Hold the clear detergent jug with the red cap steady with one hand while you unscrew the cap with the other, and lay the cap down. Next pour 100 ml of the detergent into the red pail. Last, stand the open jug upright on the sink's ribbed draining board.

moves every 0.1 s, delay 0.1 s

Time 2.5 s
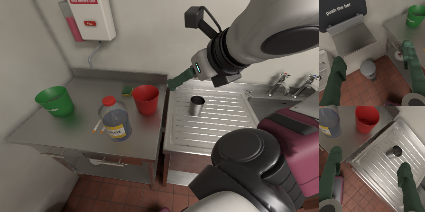C545 R521546323479573565589487543100e592509288 L400539237428552546547488587100e420510156

hold
R500502500 L500502500
R500507500e500507500 L500507500e500507500
R500514500e500515499 L500514500e501515500
R500519500e500520500 L500519500e500520500
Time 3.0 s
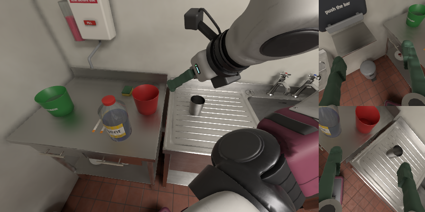C545 R521546323479573565590487543100e592508289 L400540237428552546547488587100e420509156

R500524500e500522503 L500524500e498521501
R500526500e500522504 L500526500e497521501
R500523500e500521502 L500523500e498521501
R500520500e500520500 L500520500e500520500
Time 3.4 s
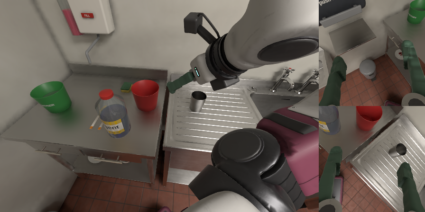C545 R521548323479573565589487543100e592509289 L400541237428552546547488587100e419510156

R500519500e500520500 L500519500e501520500
R500519500e500520499 L500519500e500520500
R500519500e500520499 L500519500e500520500
R500519500e500520500 L500519500e500520500
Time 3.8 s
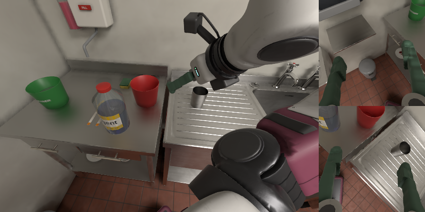C545 R521548323479573565589487543100e592509290 L400541237428552546547488587100e419510156

R500519500e500520500 L500519500e500520500
R500519500e500520499 L500519500e501520500
R500519500e500520499 L500519500e501520500
R500515500e500519497 L500516500e503519499
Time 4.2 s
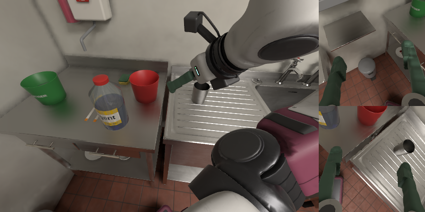C545 R521547323479573565590487543100e592509289 L400541237428552546547488587100e419510156

R500509500e500513496 L500509500e503514499
hold
hold
hold
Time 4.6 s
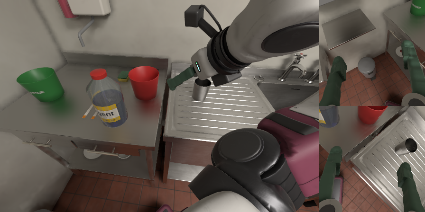C545 R521545323479573565590487543100e592509288 L400539237428552546547488587100e420510156

R500501500
L500501500
R495500503501497502500 L500501505499503500500
R481497510502489505500 L500502517497512498500
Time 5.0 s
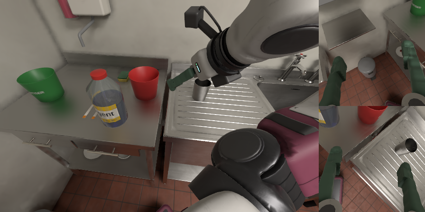C545 R521546323479573565589488543100e592509288 L400539237428552546548488587100e420510156

R468497517503482508500 L499503529495520497500
R460500520505479508500 L498505536495524498500
R458501520507479508500e491532542 L498507538496525498500e454534527
R465501516507482507500e479548558 L500506532498522499500e468527521
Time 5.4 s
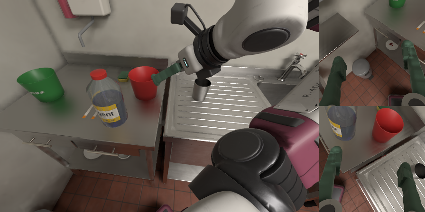C545 R508545330454565560576493565100e591517302 L400541250446558562571492570100e406518162

R472501510507488505500e469551559 L501504524500516499500e489510507
R478501506506492504500e470536541 L501503519500513500500e495506503
R480501504505493504500e477525525 L502503516501513500500e485516510
R479501504505493504500 L501504516501512500500
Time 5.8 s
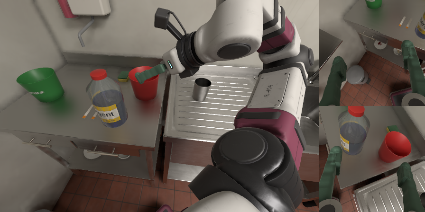C545 R495546334439556556563492577100e580536323 L400543260464559572587492549100e397526168

R475501506506494504500 L499507520501514500500
R463500510507493506500 L499513534503521499500
R452499512508493508500 L500518545506527499500
R444499513506497509500 L501525550509528500500
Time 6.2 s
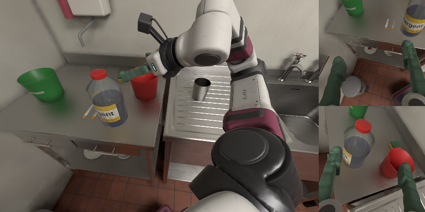C545 R484545338430547554556489582100e567549334 L400546270482558580595490529100e386542180

R442499512502501509500 L502531550511527500500
R446502511498505506500 L506534547513523500500
R452506509494507503500 L512535543513520500500
R463511507493507500500 L517536540513516500500
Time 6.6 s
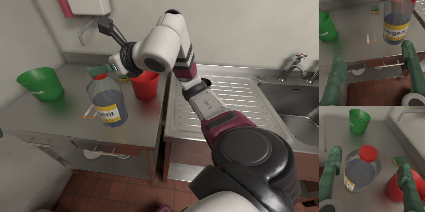C545 R458546344426538556558494581100e533569338 L403561294520542588598489484100e386574200

R474513506493507498500 L522537539513514500500
R487508504 L527537537513512500500
R497503502498501500500 L530536534513509500500
L533532530511507500500
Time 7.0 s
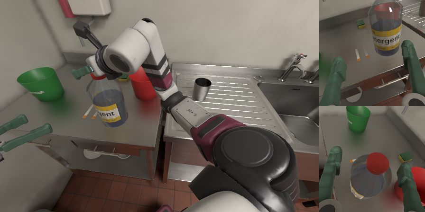C545 R448550346431544558564500577100e514576332 L413577311538525589592493462100e401599217

L534527527510506500500
L529521521508505500500
L522515515506503500500
L513509507503502500500
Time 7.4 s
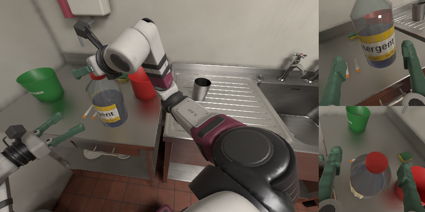C545 R448550346431544557564500577100e514576332 L426588322546512588589499454100e419612226

hold
L500500499
hold
R501500501500501500480 L500500501
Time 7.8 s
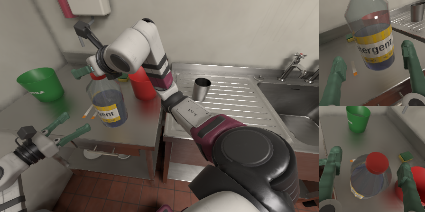C545 R448550346431544557564500577100e514576332 L428590323547510588588500453100e424614228

R502505506 L501504509500502500500
R502511511500502500500 L502509518500504500500
R499516516500503500500 L505514527500506500500
R494519518 L508516532500507500500
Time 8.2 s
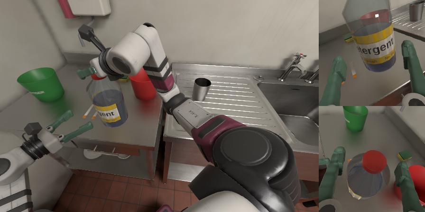C545 R448553349432544559566500575091e516578332 L429591327550510586587500450100e424612232

R489518516500501500500 L512517531499508500500
R487515513 L516516528499508500500
R488512509 L517512524500505501500
R491508507 L516507520500502501500
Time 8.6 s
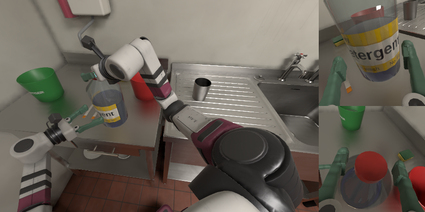C545 R444560355433544560567500574080e515585328 L434599340560510579580499440100e426606244

R496504504 L513503515
L509501511
L505501506
R500500499 L501500502
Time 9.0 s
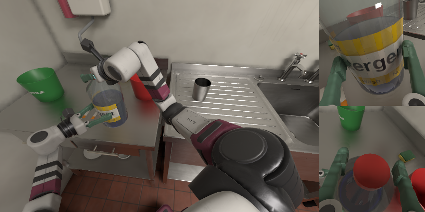C545 R442563358433544560567500574080e514587327 L440601347562511578578500438100e429602250

hold
hold
hold
hold
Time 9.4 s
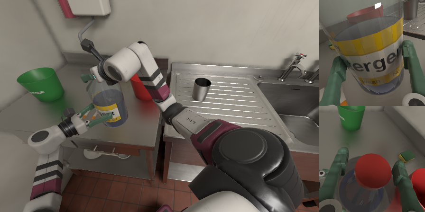C545 R442563358433544560567500574080e515587327 L440601347562511578578500438100e429602251

R500500501500500500460 L500500501500499500496
R500500501500500500460
R500500500500500500460
hold
R500501501500500500460
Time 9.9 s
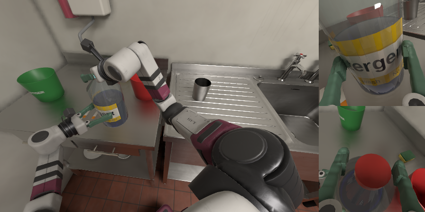C545 R442563358433544560567500574077e515587327 L440601347562511578579500438099e429602251

R500501501500500500460
R500501500500500500460
R498501499500500500460
R498501499500500500490 L500500502
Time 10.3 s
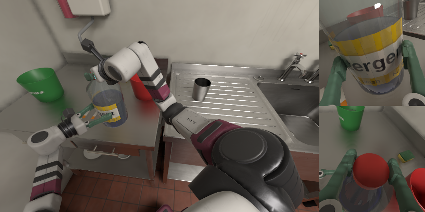C545 R442563358434544561567500574054e514587327 L440601347561511578579500438099e429603250

R498501499500500500490
R499501499500500500490
hold
hold
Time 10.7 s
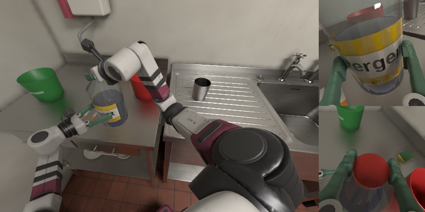C545 R442563358434544561567500574054e515587327 L440601347561511578579500438099e429603250

hold
hold
R498501498499495500500
R497501497500489500500
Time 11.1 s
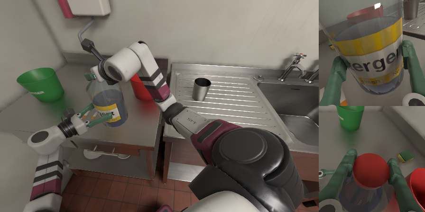C545 R442563358434544561567500574054e515587327 L440601347561511578579500438099e429603250

R497502496500484500500
R497502495500481500500
R498502494500480500500 L502500502500501500500
R498502494500479500500
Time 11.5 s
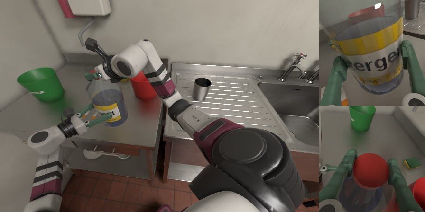C545 R441563358424544547553500585054e521585330 L440601347561511579579500439097e429603250

R498502494499479500500
R499502495499480500500
R499502495499480500500 L502500501
R499502494499480500500 L502500501
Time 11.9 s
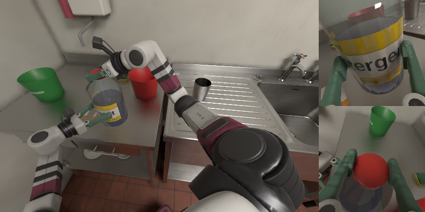C545 R441562356414544527530500596054e527583333 L440601347561510579579500439097e429603250

R499502494500481500500
R499502494500481500500
R500502494499481500500
R500502495499481500500
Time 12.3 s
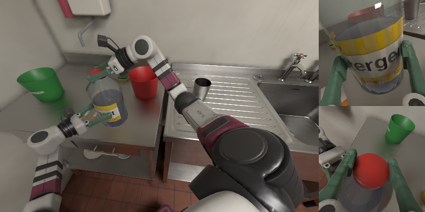C545 R440562355410544498498500600054e526580334 L440601347561510578579500438097e429602250

R500502495500481500500 L502500501
R500502494500481500500
R501502494500481500500
R501502495500481500500
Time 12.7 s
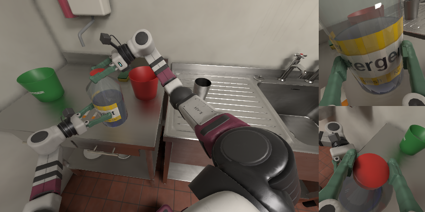C545 R441562354414544473470500595054e521574335 L440601347561510578579500438097e429602250

R501502496500481499500
R501502496500482500500
R501502496500483500500
R501502496500485500500
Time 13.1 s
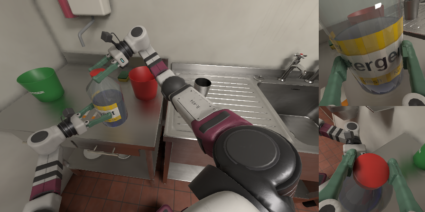C545 R441562352425544450445500583054e513563336 L440601347561510578579500438097e429602250

R500502497500491500500
R500502497
hold
hold
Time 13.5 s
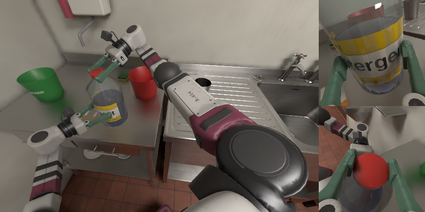C545 R442562352433544441434500575054e508552335 L440601347561510578579500438097e429602250

R501500500500500500500
hold
L502500501
hold
hold
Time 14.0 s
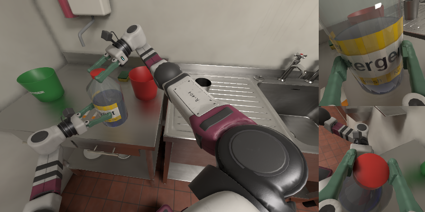C545 R442562352432544441434500575054e508552335 L440601347562510578579500438097e430602250

hold
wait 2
R501500500500500500524
hold
hold
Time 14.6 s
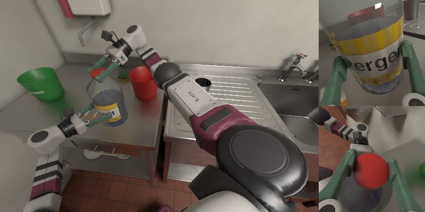C545 R442562352433544441434500575054e508552335 L440601347562510578579500438097e429602250

hold
hold
hold
hold
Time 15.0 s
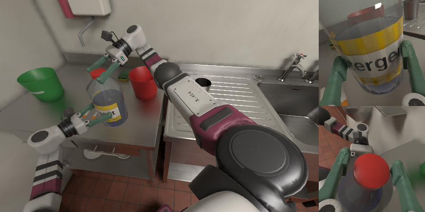C545 R442562352433544441434500575078e508552335 L440601348562510578579500438097e429602251

R500500501501504499500
R499501501502511497500
R500502502502517496500
R500501503502524495500
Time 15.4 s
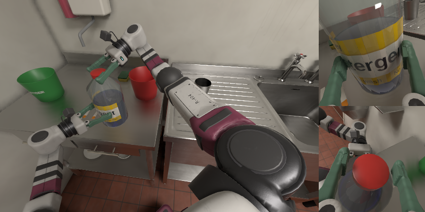C545 R441562352429547447440500580078e511559336 L440601348562510578579500438097e430602251

R501500504503529495500
R502499505503534493500
R503497505501539491500
R504497504500542490500
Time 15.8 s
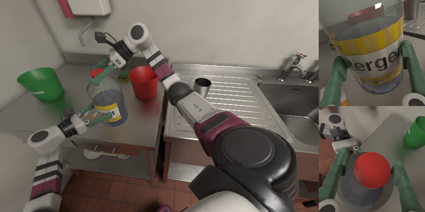C545 R441563354419556483479500598078e521572336 L440601348561510578579500438097e429602251

R505497504498543489500
R504496504497542491500
R504497504496538492500
R504498503496528494500
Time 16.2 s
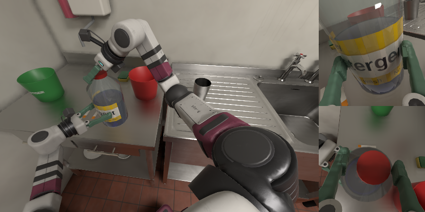C545 R443562355433567531542500591078e516572334 L440601348561510578579500438097e429602251

R503499501498513497500
hold
R501500501500500500500
hold
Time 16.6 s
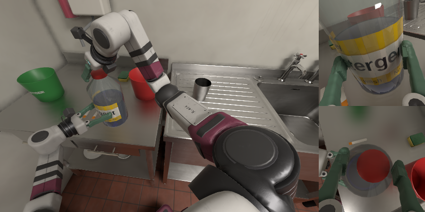C545 R444561356446572544563500577078e509570332 L440601348561510578579500438097e430602251

R501500501500500500466 L502500501
R502500502 L502500502
R502501503 L503500502
R502501502
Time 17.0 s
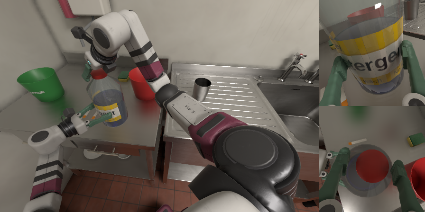C545 R444561356446572544563500577073e509570332 L440601348561510578579500438097e430602251

R501500501500496500500
R501500500500488500500 L502500502
R499500499500481500500
R499500498500478500500
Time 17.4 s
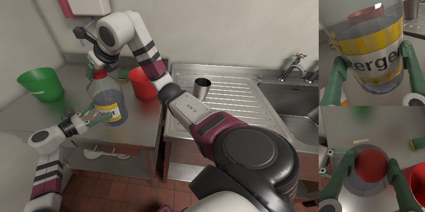C545 R444561356442572538554500584055e511570333 L440601348561510578579500438097e429602251

R499500498500476500500
R499500497500476500500 L502500502
R499500497500477500500
R499500497500476500500
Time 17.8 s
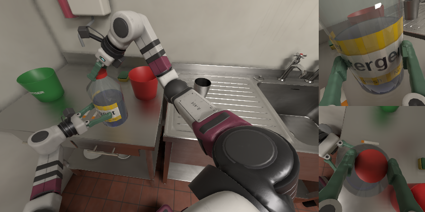C545 R443561356432572515521500598054e516568335 L440601348561510578579500438097e429602250

R500500497500476500500
R500500497500477500500
R500500497500477500500
R500500497500476500500
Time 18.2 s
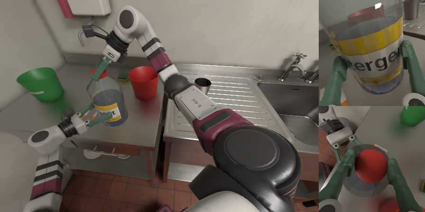C545 R444561355431572490486500599054e516564336 L440601348561510578579500438097e429602250

R500500497500476500500
R500500497500477500500
R500500498500478500500
R500500498500479500500
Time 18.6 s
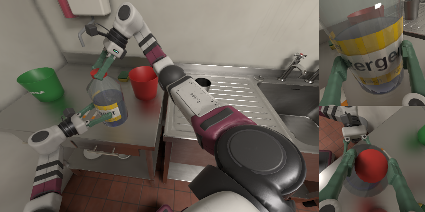C545 R444561354439572467452500588054e512556336 L440601348561510578579500438097e429602251

R500500498500485500500
R500500498500493500500
hold
hold
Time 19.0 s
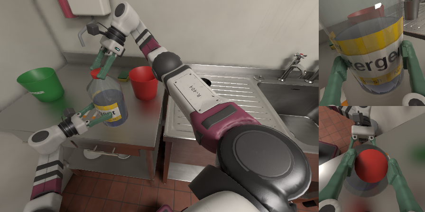C545 R444561354446572456437500578054e507545334 L440601348561510578579500438097e430602251

R501500500
hold
hold
hold
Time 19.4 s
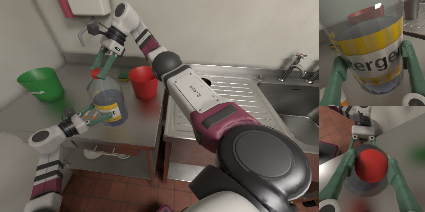C545 R444561354446572456437500578054e507544335 L440601348561510578579500438097e430602251

hold
hold
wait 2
R501500500500500500524
hold
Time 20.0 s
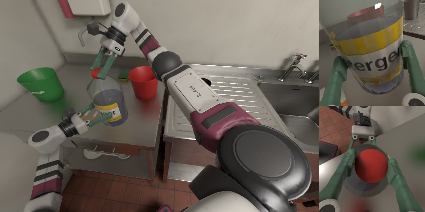C545 R444561354446572456437500578054e507544334 L440601348561510578579500438097e430602251

hold
hold
hold
hold
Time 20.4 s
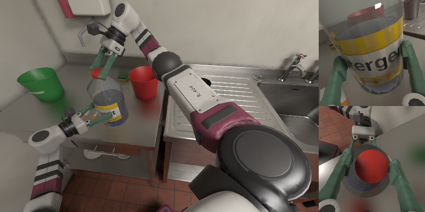C545 R444561354446572456437500578064e507544335 L440601348561510578579500438097e430602251

hold
hold
hold
R500500502500506500500
R499500501500515500500
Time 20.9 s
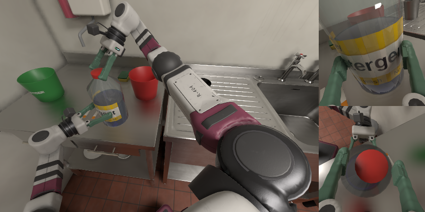C545 R444561354445572457438500578078e507545335 L440601348561510578579500438097e430602251

R499501501500524500500
R500500502499531500500
R500500503499537500500
R500500503500540500500
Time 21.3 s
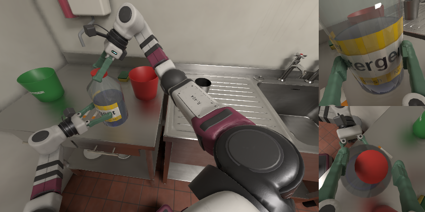C545 R444561355433572482474500597078e514559336 L440601348561510578579500438097e430602251

R501500503500542501500
R501499503499542501500
R501499503499540501500
R502499503500537500500
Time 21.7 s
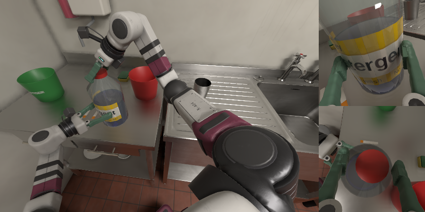C545 R444561356435572525536500593078e516568335 L440601348561510578579500438097e429602251

R502499502500527500500
R501499502499512500500
R501500502499503500500
hold
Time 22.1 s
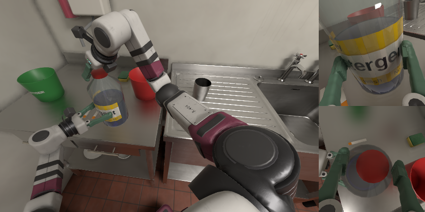C545 R444561357446572544564500577078e509570333 L440601348561510578579500438097e430602251

hold
R501500500
hold
R502501501
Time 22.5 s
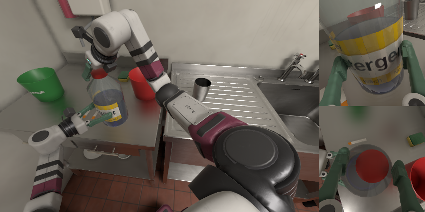C545 R444561357446572544564500577078e509570332 L440601348561510578579500438097e430602251

hold
hold
hold
R501500501500500500466 L502500502
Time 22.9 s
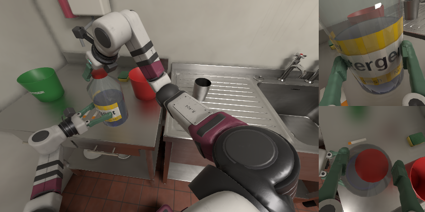C545 R444561357446572544564500577078e510570333 L440601348561510578579500438097e430602251

hold
R501500502
R501500502500498500500
R501500501500492500500
R500500500500484500500
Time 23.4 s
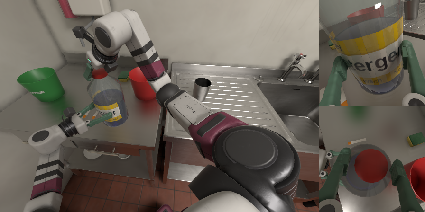C545 R444561357446572543563500578069e510570333 L440601348561510578579500438097e430602251

R500500499500479500500
R500500498500477501500
R500500498500477500500 L502500502
R500500498500477500500
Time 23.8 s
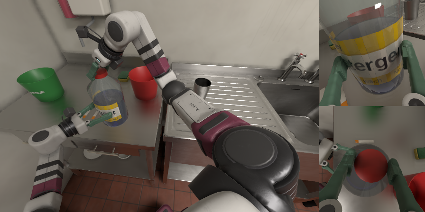C545 R444561357437572529542500591056e515569335 L440601348561510578579500438097e429602251

R500500497500476500500
R500500497500476500500
R500500497500477500500
R500500497500477500500
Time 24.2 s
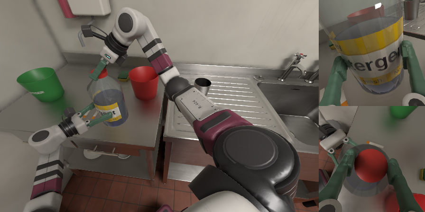C545 R444561356430572502503500600055e517566336 L440601348561510578579500438097e429602251

R500500497500476500500
R501500497500476500500
R501500497500477500500
R501500498500477499500
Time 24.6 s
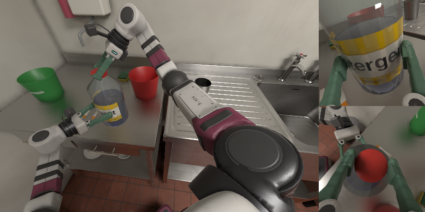C545 R444561355434572478468500595055e514559337 L440601348561510578579500438097e430602251

R501500498500478500500
R501500498500482500500
R501500498500489499500
hold
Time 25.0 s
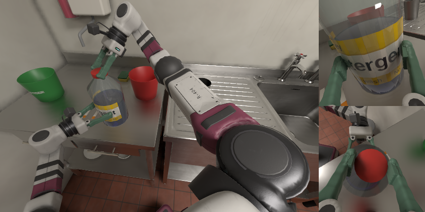C545 R444561355444571458440500580055e508546335 L440601348561510578579500438097e430602251

hold
hold
R500501498500500500523
hold
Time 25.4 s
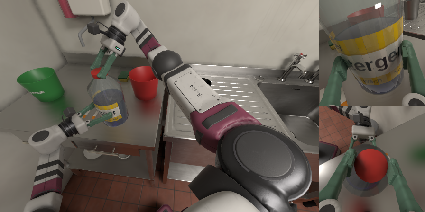C545 R444561354446572456437500578055e507544334 L440601348561510578579500438097e430602251

hold
R500500499
hold
R501500501
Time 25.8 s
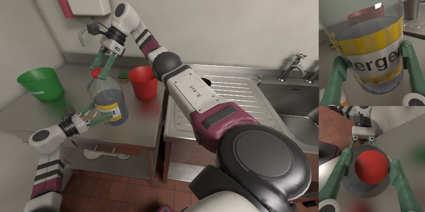C545 R444561354446572456437500578066e507544335 L440601348562510578579500438097e430602251

hold
hold
R501500501500505500500
R500500502500514500500
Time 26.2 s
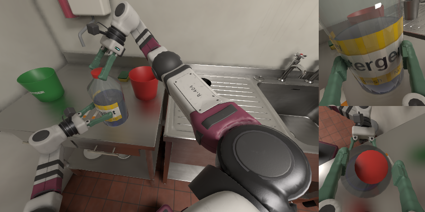C545 R444561354446572456437500578078e507544335 L440601348562510578579500438097e430602251

R500501503500523500500
R501501503500531500500
R501500502499536500500
R500500502499540500500
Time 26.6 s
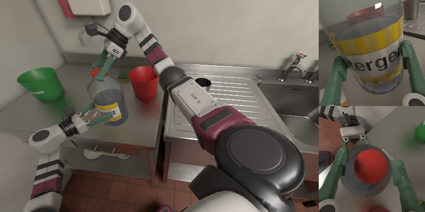C545 R444561355435572477466499594078e514559337 L440601348562510578579500438097e430602251

R500500503500542500500
R501499503500542501500
R502499503499540501500
R502499504499537500500
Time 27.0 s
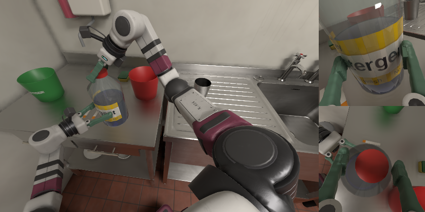C545 R444561356433572520527499596078e517568336 L440601348562511578579500438097e429602251

R501499503500528500500
R501499501500514500500
hold
hold
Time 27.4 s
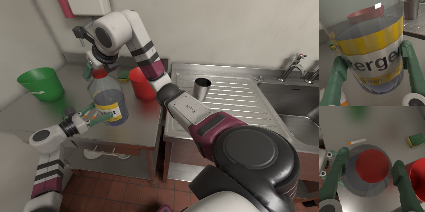C545 R444561357446572544563500577078e510570333 L441601348562510578579500438097e430602251

hold
R501500501500500500466 L502500502
R502500501 L503500502
hold
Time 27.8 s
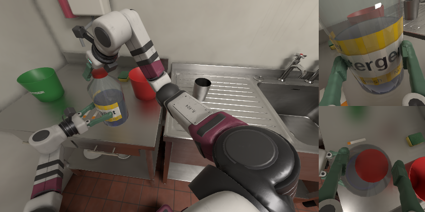C545 R445561357447572544564500577078e510570333 L440601348561510578579500438097e430602251

R501501501500498500500
R501501501500491500500
R501500500499484500500
R500500499499479501500
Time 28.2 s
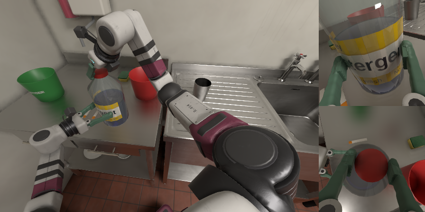C545 R445561357443572539556500583055e511570333 L441601348561510578579500438097e430602251

R499500498500477501500
R499500498500477500500
R499500497500477500500
R499500497500476500500
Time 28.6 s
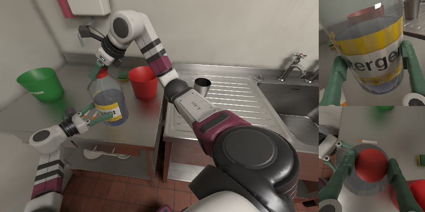C545 R444561356433572518525500597054e517568336 L440601348561510578579500439097e430602251

R499500497500476500500
R499500497500477500500
R499500497500477500500
R500500497500476500500
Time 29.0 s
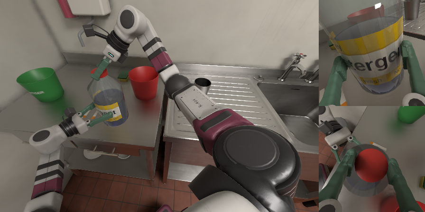C545 R444561356431572493490500599054e517564336 L440601348561510578579500439097e430602251

R500500497500476500500
R500500497500477500500
R500500497500477500500
R500500497500478500500
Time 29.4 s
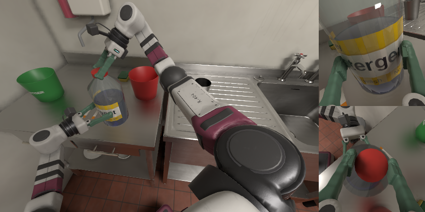C545 R445561355437572469456500590054e513557336 L440601348561510578579500439097e430602251

R500500497501482500500
R500500498501489499500
R499500498500496499500
hold
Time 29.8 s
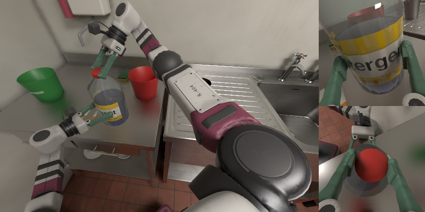C545 R445561355446572456437500578054e508544334 L441601348561510578579500439097e430602251

hold
R499499498
R499498498
R499496498
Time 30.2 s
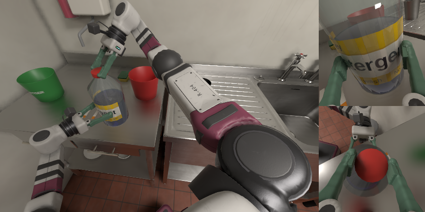C545 R445560355446572456437500578054e507543334 L440601348561510578579500438097e430602251

R499496498
R499496498
hold
hold
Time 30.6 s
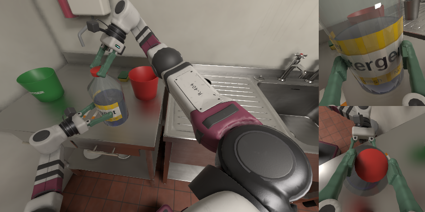C545 R445559355446572456437500578054e507542334 L440601348561510578579500438097e430602251

hold
R500490501501510500500 L502500502
R503480506502519501500
R516477521508518503500
R530477537514514504500
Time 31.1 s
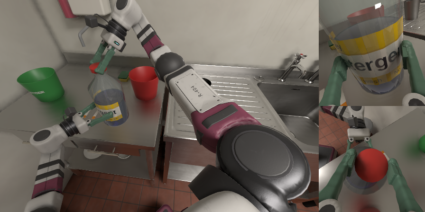C545 R445555356440572466449498586054e511546336 L441601349561510578579500438097e430602252

R540482543515512503500
R545488543514512501500
R548494541513512500500
R551500537511511498500
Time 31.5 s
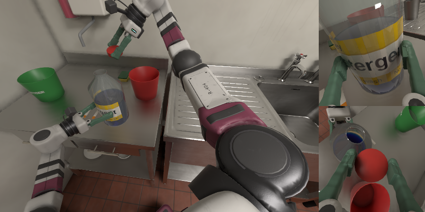C545 R461547373433574494467477592054e524545340 L441601349561510578579500438097e430602252

R553506533508510496500
R555510530506509494500
R556514525505509493500 L502500502
R556517521503509493500
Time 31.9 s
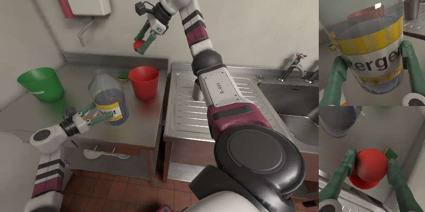C545 R484548387437577514479466592054e540546341 L441601349561510578579500438097e430602251

R557520517502508492500
R558522514500507491500
R558523510498506491500
R557525506497505491500
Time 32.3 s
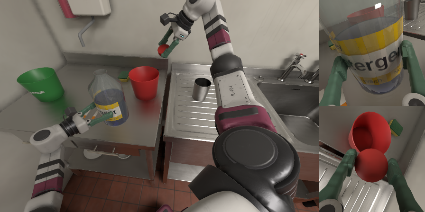C545 R509557394449583524487465593054e555548339 L441601349561510578579500438097e430602252

R557526501496505490500
R557525497495505490500
R557525493494504491500 L502500502
R556526490493503491500
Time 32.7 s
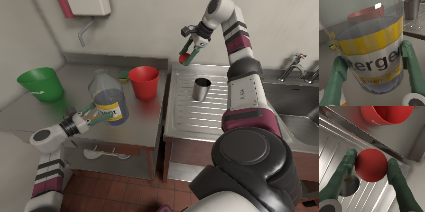C545 R534567395463590522490472596054e567549334 L441601349561510578579500438097e430602252

R555527486491502492500
R553526481490502493500
R552526477489501494500
R549527474487499495500
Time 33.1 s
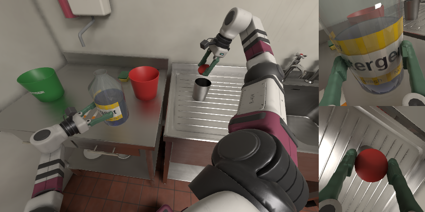C545 R558579388474596512491485599054e578550328 L441601349561510578579500438097e430602252

R544530470486498499500
R537534466486496503500
R523541466487494511500
R507546469489492520500
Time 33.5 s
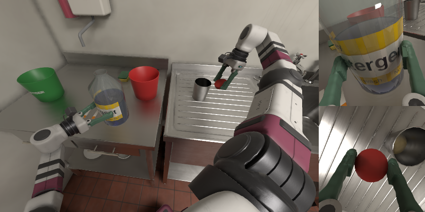C545 R575590377476597495488503599054e586552322 L441601349561510578579500438097e430602252

R488547476495492526500
R473545484499493529500
R472541491501496523500
R478536497502498515500
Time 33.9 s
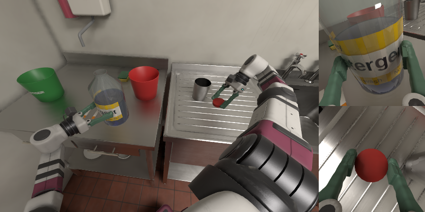C545 R573612364444580479473506596054e588566319 L441601349561511578579500438097e430602252

R489528500502499507500
R496519501
R500510500500500500500
hold
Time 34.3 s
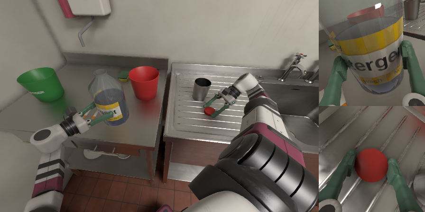C545 R567624363433572480471500596054e583575319 L441601349561510578579500438096e430602252

hold
R501500500
hold
hold
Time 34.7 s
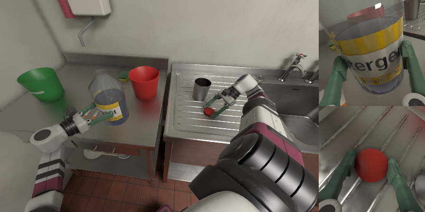C545 R567625363433572480471500596054e583576320 L441601349561510578579500438096e430602252

R500500501
R500500501500500500518
hold
hold
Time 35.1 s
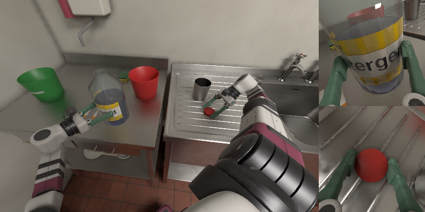C545 R567625363433572480471500596054e583576320 L441601349561510578579500438096e430602252

hold
R501501500
hold
hold
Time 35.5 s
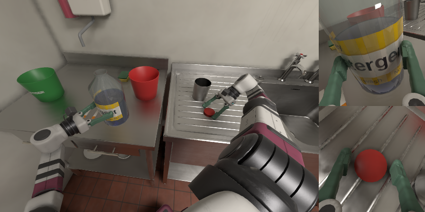C545 R567625363433572480471500596072e583576320 L441601349561510578579500438096e430602252

R500494501
R501486501
R501479501
R501475500
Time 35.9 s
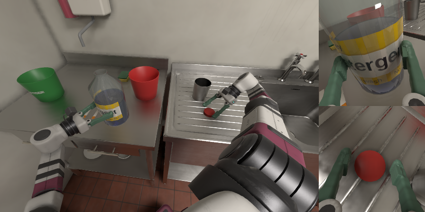C545 R567622363434572480471500596072e584574319 L441601349561510578579500438096e430602252

R500482500
R500494500
hold
hold
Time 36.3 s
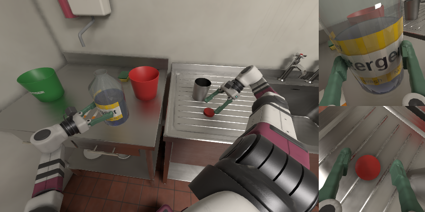C545 R567614363434572480471500596072e587571318 L441601349561510578579500438097e430602252

R485496499499497503528
R468492496498494506500
R455489491497490506500
R449487486496487505500
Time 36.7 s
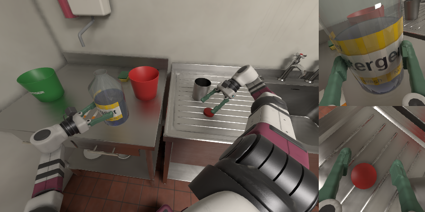C545 R560613362432569476467500594072e587572318 L441601349561511578579500438097e430602252

R447486483497485502500
R446488482498485500500 L501500500
R445492486500488501500
R443495492502492502500
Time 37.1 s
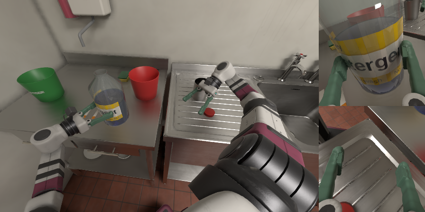C545 R537607355437566459447503585099e582576320 L441601349561511578579500438097e430602252

R442497497503497505500
R440498500502501509500
R439498502500505512500
R439497503498508515500
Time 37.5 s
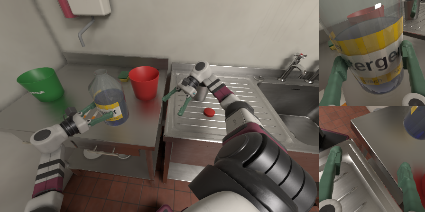C545 R512606353435563457442496581100e570584324 L441601349561511578579500438097e430602251

R440495504496510517500
R439493506493512518500
R439492507489514520500
R442491508487515520500
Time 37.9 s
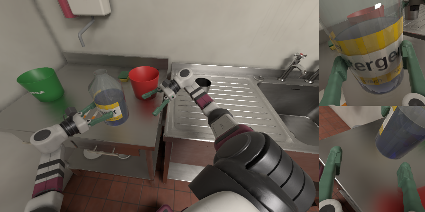C545 R485604355418543463455489589100e557594324 L441601349561511578579500438097e430602251

R449493509486515518500
R457496508487514514500
R468499503492509508500
R478501499
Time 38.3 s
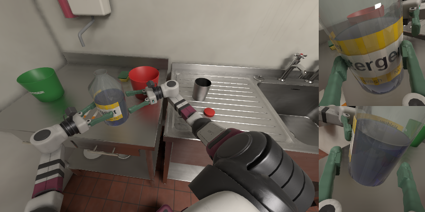C545 R462601358404514476476499597100e543602320 L441601349561510578579500438097e430602251

R489501499
R497501500
hold
hold
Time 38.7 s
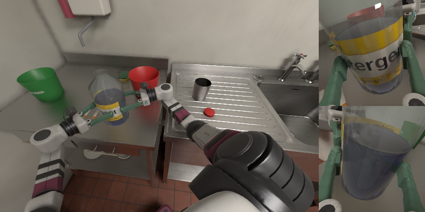C545 R456601358403511479479500598100e539604319 L441601349561510578579500438096e430602251

L502500501500500500504
R499500499
L503500502
R497500498 L505500503
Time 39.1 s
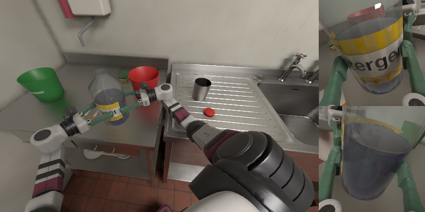C545 R456601358403511479479500598100e539604319 L441601349561510578579500438096e430602252

R495500497 L508500505
R494500495 L508500505
R493500494 L508500505
hold
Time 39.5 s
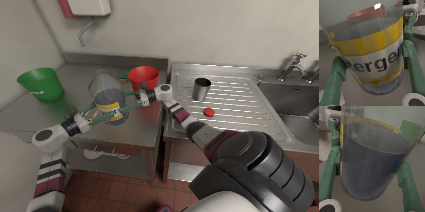C545 R455601358402511481481500598100e539604318 L441601349560510579580500439100e431602251

L508500505
hold
hold
L509500505
R493500494
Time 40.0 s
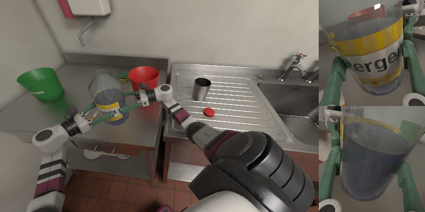C545 R455601358402511482481500598100e539604318 L441601349560510579580500440100e431602251

R492500494 L510500506
hold
hold
hold
R492498493 L510497506
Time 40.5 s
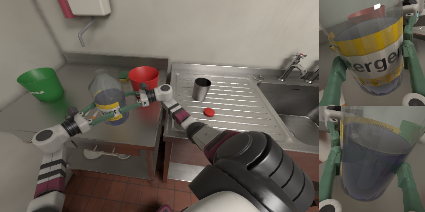C545 R455601358402511482482500598100e539605318 L441601350560510579580500440100e431602252

R492494493 L510493506
R492487493 L510487506
R492480493 L510480505
R494474490498497500500 L513474503498502498500
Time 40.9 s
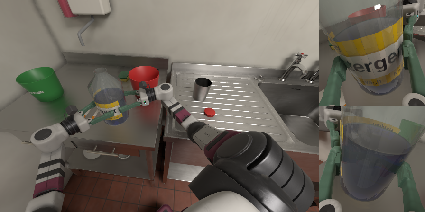C545 R456599358402512482482501598100e540604316 L442599349560511579580499440100e431602250

R498471488493497496500 L516471501493503495500
R502471488489497494500 L520471501490503493500
R506474489488498494500 L524473503489503492500
R509477490488498494500 L526476503489504492500
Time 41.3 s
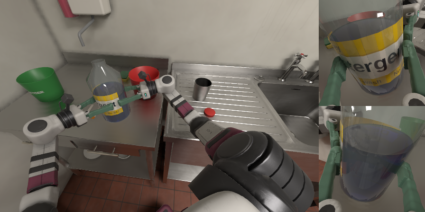C545 R458591358403517481484517597100e543601320 L444591349562517577579484440100e429599252

R512478491489498494500 L528478503489504492500
R515480490489498494500 L528480502490504493500
R516482490490499495500 L528481501490505493500
R517483490490499496500 L527483500491505493500
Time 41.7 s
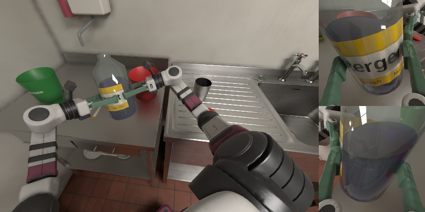C545 R466585357405524481490537593100e550596323 L452585349566524571574464443100e430595256

R519485491490498496500 L527484500491504493500
R520487492490498497500 L527486499491504494500
R521487492490499497500 L526487499491504494500
R521488492490499497500 L525488499491504493500
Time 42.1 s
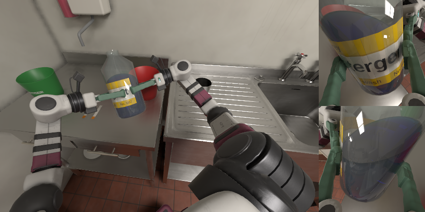C545 R476581357406529480497552585100e558591324 L461581349571529564568449448100e432591260

R521488493490499497500 L524488498491504493500
R521489493490499497500 L524489498491504493500
R522490493490500497500 L524490498491504493500
R522491494489501496500 L524491499490503494500
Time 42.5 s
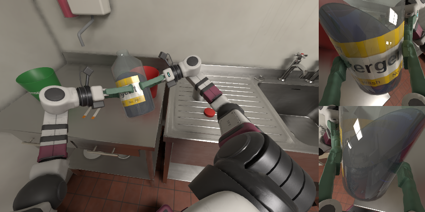C545 R486579356408532477504565576100e566586324 L470579349577532555560435454100e435587264

R522490494488501496500 L524491499489503494500
R521490495487501496500 L524491498488503493500
R520491495486501496500 L523491498487503493500
R518492495486501497500 L521492499486503493500
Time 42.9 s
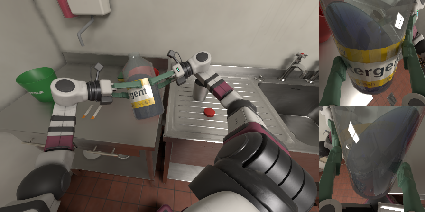C545 R495577356410536474513578562100e573581323 L479577349582535546553423465100e438581268

R515493495486501496500 L518493499486502493500
R510493496487501496500 L515493499487501493500
R505493496488500497500 L512493499489500494500
R500493495490500498500 L510493500491500495500
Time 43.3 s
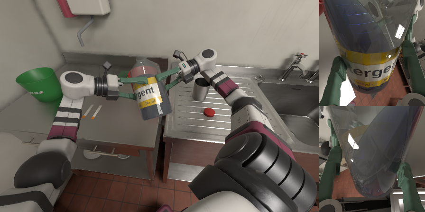C545 R502577356412537469521587544100e575578323 L485577350586537535545413481100e440573272

R495494494492500499500 L508494500493500496500
R493494494495499500500 L509494500496500497500
R492494493 L510494499
L510494499500500498500
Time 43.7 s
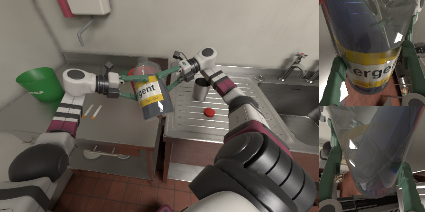C545 R503577356414537466525590535100e574578324 L486576351587537532542410490100e441567274

hold
hold
hold
R492494493502499503500 L511494498503500499500
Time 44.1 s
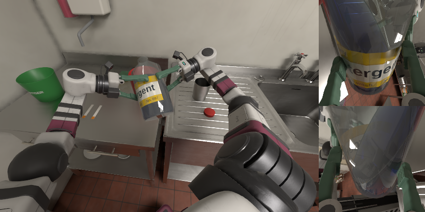C545 R503577356414537466525590535100e573578324 L486576351587537532542410490100e440567274

R492494492505499504500 L511494497505500500500
R491494490507500505500 L511494496507500501500
R490494489509500506500 L510494495509501502500
R489494488511499507500 L508494494511501502500
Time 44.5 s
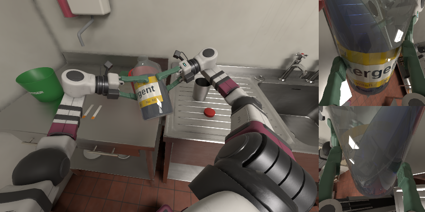C545 R502577355413537469523588542100e576578323 L485576350586537535545412483100e440570273

R487494488511499507500 L507495494512501502500
R485494487511500507500 L505495494512501502500
R484495487512500507500 L503496494512502502500
R483495486512500507500 L502497493512502502500
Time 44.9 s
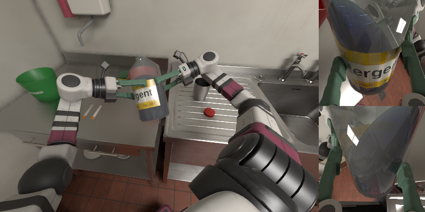C545 R500577354410536476518581556100e580577320 L483577348584536540550420468100e440577270

R483496486511500507500 L501497493512502502500
R483496486511499507500 L500497493512502503500
R483497486512499507500 L499498493512502503500
R483498487512500507500 L498499493513502502500
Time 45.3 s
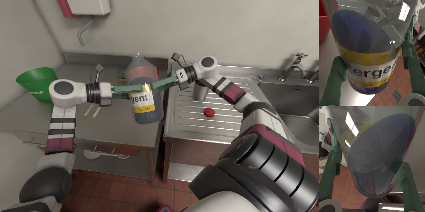C545 R496578351407534484514570570100e583578317 L478578346583534545554430453100e438583267

R484498487511500506500 L497500493513502502500
R484499487511499506500 L497500493512502502500
R485499487512499507500 L497501492512502503500
R486500487512499507500 L497501493513502503500
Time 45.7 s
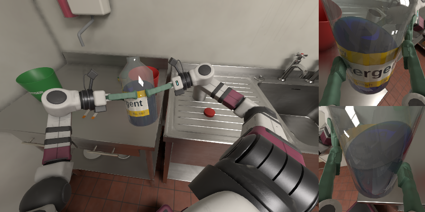C545 R491580348406532491512557581100e584581314 L473580343582530549557442441100e437589264

R487501487512499507500 L498502494513502502500
R488502488512499507500 L499503494513502502500
R488502488512499506500 L501503495513502503500
R490502488512498506500 L503503495513502503500
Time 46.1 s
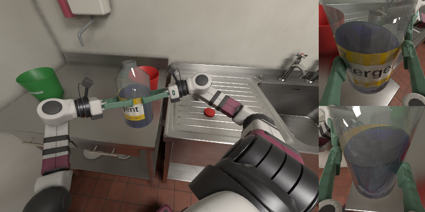C545 R487584346404527499510542590100e584587311 L470583341581526552558457431100e436594260

R491503489512498506500 L505504496512501502500
R492503489510498505500 L508505497510501502500
R492503490507497504500 L510504498508501501500
R492502491 L510503500505501500500
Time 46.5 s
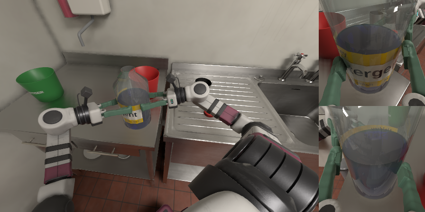C545 R486588344403522503509529595100e584592307 L468588339581522555559471425100e437599256

R493501492502498503500 L511501501
L511498501
R493494492501497502500 L511495500
hold
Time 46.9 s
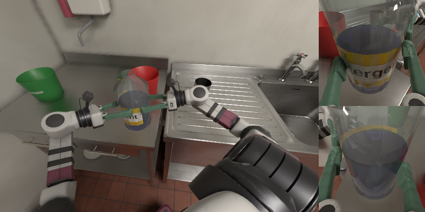C545 R486591344402522503509528596100e583595305 L468590339580521556559472425100e438600255

hold
R492494492
R492496492502497503500 L511497501503501500500
R493499492503497503500 L511500501
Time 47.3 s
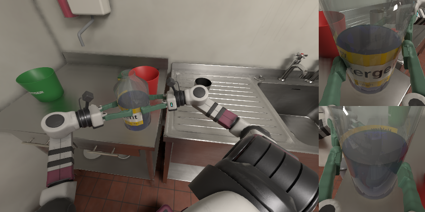C545 R485591344402522503509528596100e583595305 L468590339580521556560472425100e438601255

R493500492 L511502500504501500500
R492501491503497502500 L511502500
R492500492 L511501500
R492498492 L511499501
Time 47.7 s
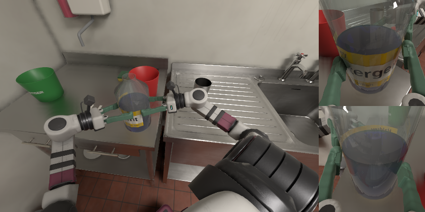C545 R486594344402521503509525596100e582598303 L468594339580520556560474424100e439602253

R492496492 L511497501
R492495492
L511495501
hold
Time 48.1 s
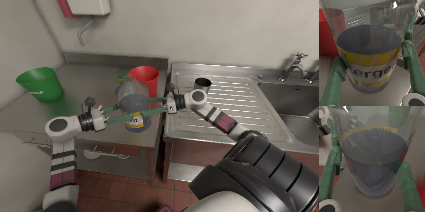C545 R485595344402521503509525596100e582599302 L468595339580520556560475424100e439603253

R492494493
hold
hold
R492495493 L511497501
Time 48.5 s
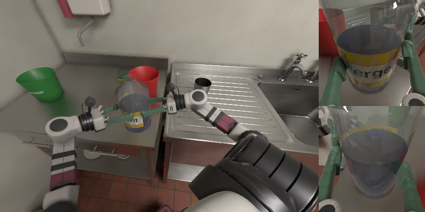C545 R486595344402521503509526596100e582599302 L468595339580520556560474424100e439603253

R492497493 L511498501
hold
hold
R492496493501497502500
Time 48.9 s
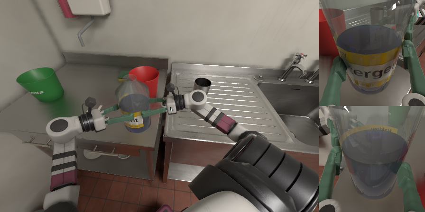C545 R486595344402521504509525596100e581599303 L468595339580520557560475424100e440603253

hold
hold
R497497495 L505498501
R502498497 L499498499
R506499499 L495499499
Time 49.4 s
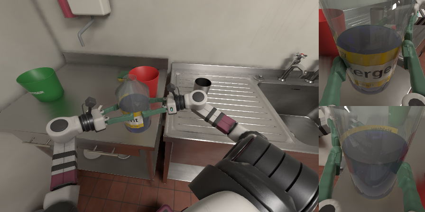C545 R486595344402520503508525597100e582599302 L468595339580520556560475424100e440603254

R508501502501498502500 L492501498502501500500
R505506503505497502500 L493506499505502501500
R501511503509495503500 L496511500509503502500
R499513503510494504500 L498514501511503503500
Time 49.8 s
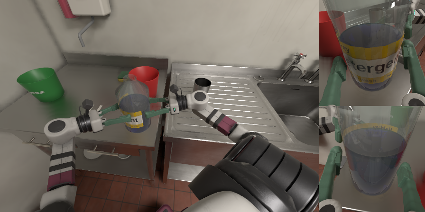C545 R488597345402517500504520598100e582600302 L466597340582517555558480421100e437602254

R499513503510494505500 L499514501511502503500
R500512503511494505500 L500513501511503503500
R499511502510494504500 L500512501510503503500
R496507501506496502500 L502507502506501502500
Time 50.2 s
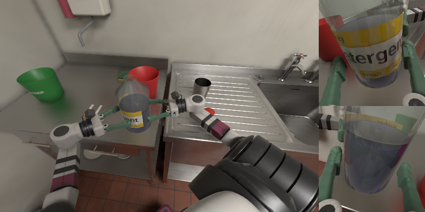C545 R488603347401511493493503600100e576605301 L465603340583511554555496416100e438603254

R493503500 L505502504502500501500
R494500499 L506500504
R496499499 L505500502
hold
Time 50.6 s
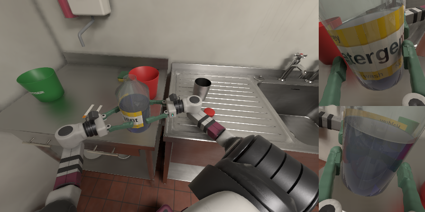C545 R486604347401510491491500600100e572607302 L467604341584510554554500416100e439602255

R499500500 L500500500
hold
hold
hold
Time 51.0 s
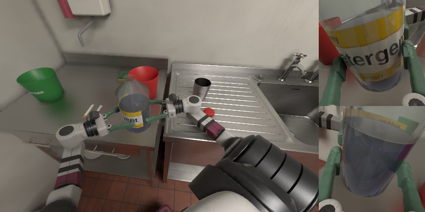C545 R485604347401510491491500600100e571607302 L468604341583510554554500416100e439602255

L500500500
R496499499 L503500501
R493499499 L505499502
R491499498 L506499502
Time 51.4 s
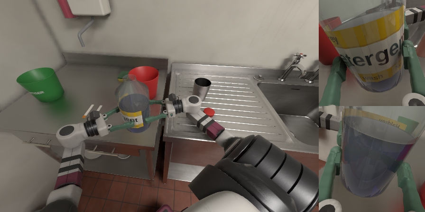C545 R485604347401510492492500600100e571607302 L468604342583510554554500416100e439602255

R491499497 L508499503
R492499496 L509499503
R491499495 L510499503
hold
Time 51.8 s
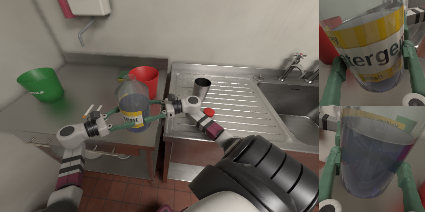C545 R484604347401510494494501600100e571608302 L468604342583510555556500417100e439602255

L511499503
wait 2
R490497495 L511497503
R490493495 L511494503
R490488495 L511488503
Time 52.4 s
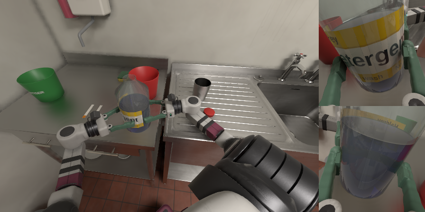C545 R484604347401510494494501600100e571608301 L468604342582511556556500417100e439602254

R491481495501497500500 L511482503
R492476493499497500500 L512476501499503499500
R493474491495497499500 L514473499496503498500
R494474491492497498500 L515473499492502497500
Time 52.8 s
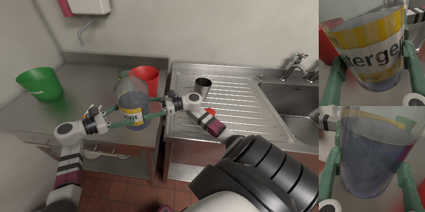C545 R484600347401512494494503600100e573605302 L468600341583512555556497417100e440601254

R495475493490497497500 L516474501490502496500
R496476495488497497500 L517476503489502495500
R497478495488497497500 L518478503489502495500
R498479494488497497500 L519479502489502495500
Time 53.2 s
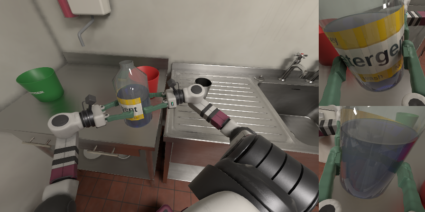C545 R485592347402516491495520598100e577599307 L469592342583516553556480419100e438599257

R500480494487497496500 L520480502488502495500
R501482494487497496500 L521481502488502495500
R501484495488497497500 L521483503489502495500
R502485495488497497500 L521484503489502494500
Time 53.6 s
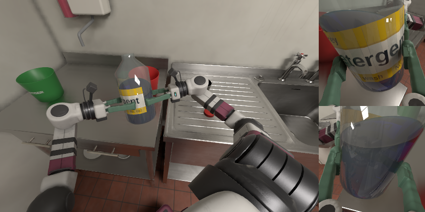C545 R489586349403521487497540592100e579592312 L473586343584521550554460426100e438594260

R502485495487497497500 L521485503489502494500
R503487495487497497500 L521486502488502494500
R503488495487497498500 L521487502488502494500
R503488495488497498500 L520488502489502494500
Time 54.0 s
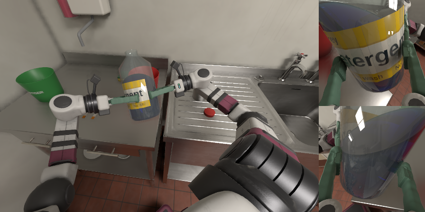C545 R492582350404524484500556583100e581587314 L476583344586523546551444434100e438589264

R503489495488497497500 L520488502489502494500
R503490495487497497500 L520490502488502494500
R502491495487497498500 L519490502488501494500
R501491495487497498500 L518491501488501494500
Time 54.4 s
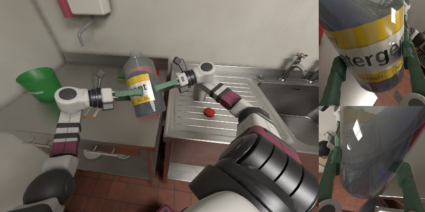C545 R497580351406527478505573568100e581583316 L481580346588526540545427449100e439584267

R500492495487497498500 L518492501488501494500
R499492495488498498500 L517492501488502493500
R497492494488498498500 L516493501488502493500
R496493493489497498500 L516493500489501494500
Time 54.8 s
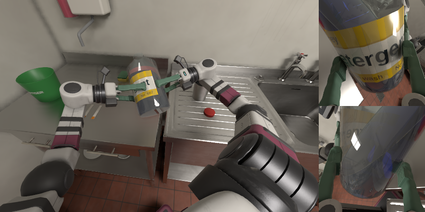C545 R500579353408528472510585552100e579582318 L484579347589528535540415465100e440578270

R494493493490497499500 L515493499491501495500
R493493493492498500500 L513493499492501495500
R492493492494498500500 L513493498494501496500
R492494492497498501500 L513494498497502497500
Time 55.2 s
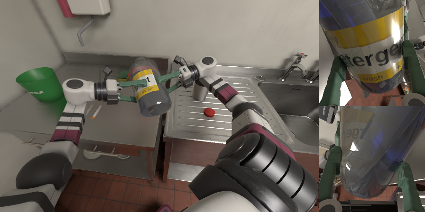C545 R501579353410528467515592537100e577582320 L485579348591528531535408480100e440573272

hold
R492494492501498503500 L513494497501501498500
hold
L512494497
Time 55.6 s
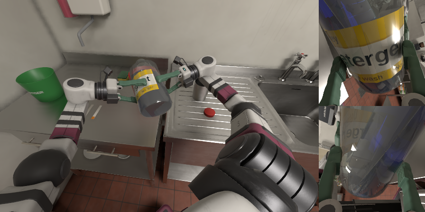C545 R501579353410528466517593533100e576582320 L485579348591528530533407484100e440572272

hold
hold
R491492492500497503500 L513493497500502498500
R491490491498497502500 L513490497498502497500
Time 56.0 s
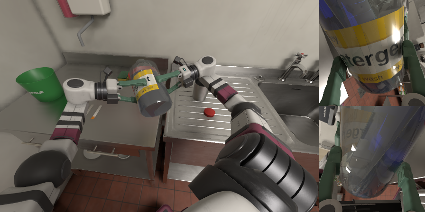C545 R501579353410528466517593533100e576582320 L485579348591528530533407484100e440572272

R492489491497498502500 L513489497497502497500
R492489491497498502500 L513489497497501497500
R492490491497498502500 L513490496497501496500
R492490491497498502500 L513490497497501496500
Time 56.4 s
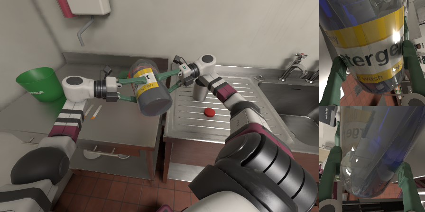C545 R501577353411528465519594527100e575581321 L485577348592528528532406489100e440569273

R491491492498498502500 L513491497498502497500
R491492492
L513494497
hold
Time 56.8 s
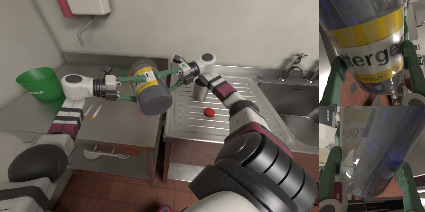C545 R501576353411528463520595522100e575581322 L485576348592527527530405494100e440567274

hold
hold
hold
L513494497
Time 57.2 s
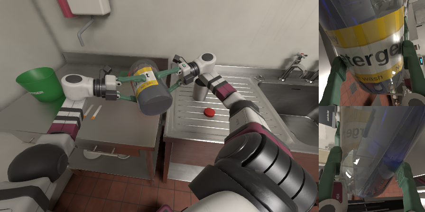C545 R501576353411528464520595522100e575581322 L485576348592527527530405494100e440567274

hold
hold
hold
hold
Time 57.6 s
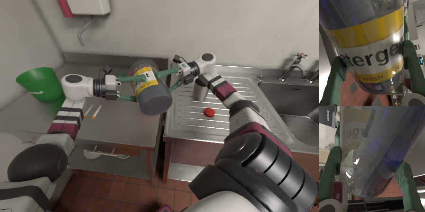C545 R501576353411528464520595522100e575581322 L485576348592527527530405494100e440567274

hold
hold
hold
hold
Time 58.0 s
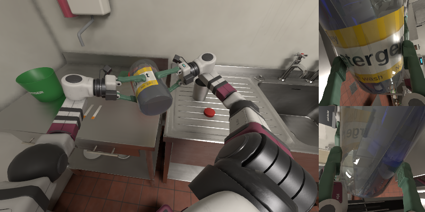C545 R501576353411528464520595522100e575581322 L485576348592527527530405494100e440567274

hold
hold
hold
hold
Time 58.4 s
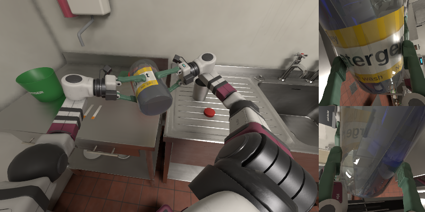C545 R501576353411528464520595522100e575581322 L485576348592527527530405494100e440567274

hold
hold
hold
hold
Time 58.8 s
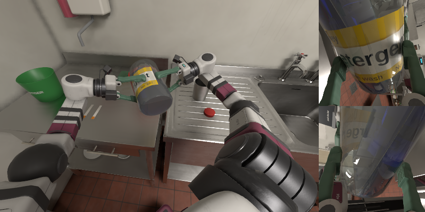C545 R501576353411528464520595522100e575581322 L485576348592527527530405494100e440567274

hold
hold
hold
hold
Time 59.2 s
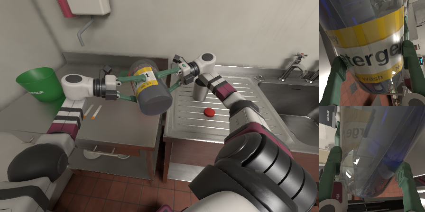C545 R501576353411528464520595522100e575581322 L485576348592527527530405494100e440567274

hold
hold
hold
hold
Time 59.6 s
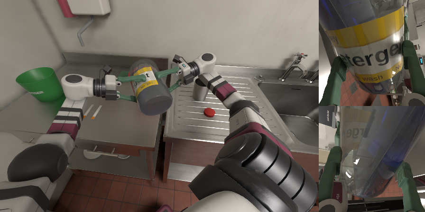C545 R501576353411528464520595522100e575581322 L485576348592527527530405494100e440567274

hold
hold
hold
hold
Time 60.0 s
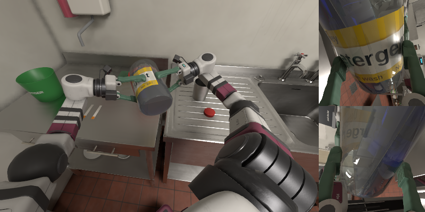C545 R501576353411528464520595522100e575581322 L485576348592527527530405494100e440567274

hold
hold
hold
hold
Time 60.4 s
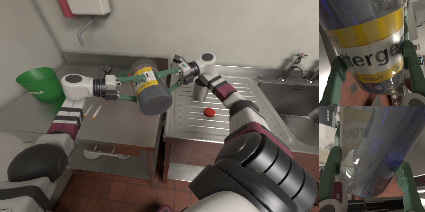C545 R501576353411528464520595522100e575581322 L485576348592527527530405494100e440567274

hold
hold
hold
hold
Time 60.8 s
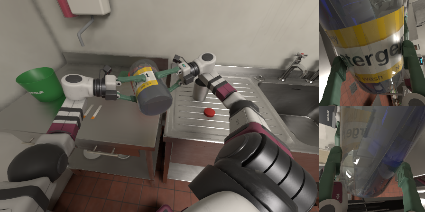C545 R501576353411528464520595522100e575581322 L485576348592527527530405494100e440567274

hold
hold
hold
hold
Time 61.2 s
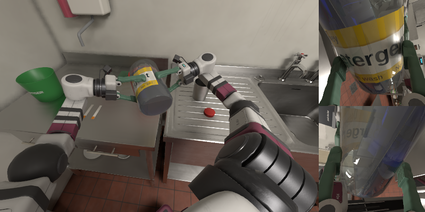C545 R501576353411528464520595522100e575581322 L485576348592527527530405494100e440567274

hold
hold
hold
hold
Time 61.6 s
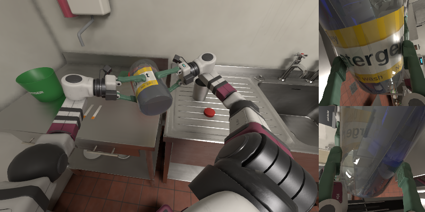C545 R501576353411528464520595522100e575581322 L485576348592527527530405494100e440567274

hold
hold
hold
hold
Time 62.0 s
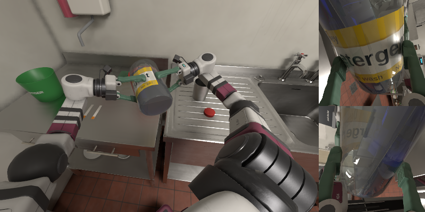C545 R501576353411528464520595522100e575581322 L485576348592527527530405494100e440567274

hold
hold
hold
hold
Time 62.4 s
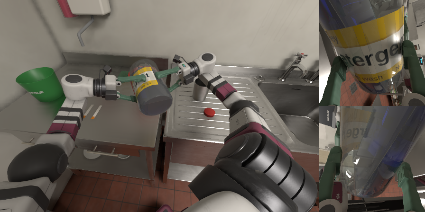C545 R501576353411528464520595522100e575581322 L485576348592527527530405494100e440567274

hold
hold
hold
hold
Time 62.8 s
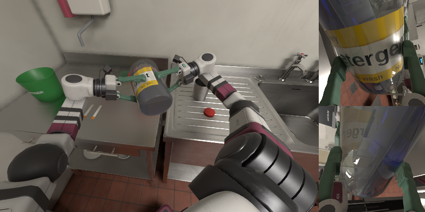C545 R501576353411528464520595522100e575581322 L485576348592527527530405494100e440567274

hold
hold
hold
hold
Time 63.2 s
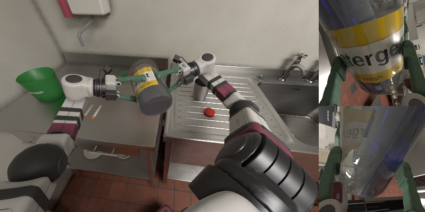C545 R501576353411528464520595522100e575581322 L485576348592527527530405494100e440567274

hold
hold
hold
hold
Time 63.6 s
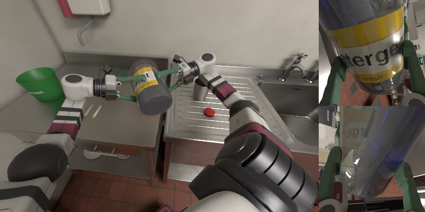C545 R501576353411528464520595522100e575581322 L485576348592527527530405494100e440567274

hold
hold
hold
hold
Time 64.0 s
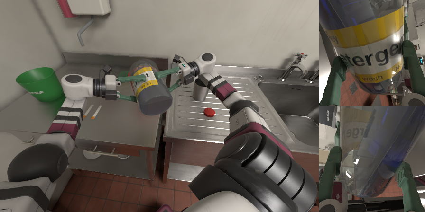C545 R501576353411528464520595522100e575581322 L485576348592527527530405494100e440567274

hold
hold
hold
hold
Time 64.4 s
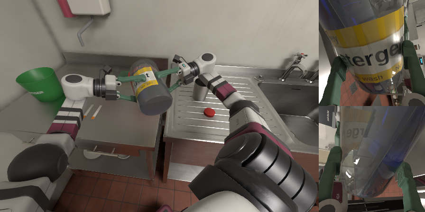C545 R501576353411528464520595522100e575581322 L485576348592527527530405494100e440567274

hold
hold
hold
hold
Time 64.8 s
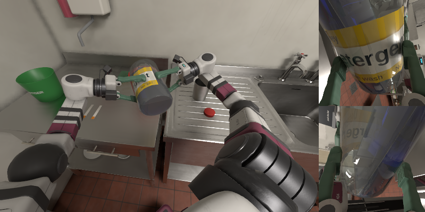C545 R501576353411528464520595522100e575581322 L485576348592527527530405494100e440567274

hold
hold
hold
hold
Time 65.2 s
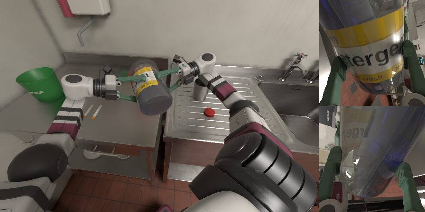C545 R501576353411528464520595522100e575581322 L485576348592527527530405494100e440567274

hold
hold
hold
hold
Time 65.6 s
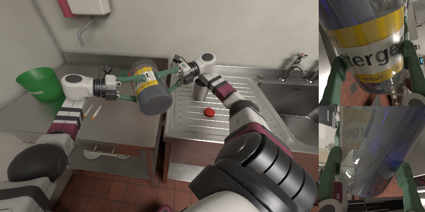C545 R501576353411528464520595522100e575581322 L485576348592527527530405494100e440567274

hold
hold
hold
hold
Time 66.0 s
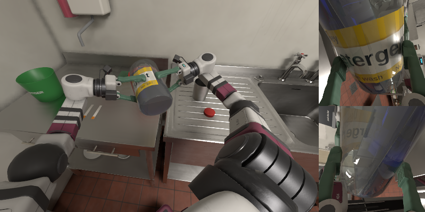C545 R501576353411528464520595522100e575581322 L485576348592527527530405494100e440567274

hold
hold
hold
hold
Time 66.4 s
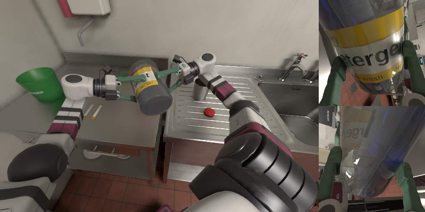C545 R501576353411528464520595522100e575581322 L485576348592527527530405494100e440567274

hold
hold
hold
hold
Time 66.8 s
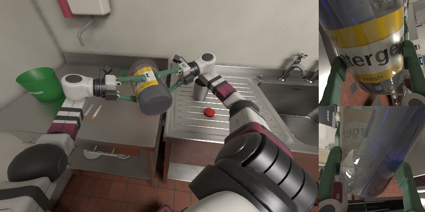C545 R501576353411528464520595522100e575581322 L485576348592527527530405494100e440567274

hold
hold
hold
hold
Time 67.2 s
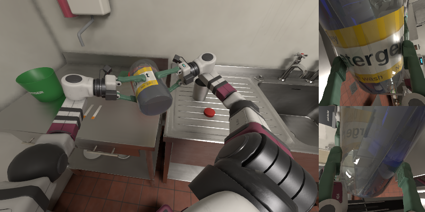C545 R501576353411528464520595522100e575581322 L485576348592527527530405494100e440567274

hold
hold
hold
R492494492
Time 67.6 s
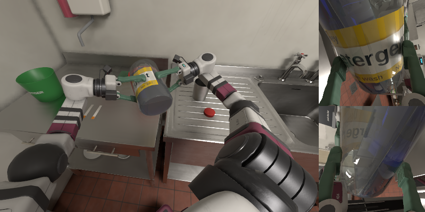C545 R501576353411528464520595522100e575581322 L485576348592527527530405494100e440567274

hold
hold
hold
hold
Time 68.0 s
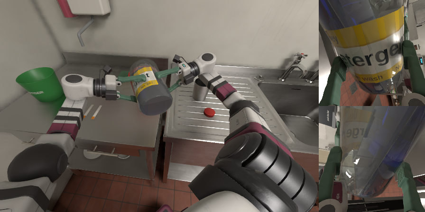C545 R501576353411528464520595522100e575581322 L485576348592527527530405494100e440567274

hold
hold
R492496492503498504500 L512496497503501499500
R492499492507498505500 L512499497507501500500
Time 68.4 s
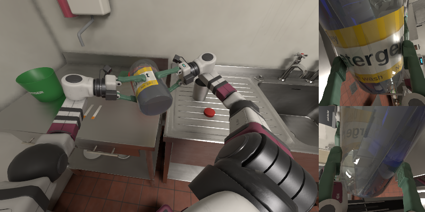C545 R501576353411528463520595522100e575581322 L485576348592527527530405494100e440567274

R492500492508497506500 L513500497508502500500
R492498492506497505500 L513498497506502500500
R491496492505498504500 L513496497504501499500
R491496492504498504500 L513497497504501499500
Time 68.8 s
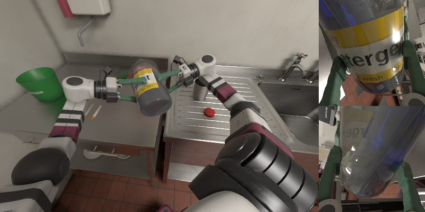C545 R501578353411528465518594530100e575582321 L485578348592528529533406486100e440570273

R492496492503498504500
L513495498502502499500
hold
hold
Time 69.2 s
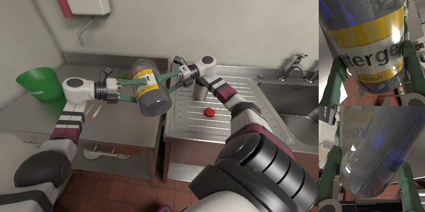C545 R501578353410528466517593532100e576582321 L485578348591528530534407484100e440572273

hold
R491494492503498504500 L512495497503502499500
R491494491506498505500 L512495497506502500500
R491494491509498506500 L512495496509502501500
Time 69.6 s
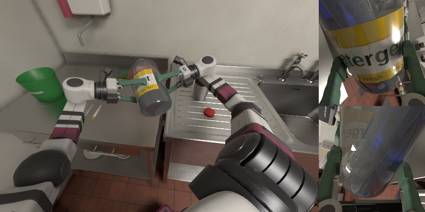C545 R501578353410528466517593533100e576582320 L485578348591528530534407483100e440572273

R490494490512498507500 L512495496512502502500
R489494489514498508500 L510495495514502503500
R487495489515498508500 L509495495515502503500
R486495489516498507500 L508496495515503503500
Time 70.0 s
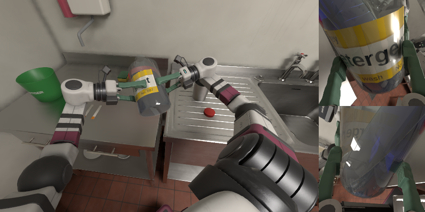C545 R501579353408528471512587547100e579582318 L484578348590528534539413469100e440577271

R485496488516498507500 L506497495516503503500
R484497488515499508500 L505497495516503503500
R484497488515499508500 L504497495515503504500
R484497488515498507500 L504498495515504504500
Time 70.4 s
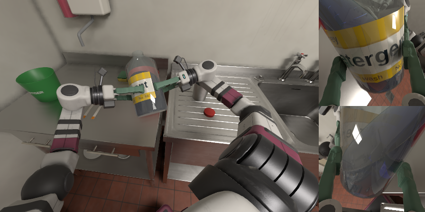C545 R498580351406527478507575566100e582582316 L481579346588526538544425451100e439582268

R484499487515498507500 L503499495516504503500
R483500487515499507500 L502500495516503503500
R483500487515499507500 L502501495516503503500
R484501488515498507500 L502502495515504503500
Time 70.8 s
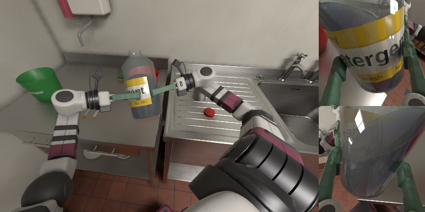C545 R494582350404525486504559581100e584585313 L477581345588524542548441435100e438587265

R484502488515498507500 L502503495515504504500
R485504488515498507500 L502504496516503504500
R485505488515498506500 L502505496516503503500
R485506489515498506500 L502506496516503503500
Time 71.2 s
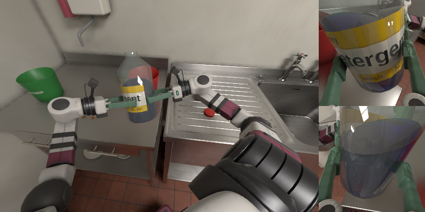C545 R490585348402521493502540592100e583590310 L473585343587521545549460423100e437591262

R486507489515497506500 L503508496516503503500
R487510490516497506500 L504510497516503503500
R488512490516497506500 L506511498515503504500
R489513490515497505500 L508512499514503503500
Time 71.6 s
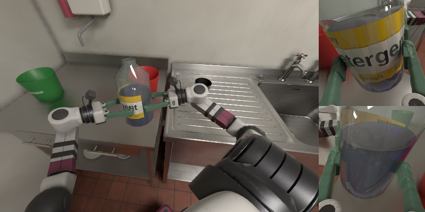C545 R486591347401516498501519598100e580598305 L470591342587515548550481415100e437595259

R490514491514497505500 L510514499513503503500
R490515491511497504500 L511514499510502502500
R491513492 L512512500
R492509492 L513508500
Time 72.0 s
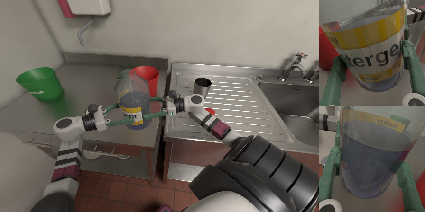C545 R485600346401511501501502600100e576605299 L469600342586511549550499413100e438598257

R492506492 L513505500
R492501492 L513500500
R491499492 L513499500501502500500
hold
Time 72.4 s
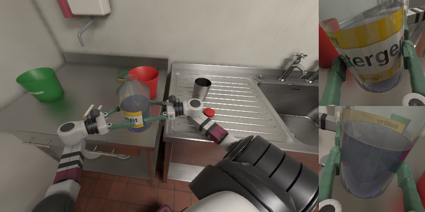C545 R485604346401510501501501600100e574608297 L469604342586511550550500413100e438598257

hold
R508496495 L506499501
R523491497503495498500 L501500501
R528477506504489493500 L498500501500501501500
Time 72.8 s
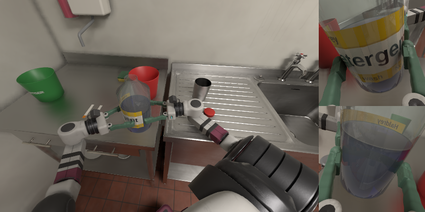C545 R487604346401510500500501600100e576607297 L469604342587510549549499413100e438598258

R523463516505483488500 L499499500
R514452519505484489500
R507445517503487493500
R501440510501489499500 L499500500
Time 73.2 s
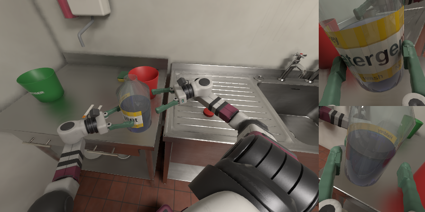C545 R496589351404524482481496598100e581590312 L468604342587511548548500412100e437597259

R495440505499490503500
R485447498496490506500
R475457492495490507500
R471475490495493506500
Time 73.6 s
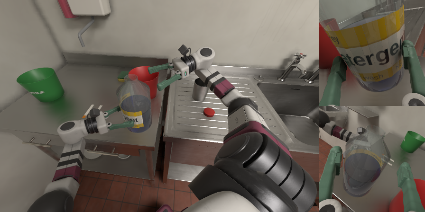C545 R495567354408523469467496594100e571579326 L468604343587511548548500412100e437597259

R473490490496495503500
R485497494
R496499498
hold
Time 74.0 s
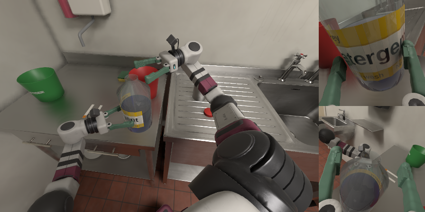C545 R484557350411514458457500590100e560581330 L469604342587510548548500412100e437597259

hold
R492502496500500500476
R483505492
R479506490
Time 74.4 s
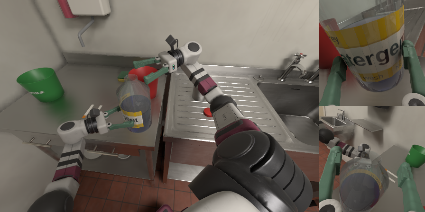C545 R482558349410514458458500591100e558582330 L468604342587511548548500412100e437597259

R479507490
R482506491
R486504493
R493502496
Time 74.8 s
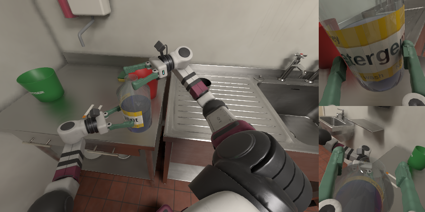C545 R474561345410514458457500590089e553587329 L468604342587510548548500412100e437597259

R498501499
hold
hold
R500499500500500500460
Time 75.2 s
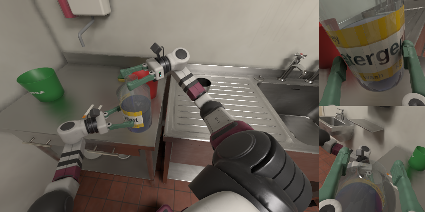C545 R472561344410514458457500591076e551588329 L468604342587510548548500412100e437597259

R500499500500500500460
R500500499500500500460
hold
hold
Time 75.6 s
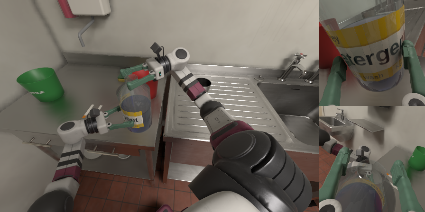C545 R472561344410514458457500591075e551588329 L468604342587510548548500412100e437597259

R500500500500500500460
R500500500500500500460
R500500500500500500460
R501500499500500500460
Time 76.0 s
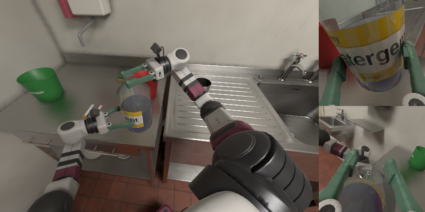C545 R471561344410514458458500591044e551588329 L469604342587510548548500412100e437597259

R501500499500500500490
R501500499500500500490
R501500499500500500490
hold
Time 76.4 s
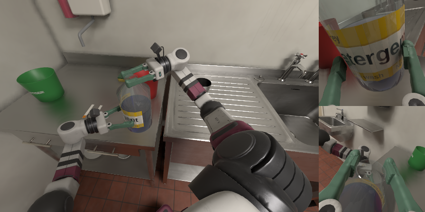C545 R472561344410514458458500591043e551588329 L469604342587510548548500412100e437597259

hold
hold
hold
hold
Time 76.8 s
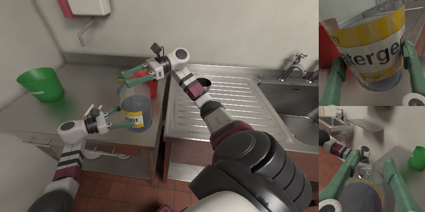C545 R472561344410514458458500591043e552588329 L469604342587510548548500412100e437597259

R501496499
R501491499
R501484499
R501476497
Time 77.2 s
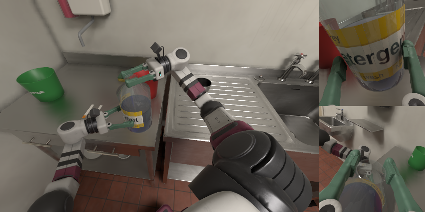C545 R472561344410514458458500591043e552587329 L469604342587510548548500412100e437596258

R501475495
R501479495
R501483496
L501499498
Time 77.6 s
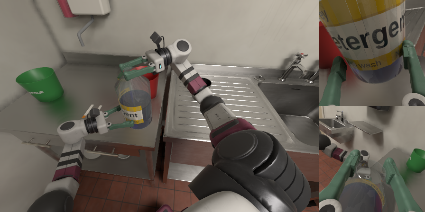C545 R472553344410514458458500591043e551583331 L468604342587510548548499412100e437596258

hold
hold
hold
hold
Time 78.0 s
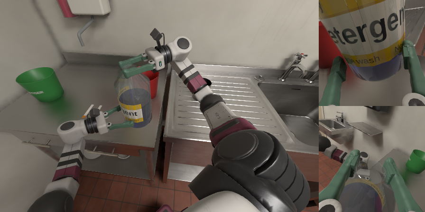C545 R472552344410514458458500591043e551582331 L469604342587511548548499412100e437596258

R501495496
R500494494
R500494494
R501495495
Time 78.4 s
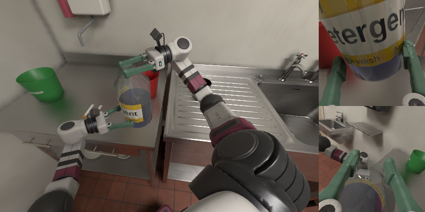C545 R472552343410514458458500591043e551582331 L469604342587510548548499412100e437596258

hold
hold
R507495497 L489497491
R515495499 L476495484
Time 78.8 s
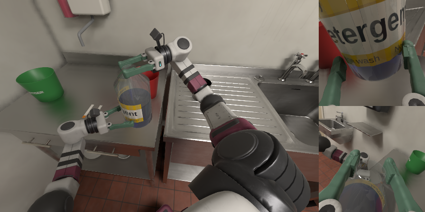C545 R472552343410514458458499591043e551582331 L469604342587511548548500412100e437596258

R523496501500501499500 L468492479
R531496502 L465488477
R538496503501501500500 L467483478
R542496504500501500500 L471479480
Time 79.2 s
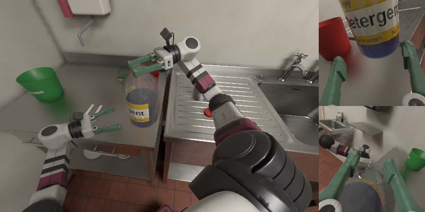C545 R481552345410514459459500591043e560580330 L456601335587511548549499413100e430599253

R542495504500502500500 L477481483
R542495504 L482486487
R542495504500501500500 L490492492
R542496505500501500500
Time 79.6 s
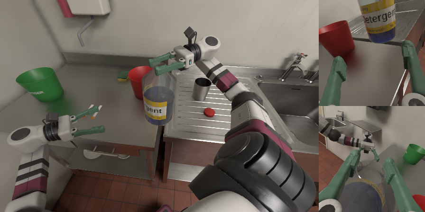C545 R499552348409514462461500592043e577573324 L444594329587511548548500413100e422598249

R542496505500501500500
R542496504500501500500
R542495504500501500500
R541496504500501500500
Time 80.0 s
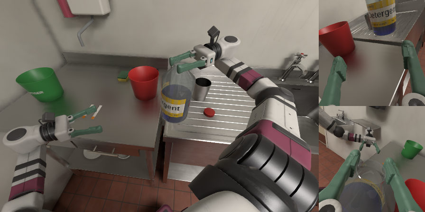C545 R514552351408514464463500593043e588563317 L443594328587511548548500412100e422598249

R539499503500501500500
R535504502500501500500
R522512500
R508518498
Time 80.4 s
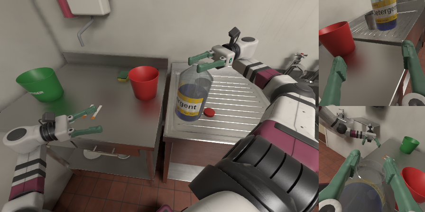C545 R534554354407514466466501594043e593558313 L443594328587511548548500412100e421598249

R501516497
R499510497
R499502496
R499499495
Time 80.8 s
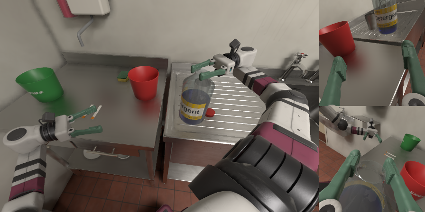C545 R536562355407513466466501594043e592564313 L443594328587511548548500412100e421598249

hold
hold
hold
hold
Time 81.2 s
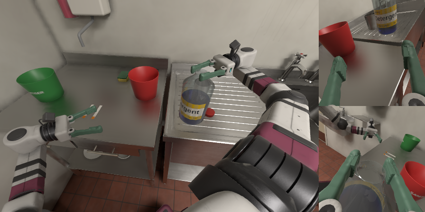C545 R536562355407513466466500594043e592564314 L443594329587511548548500412100e421598250

L499498498
L498498497
hold
hold
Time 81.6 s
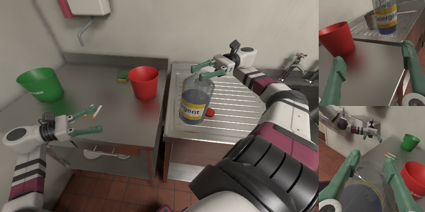C545 R536562355407513466466500594043e592564314 L443593328587511548548500412100e421598250

hold
R499496498500500500500
hold
R499496498
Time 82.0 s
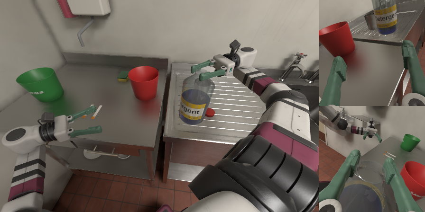C545 R536562355407513466466500594043e592564313 L443593328587511548548500412100e421598249

hold
hold
R499496497500500500500
hold
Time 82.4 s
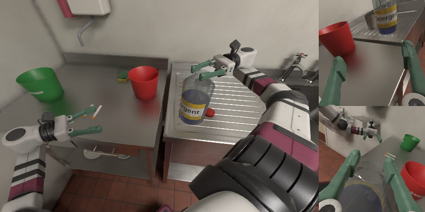C545 R536562355407513466466500594043e592564313 L443593328587511548548500412100e421598249

hold
hold
R499496497500500500500
hold
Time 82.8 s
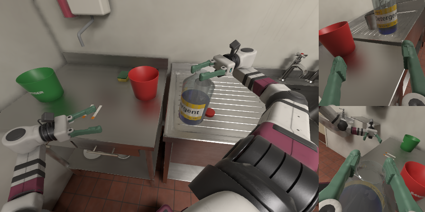C545 R536562355407512466466500594043e592564313 L443593328587511548548500412100e421598249

hold
hold
R499498497501500499537
hold
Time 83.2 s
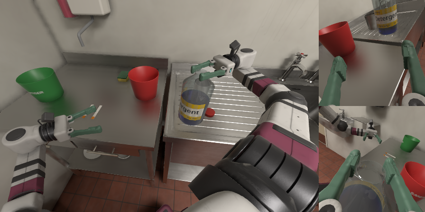C545 R536562355407511466466501594043e592564313 L443593328587511548548500412100e421598249

hold
hold
hold
hold
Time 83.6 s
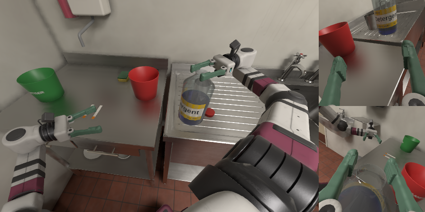C545 R536561355407512466466500594055e592564314 L443593328587510548548500412100e422598250

hold
hold
hold
hold
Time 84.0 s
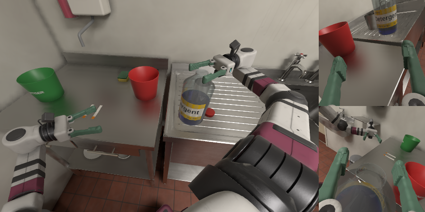C545 R536562355407512466466500594080e592564314 L443593328587511548548500412100e421598250

hold
R506498502500502499500
R515495506501505499500
R524488509501508499500
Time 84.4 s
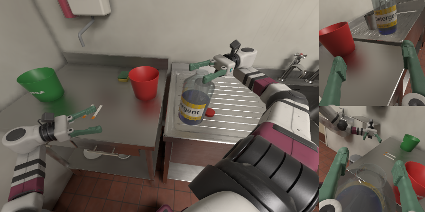C545 R537561355406513467467500594080e593563313 L443593328587510548548500412100e422598250

R530481512500511500500
R529478512500512500500
R524479510500511500500
R513486506500507500500
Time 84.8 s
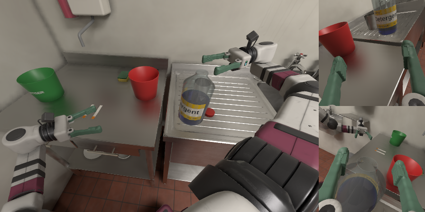C545 R549554360403514482482500598080e597552309 L443593328587510548548500412100e421598250

R503495503
R500499501
L500500501
hold
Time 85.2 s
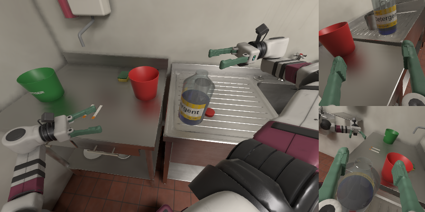C545 R552551362402514488488500599080e598544308 L443593328587510548548500412100e422598250

R500500499
hold
hold
hold
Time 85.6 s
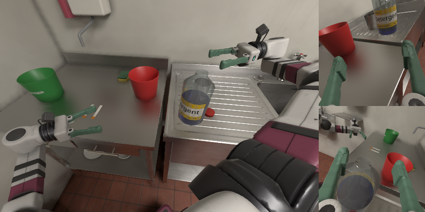C545 R553551362402514488488500599080e597543308 L443593328587510548548500412100e421598250

hold
hold
hold
hold
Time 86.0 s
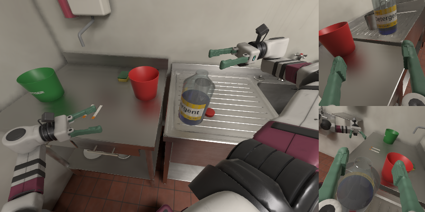C545 R553551362402514488488500599080e597543308 L443593328587510548548500412100e422598250

hold
hold
hold
hold
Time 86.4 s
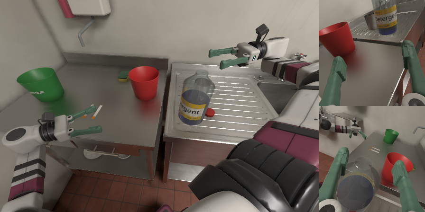C545 R553551362402514488488500599080e597543308 L443593328587510548548500412100e422598250

hold
hold
hold
hold
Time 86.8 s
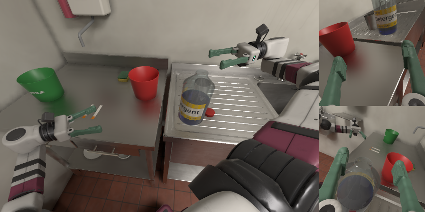C545 R553551362402514488488500599080e597543308 L443593328587510548548500412100e422598250

done
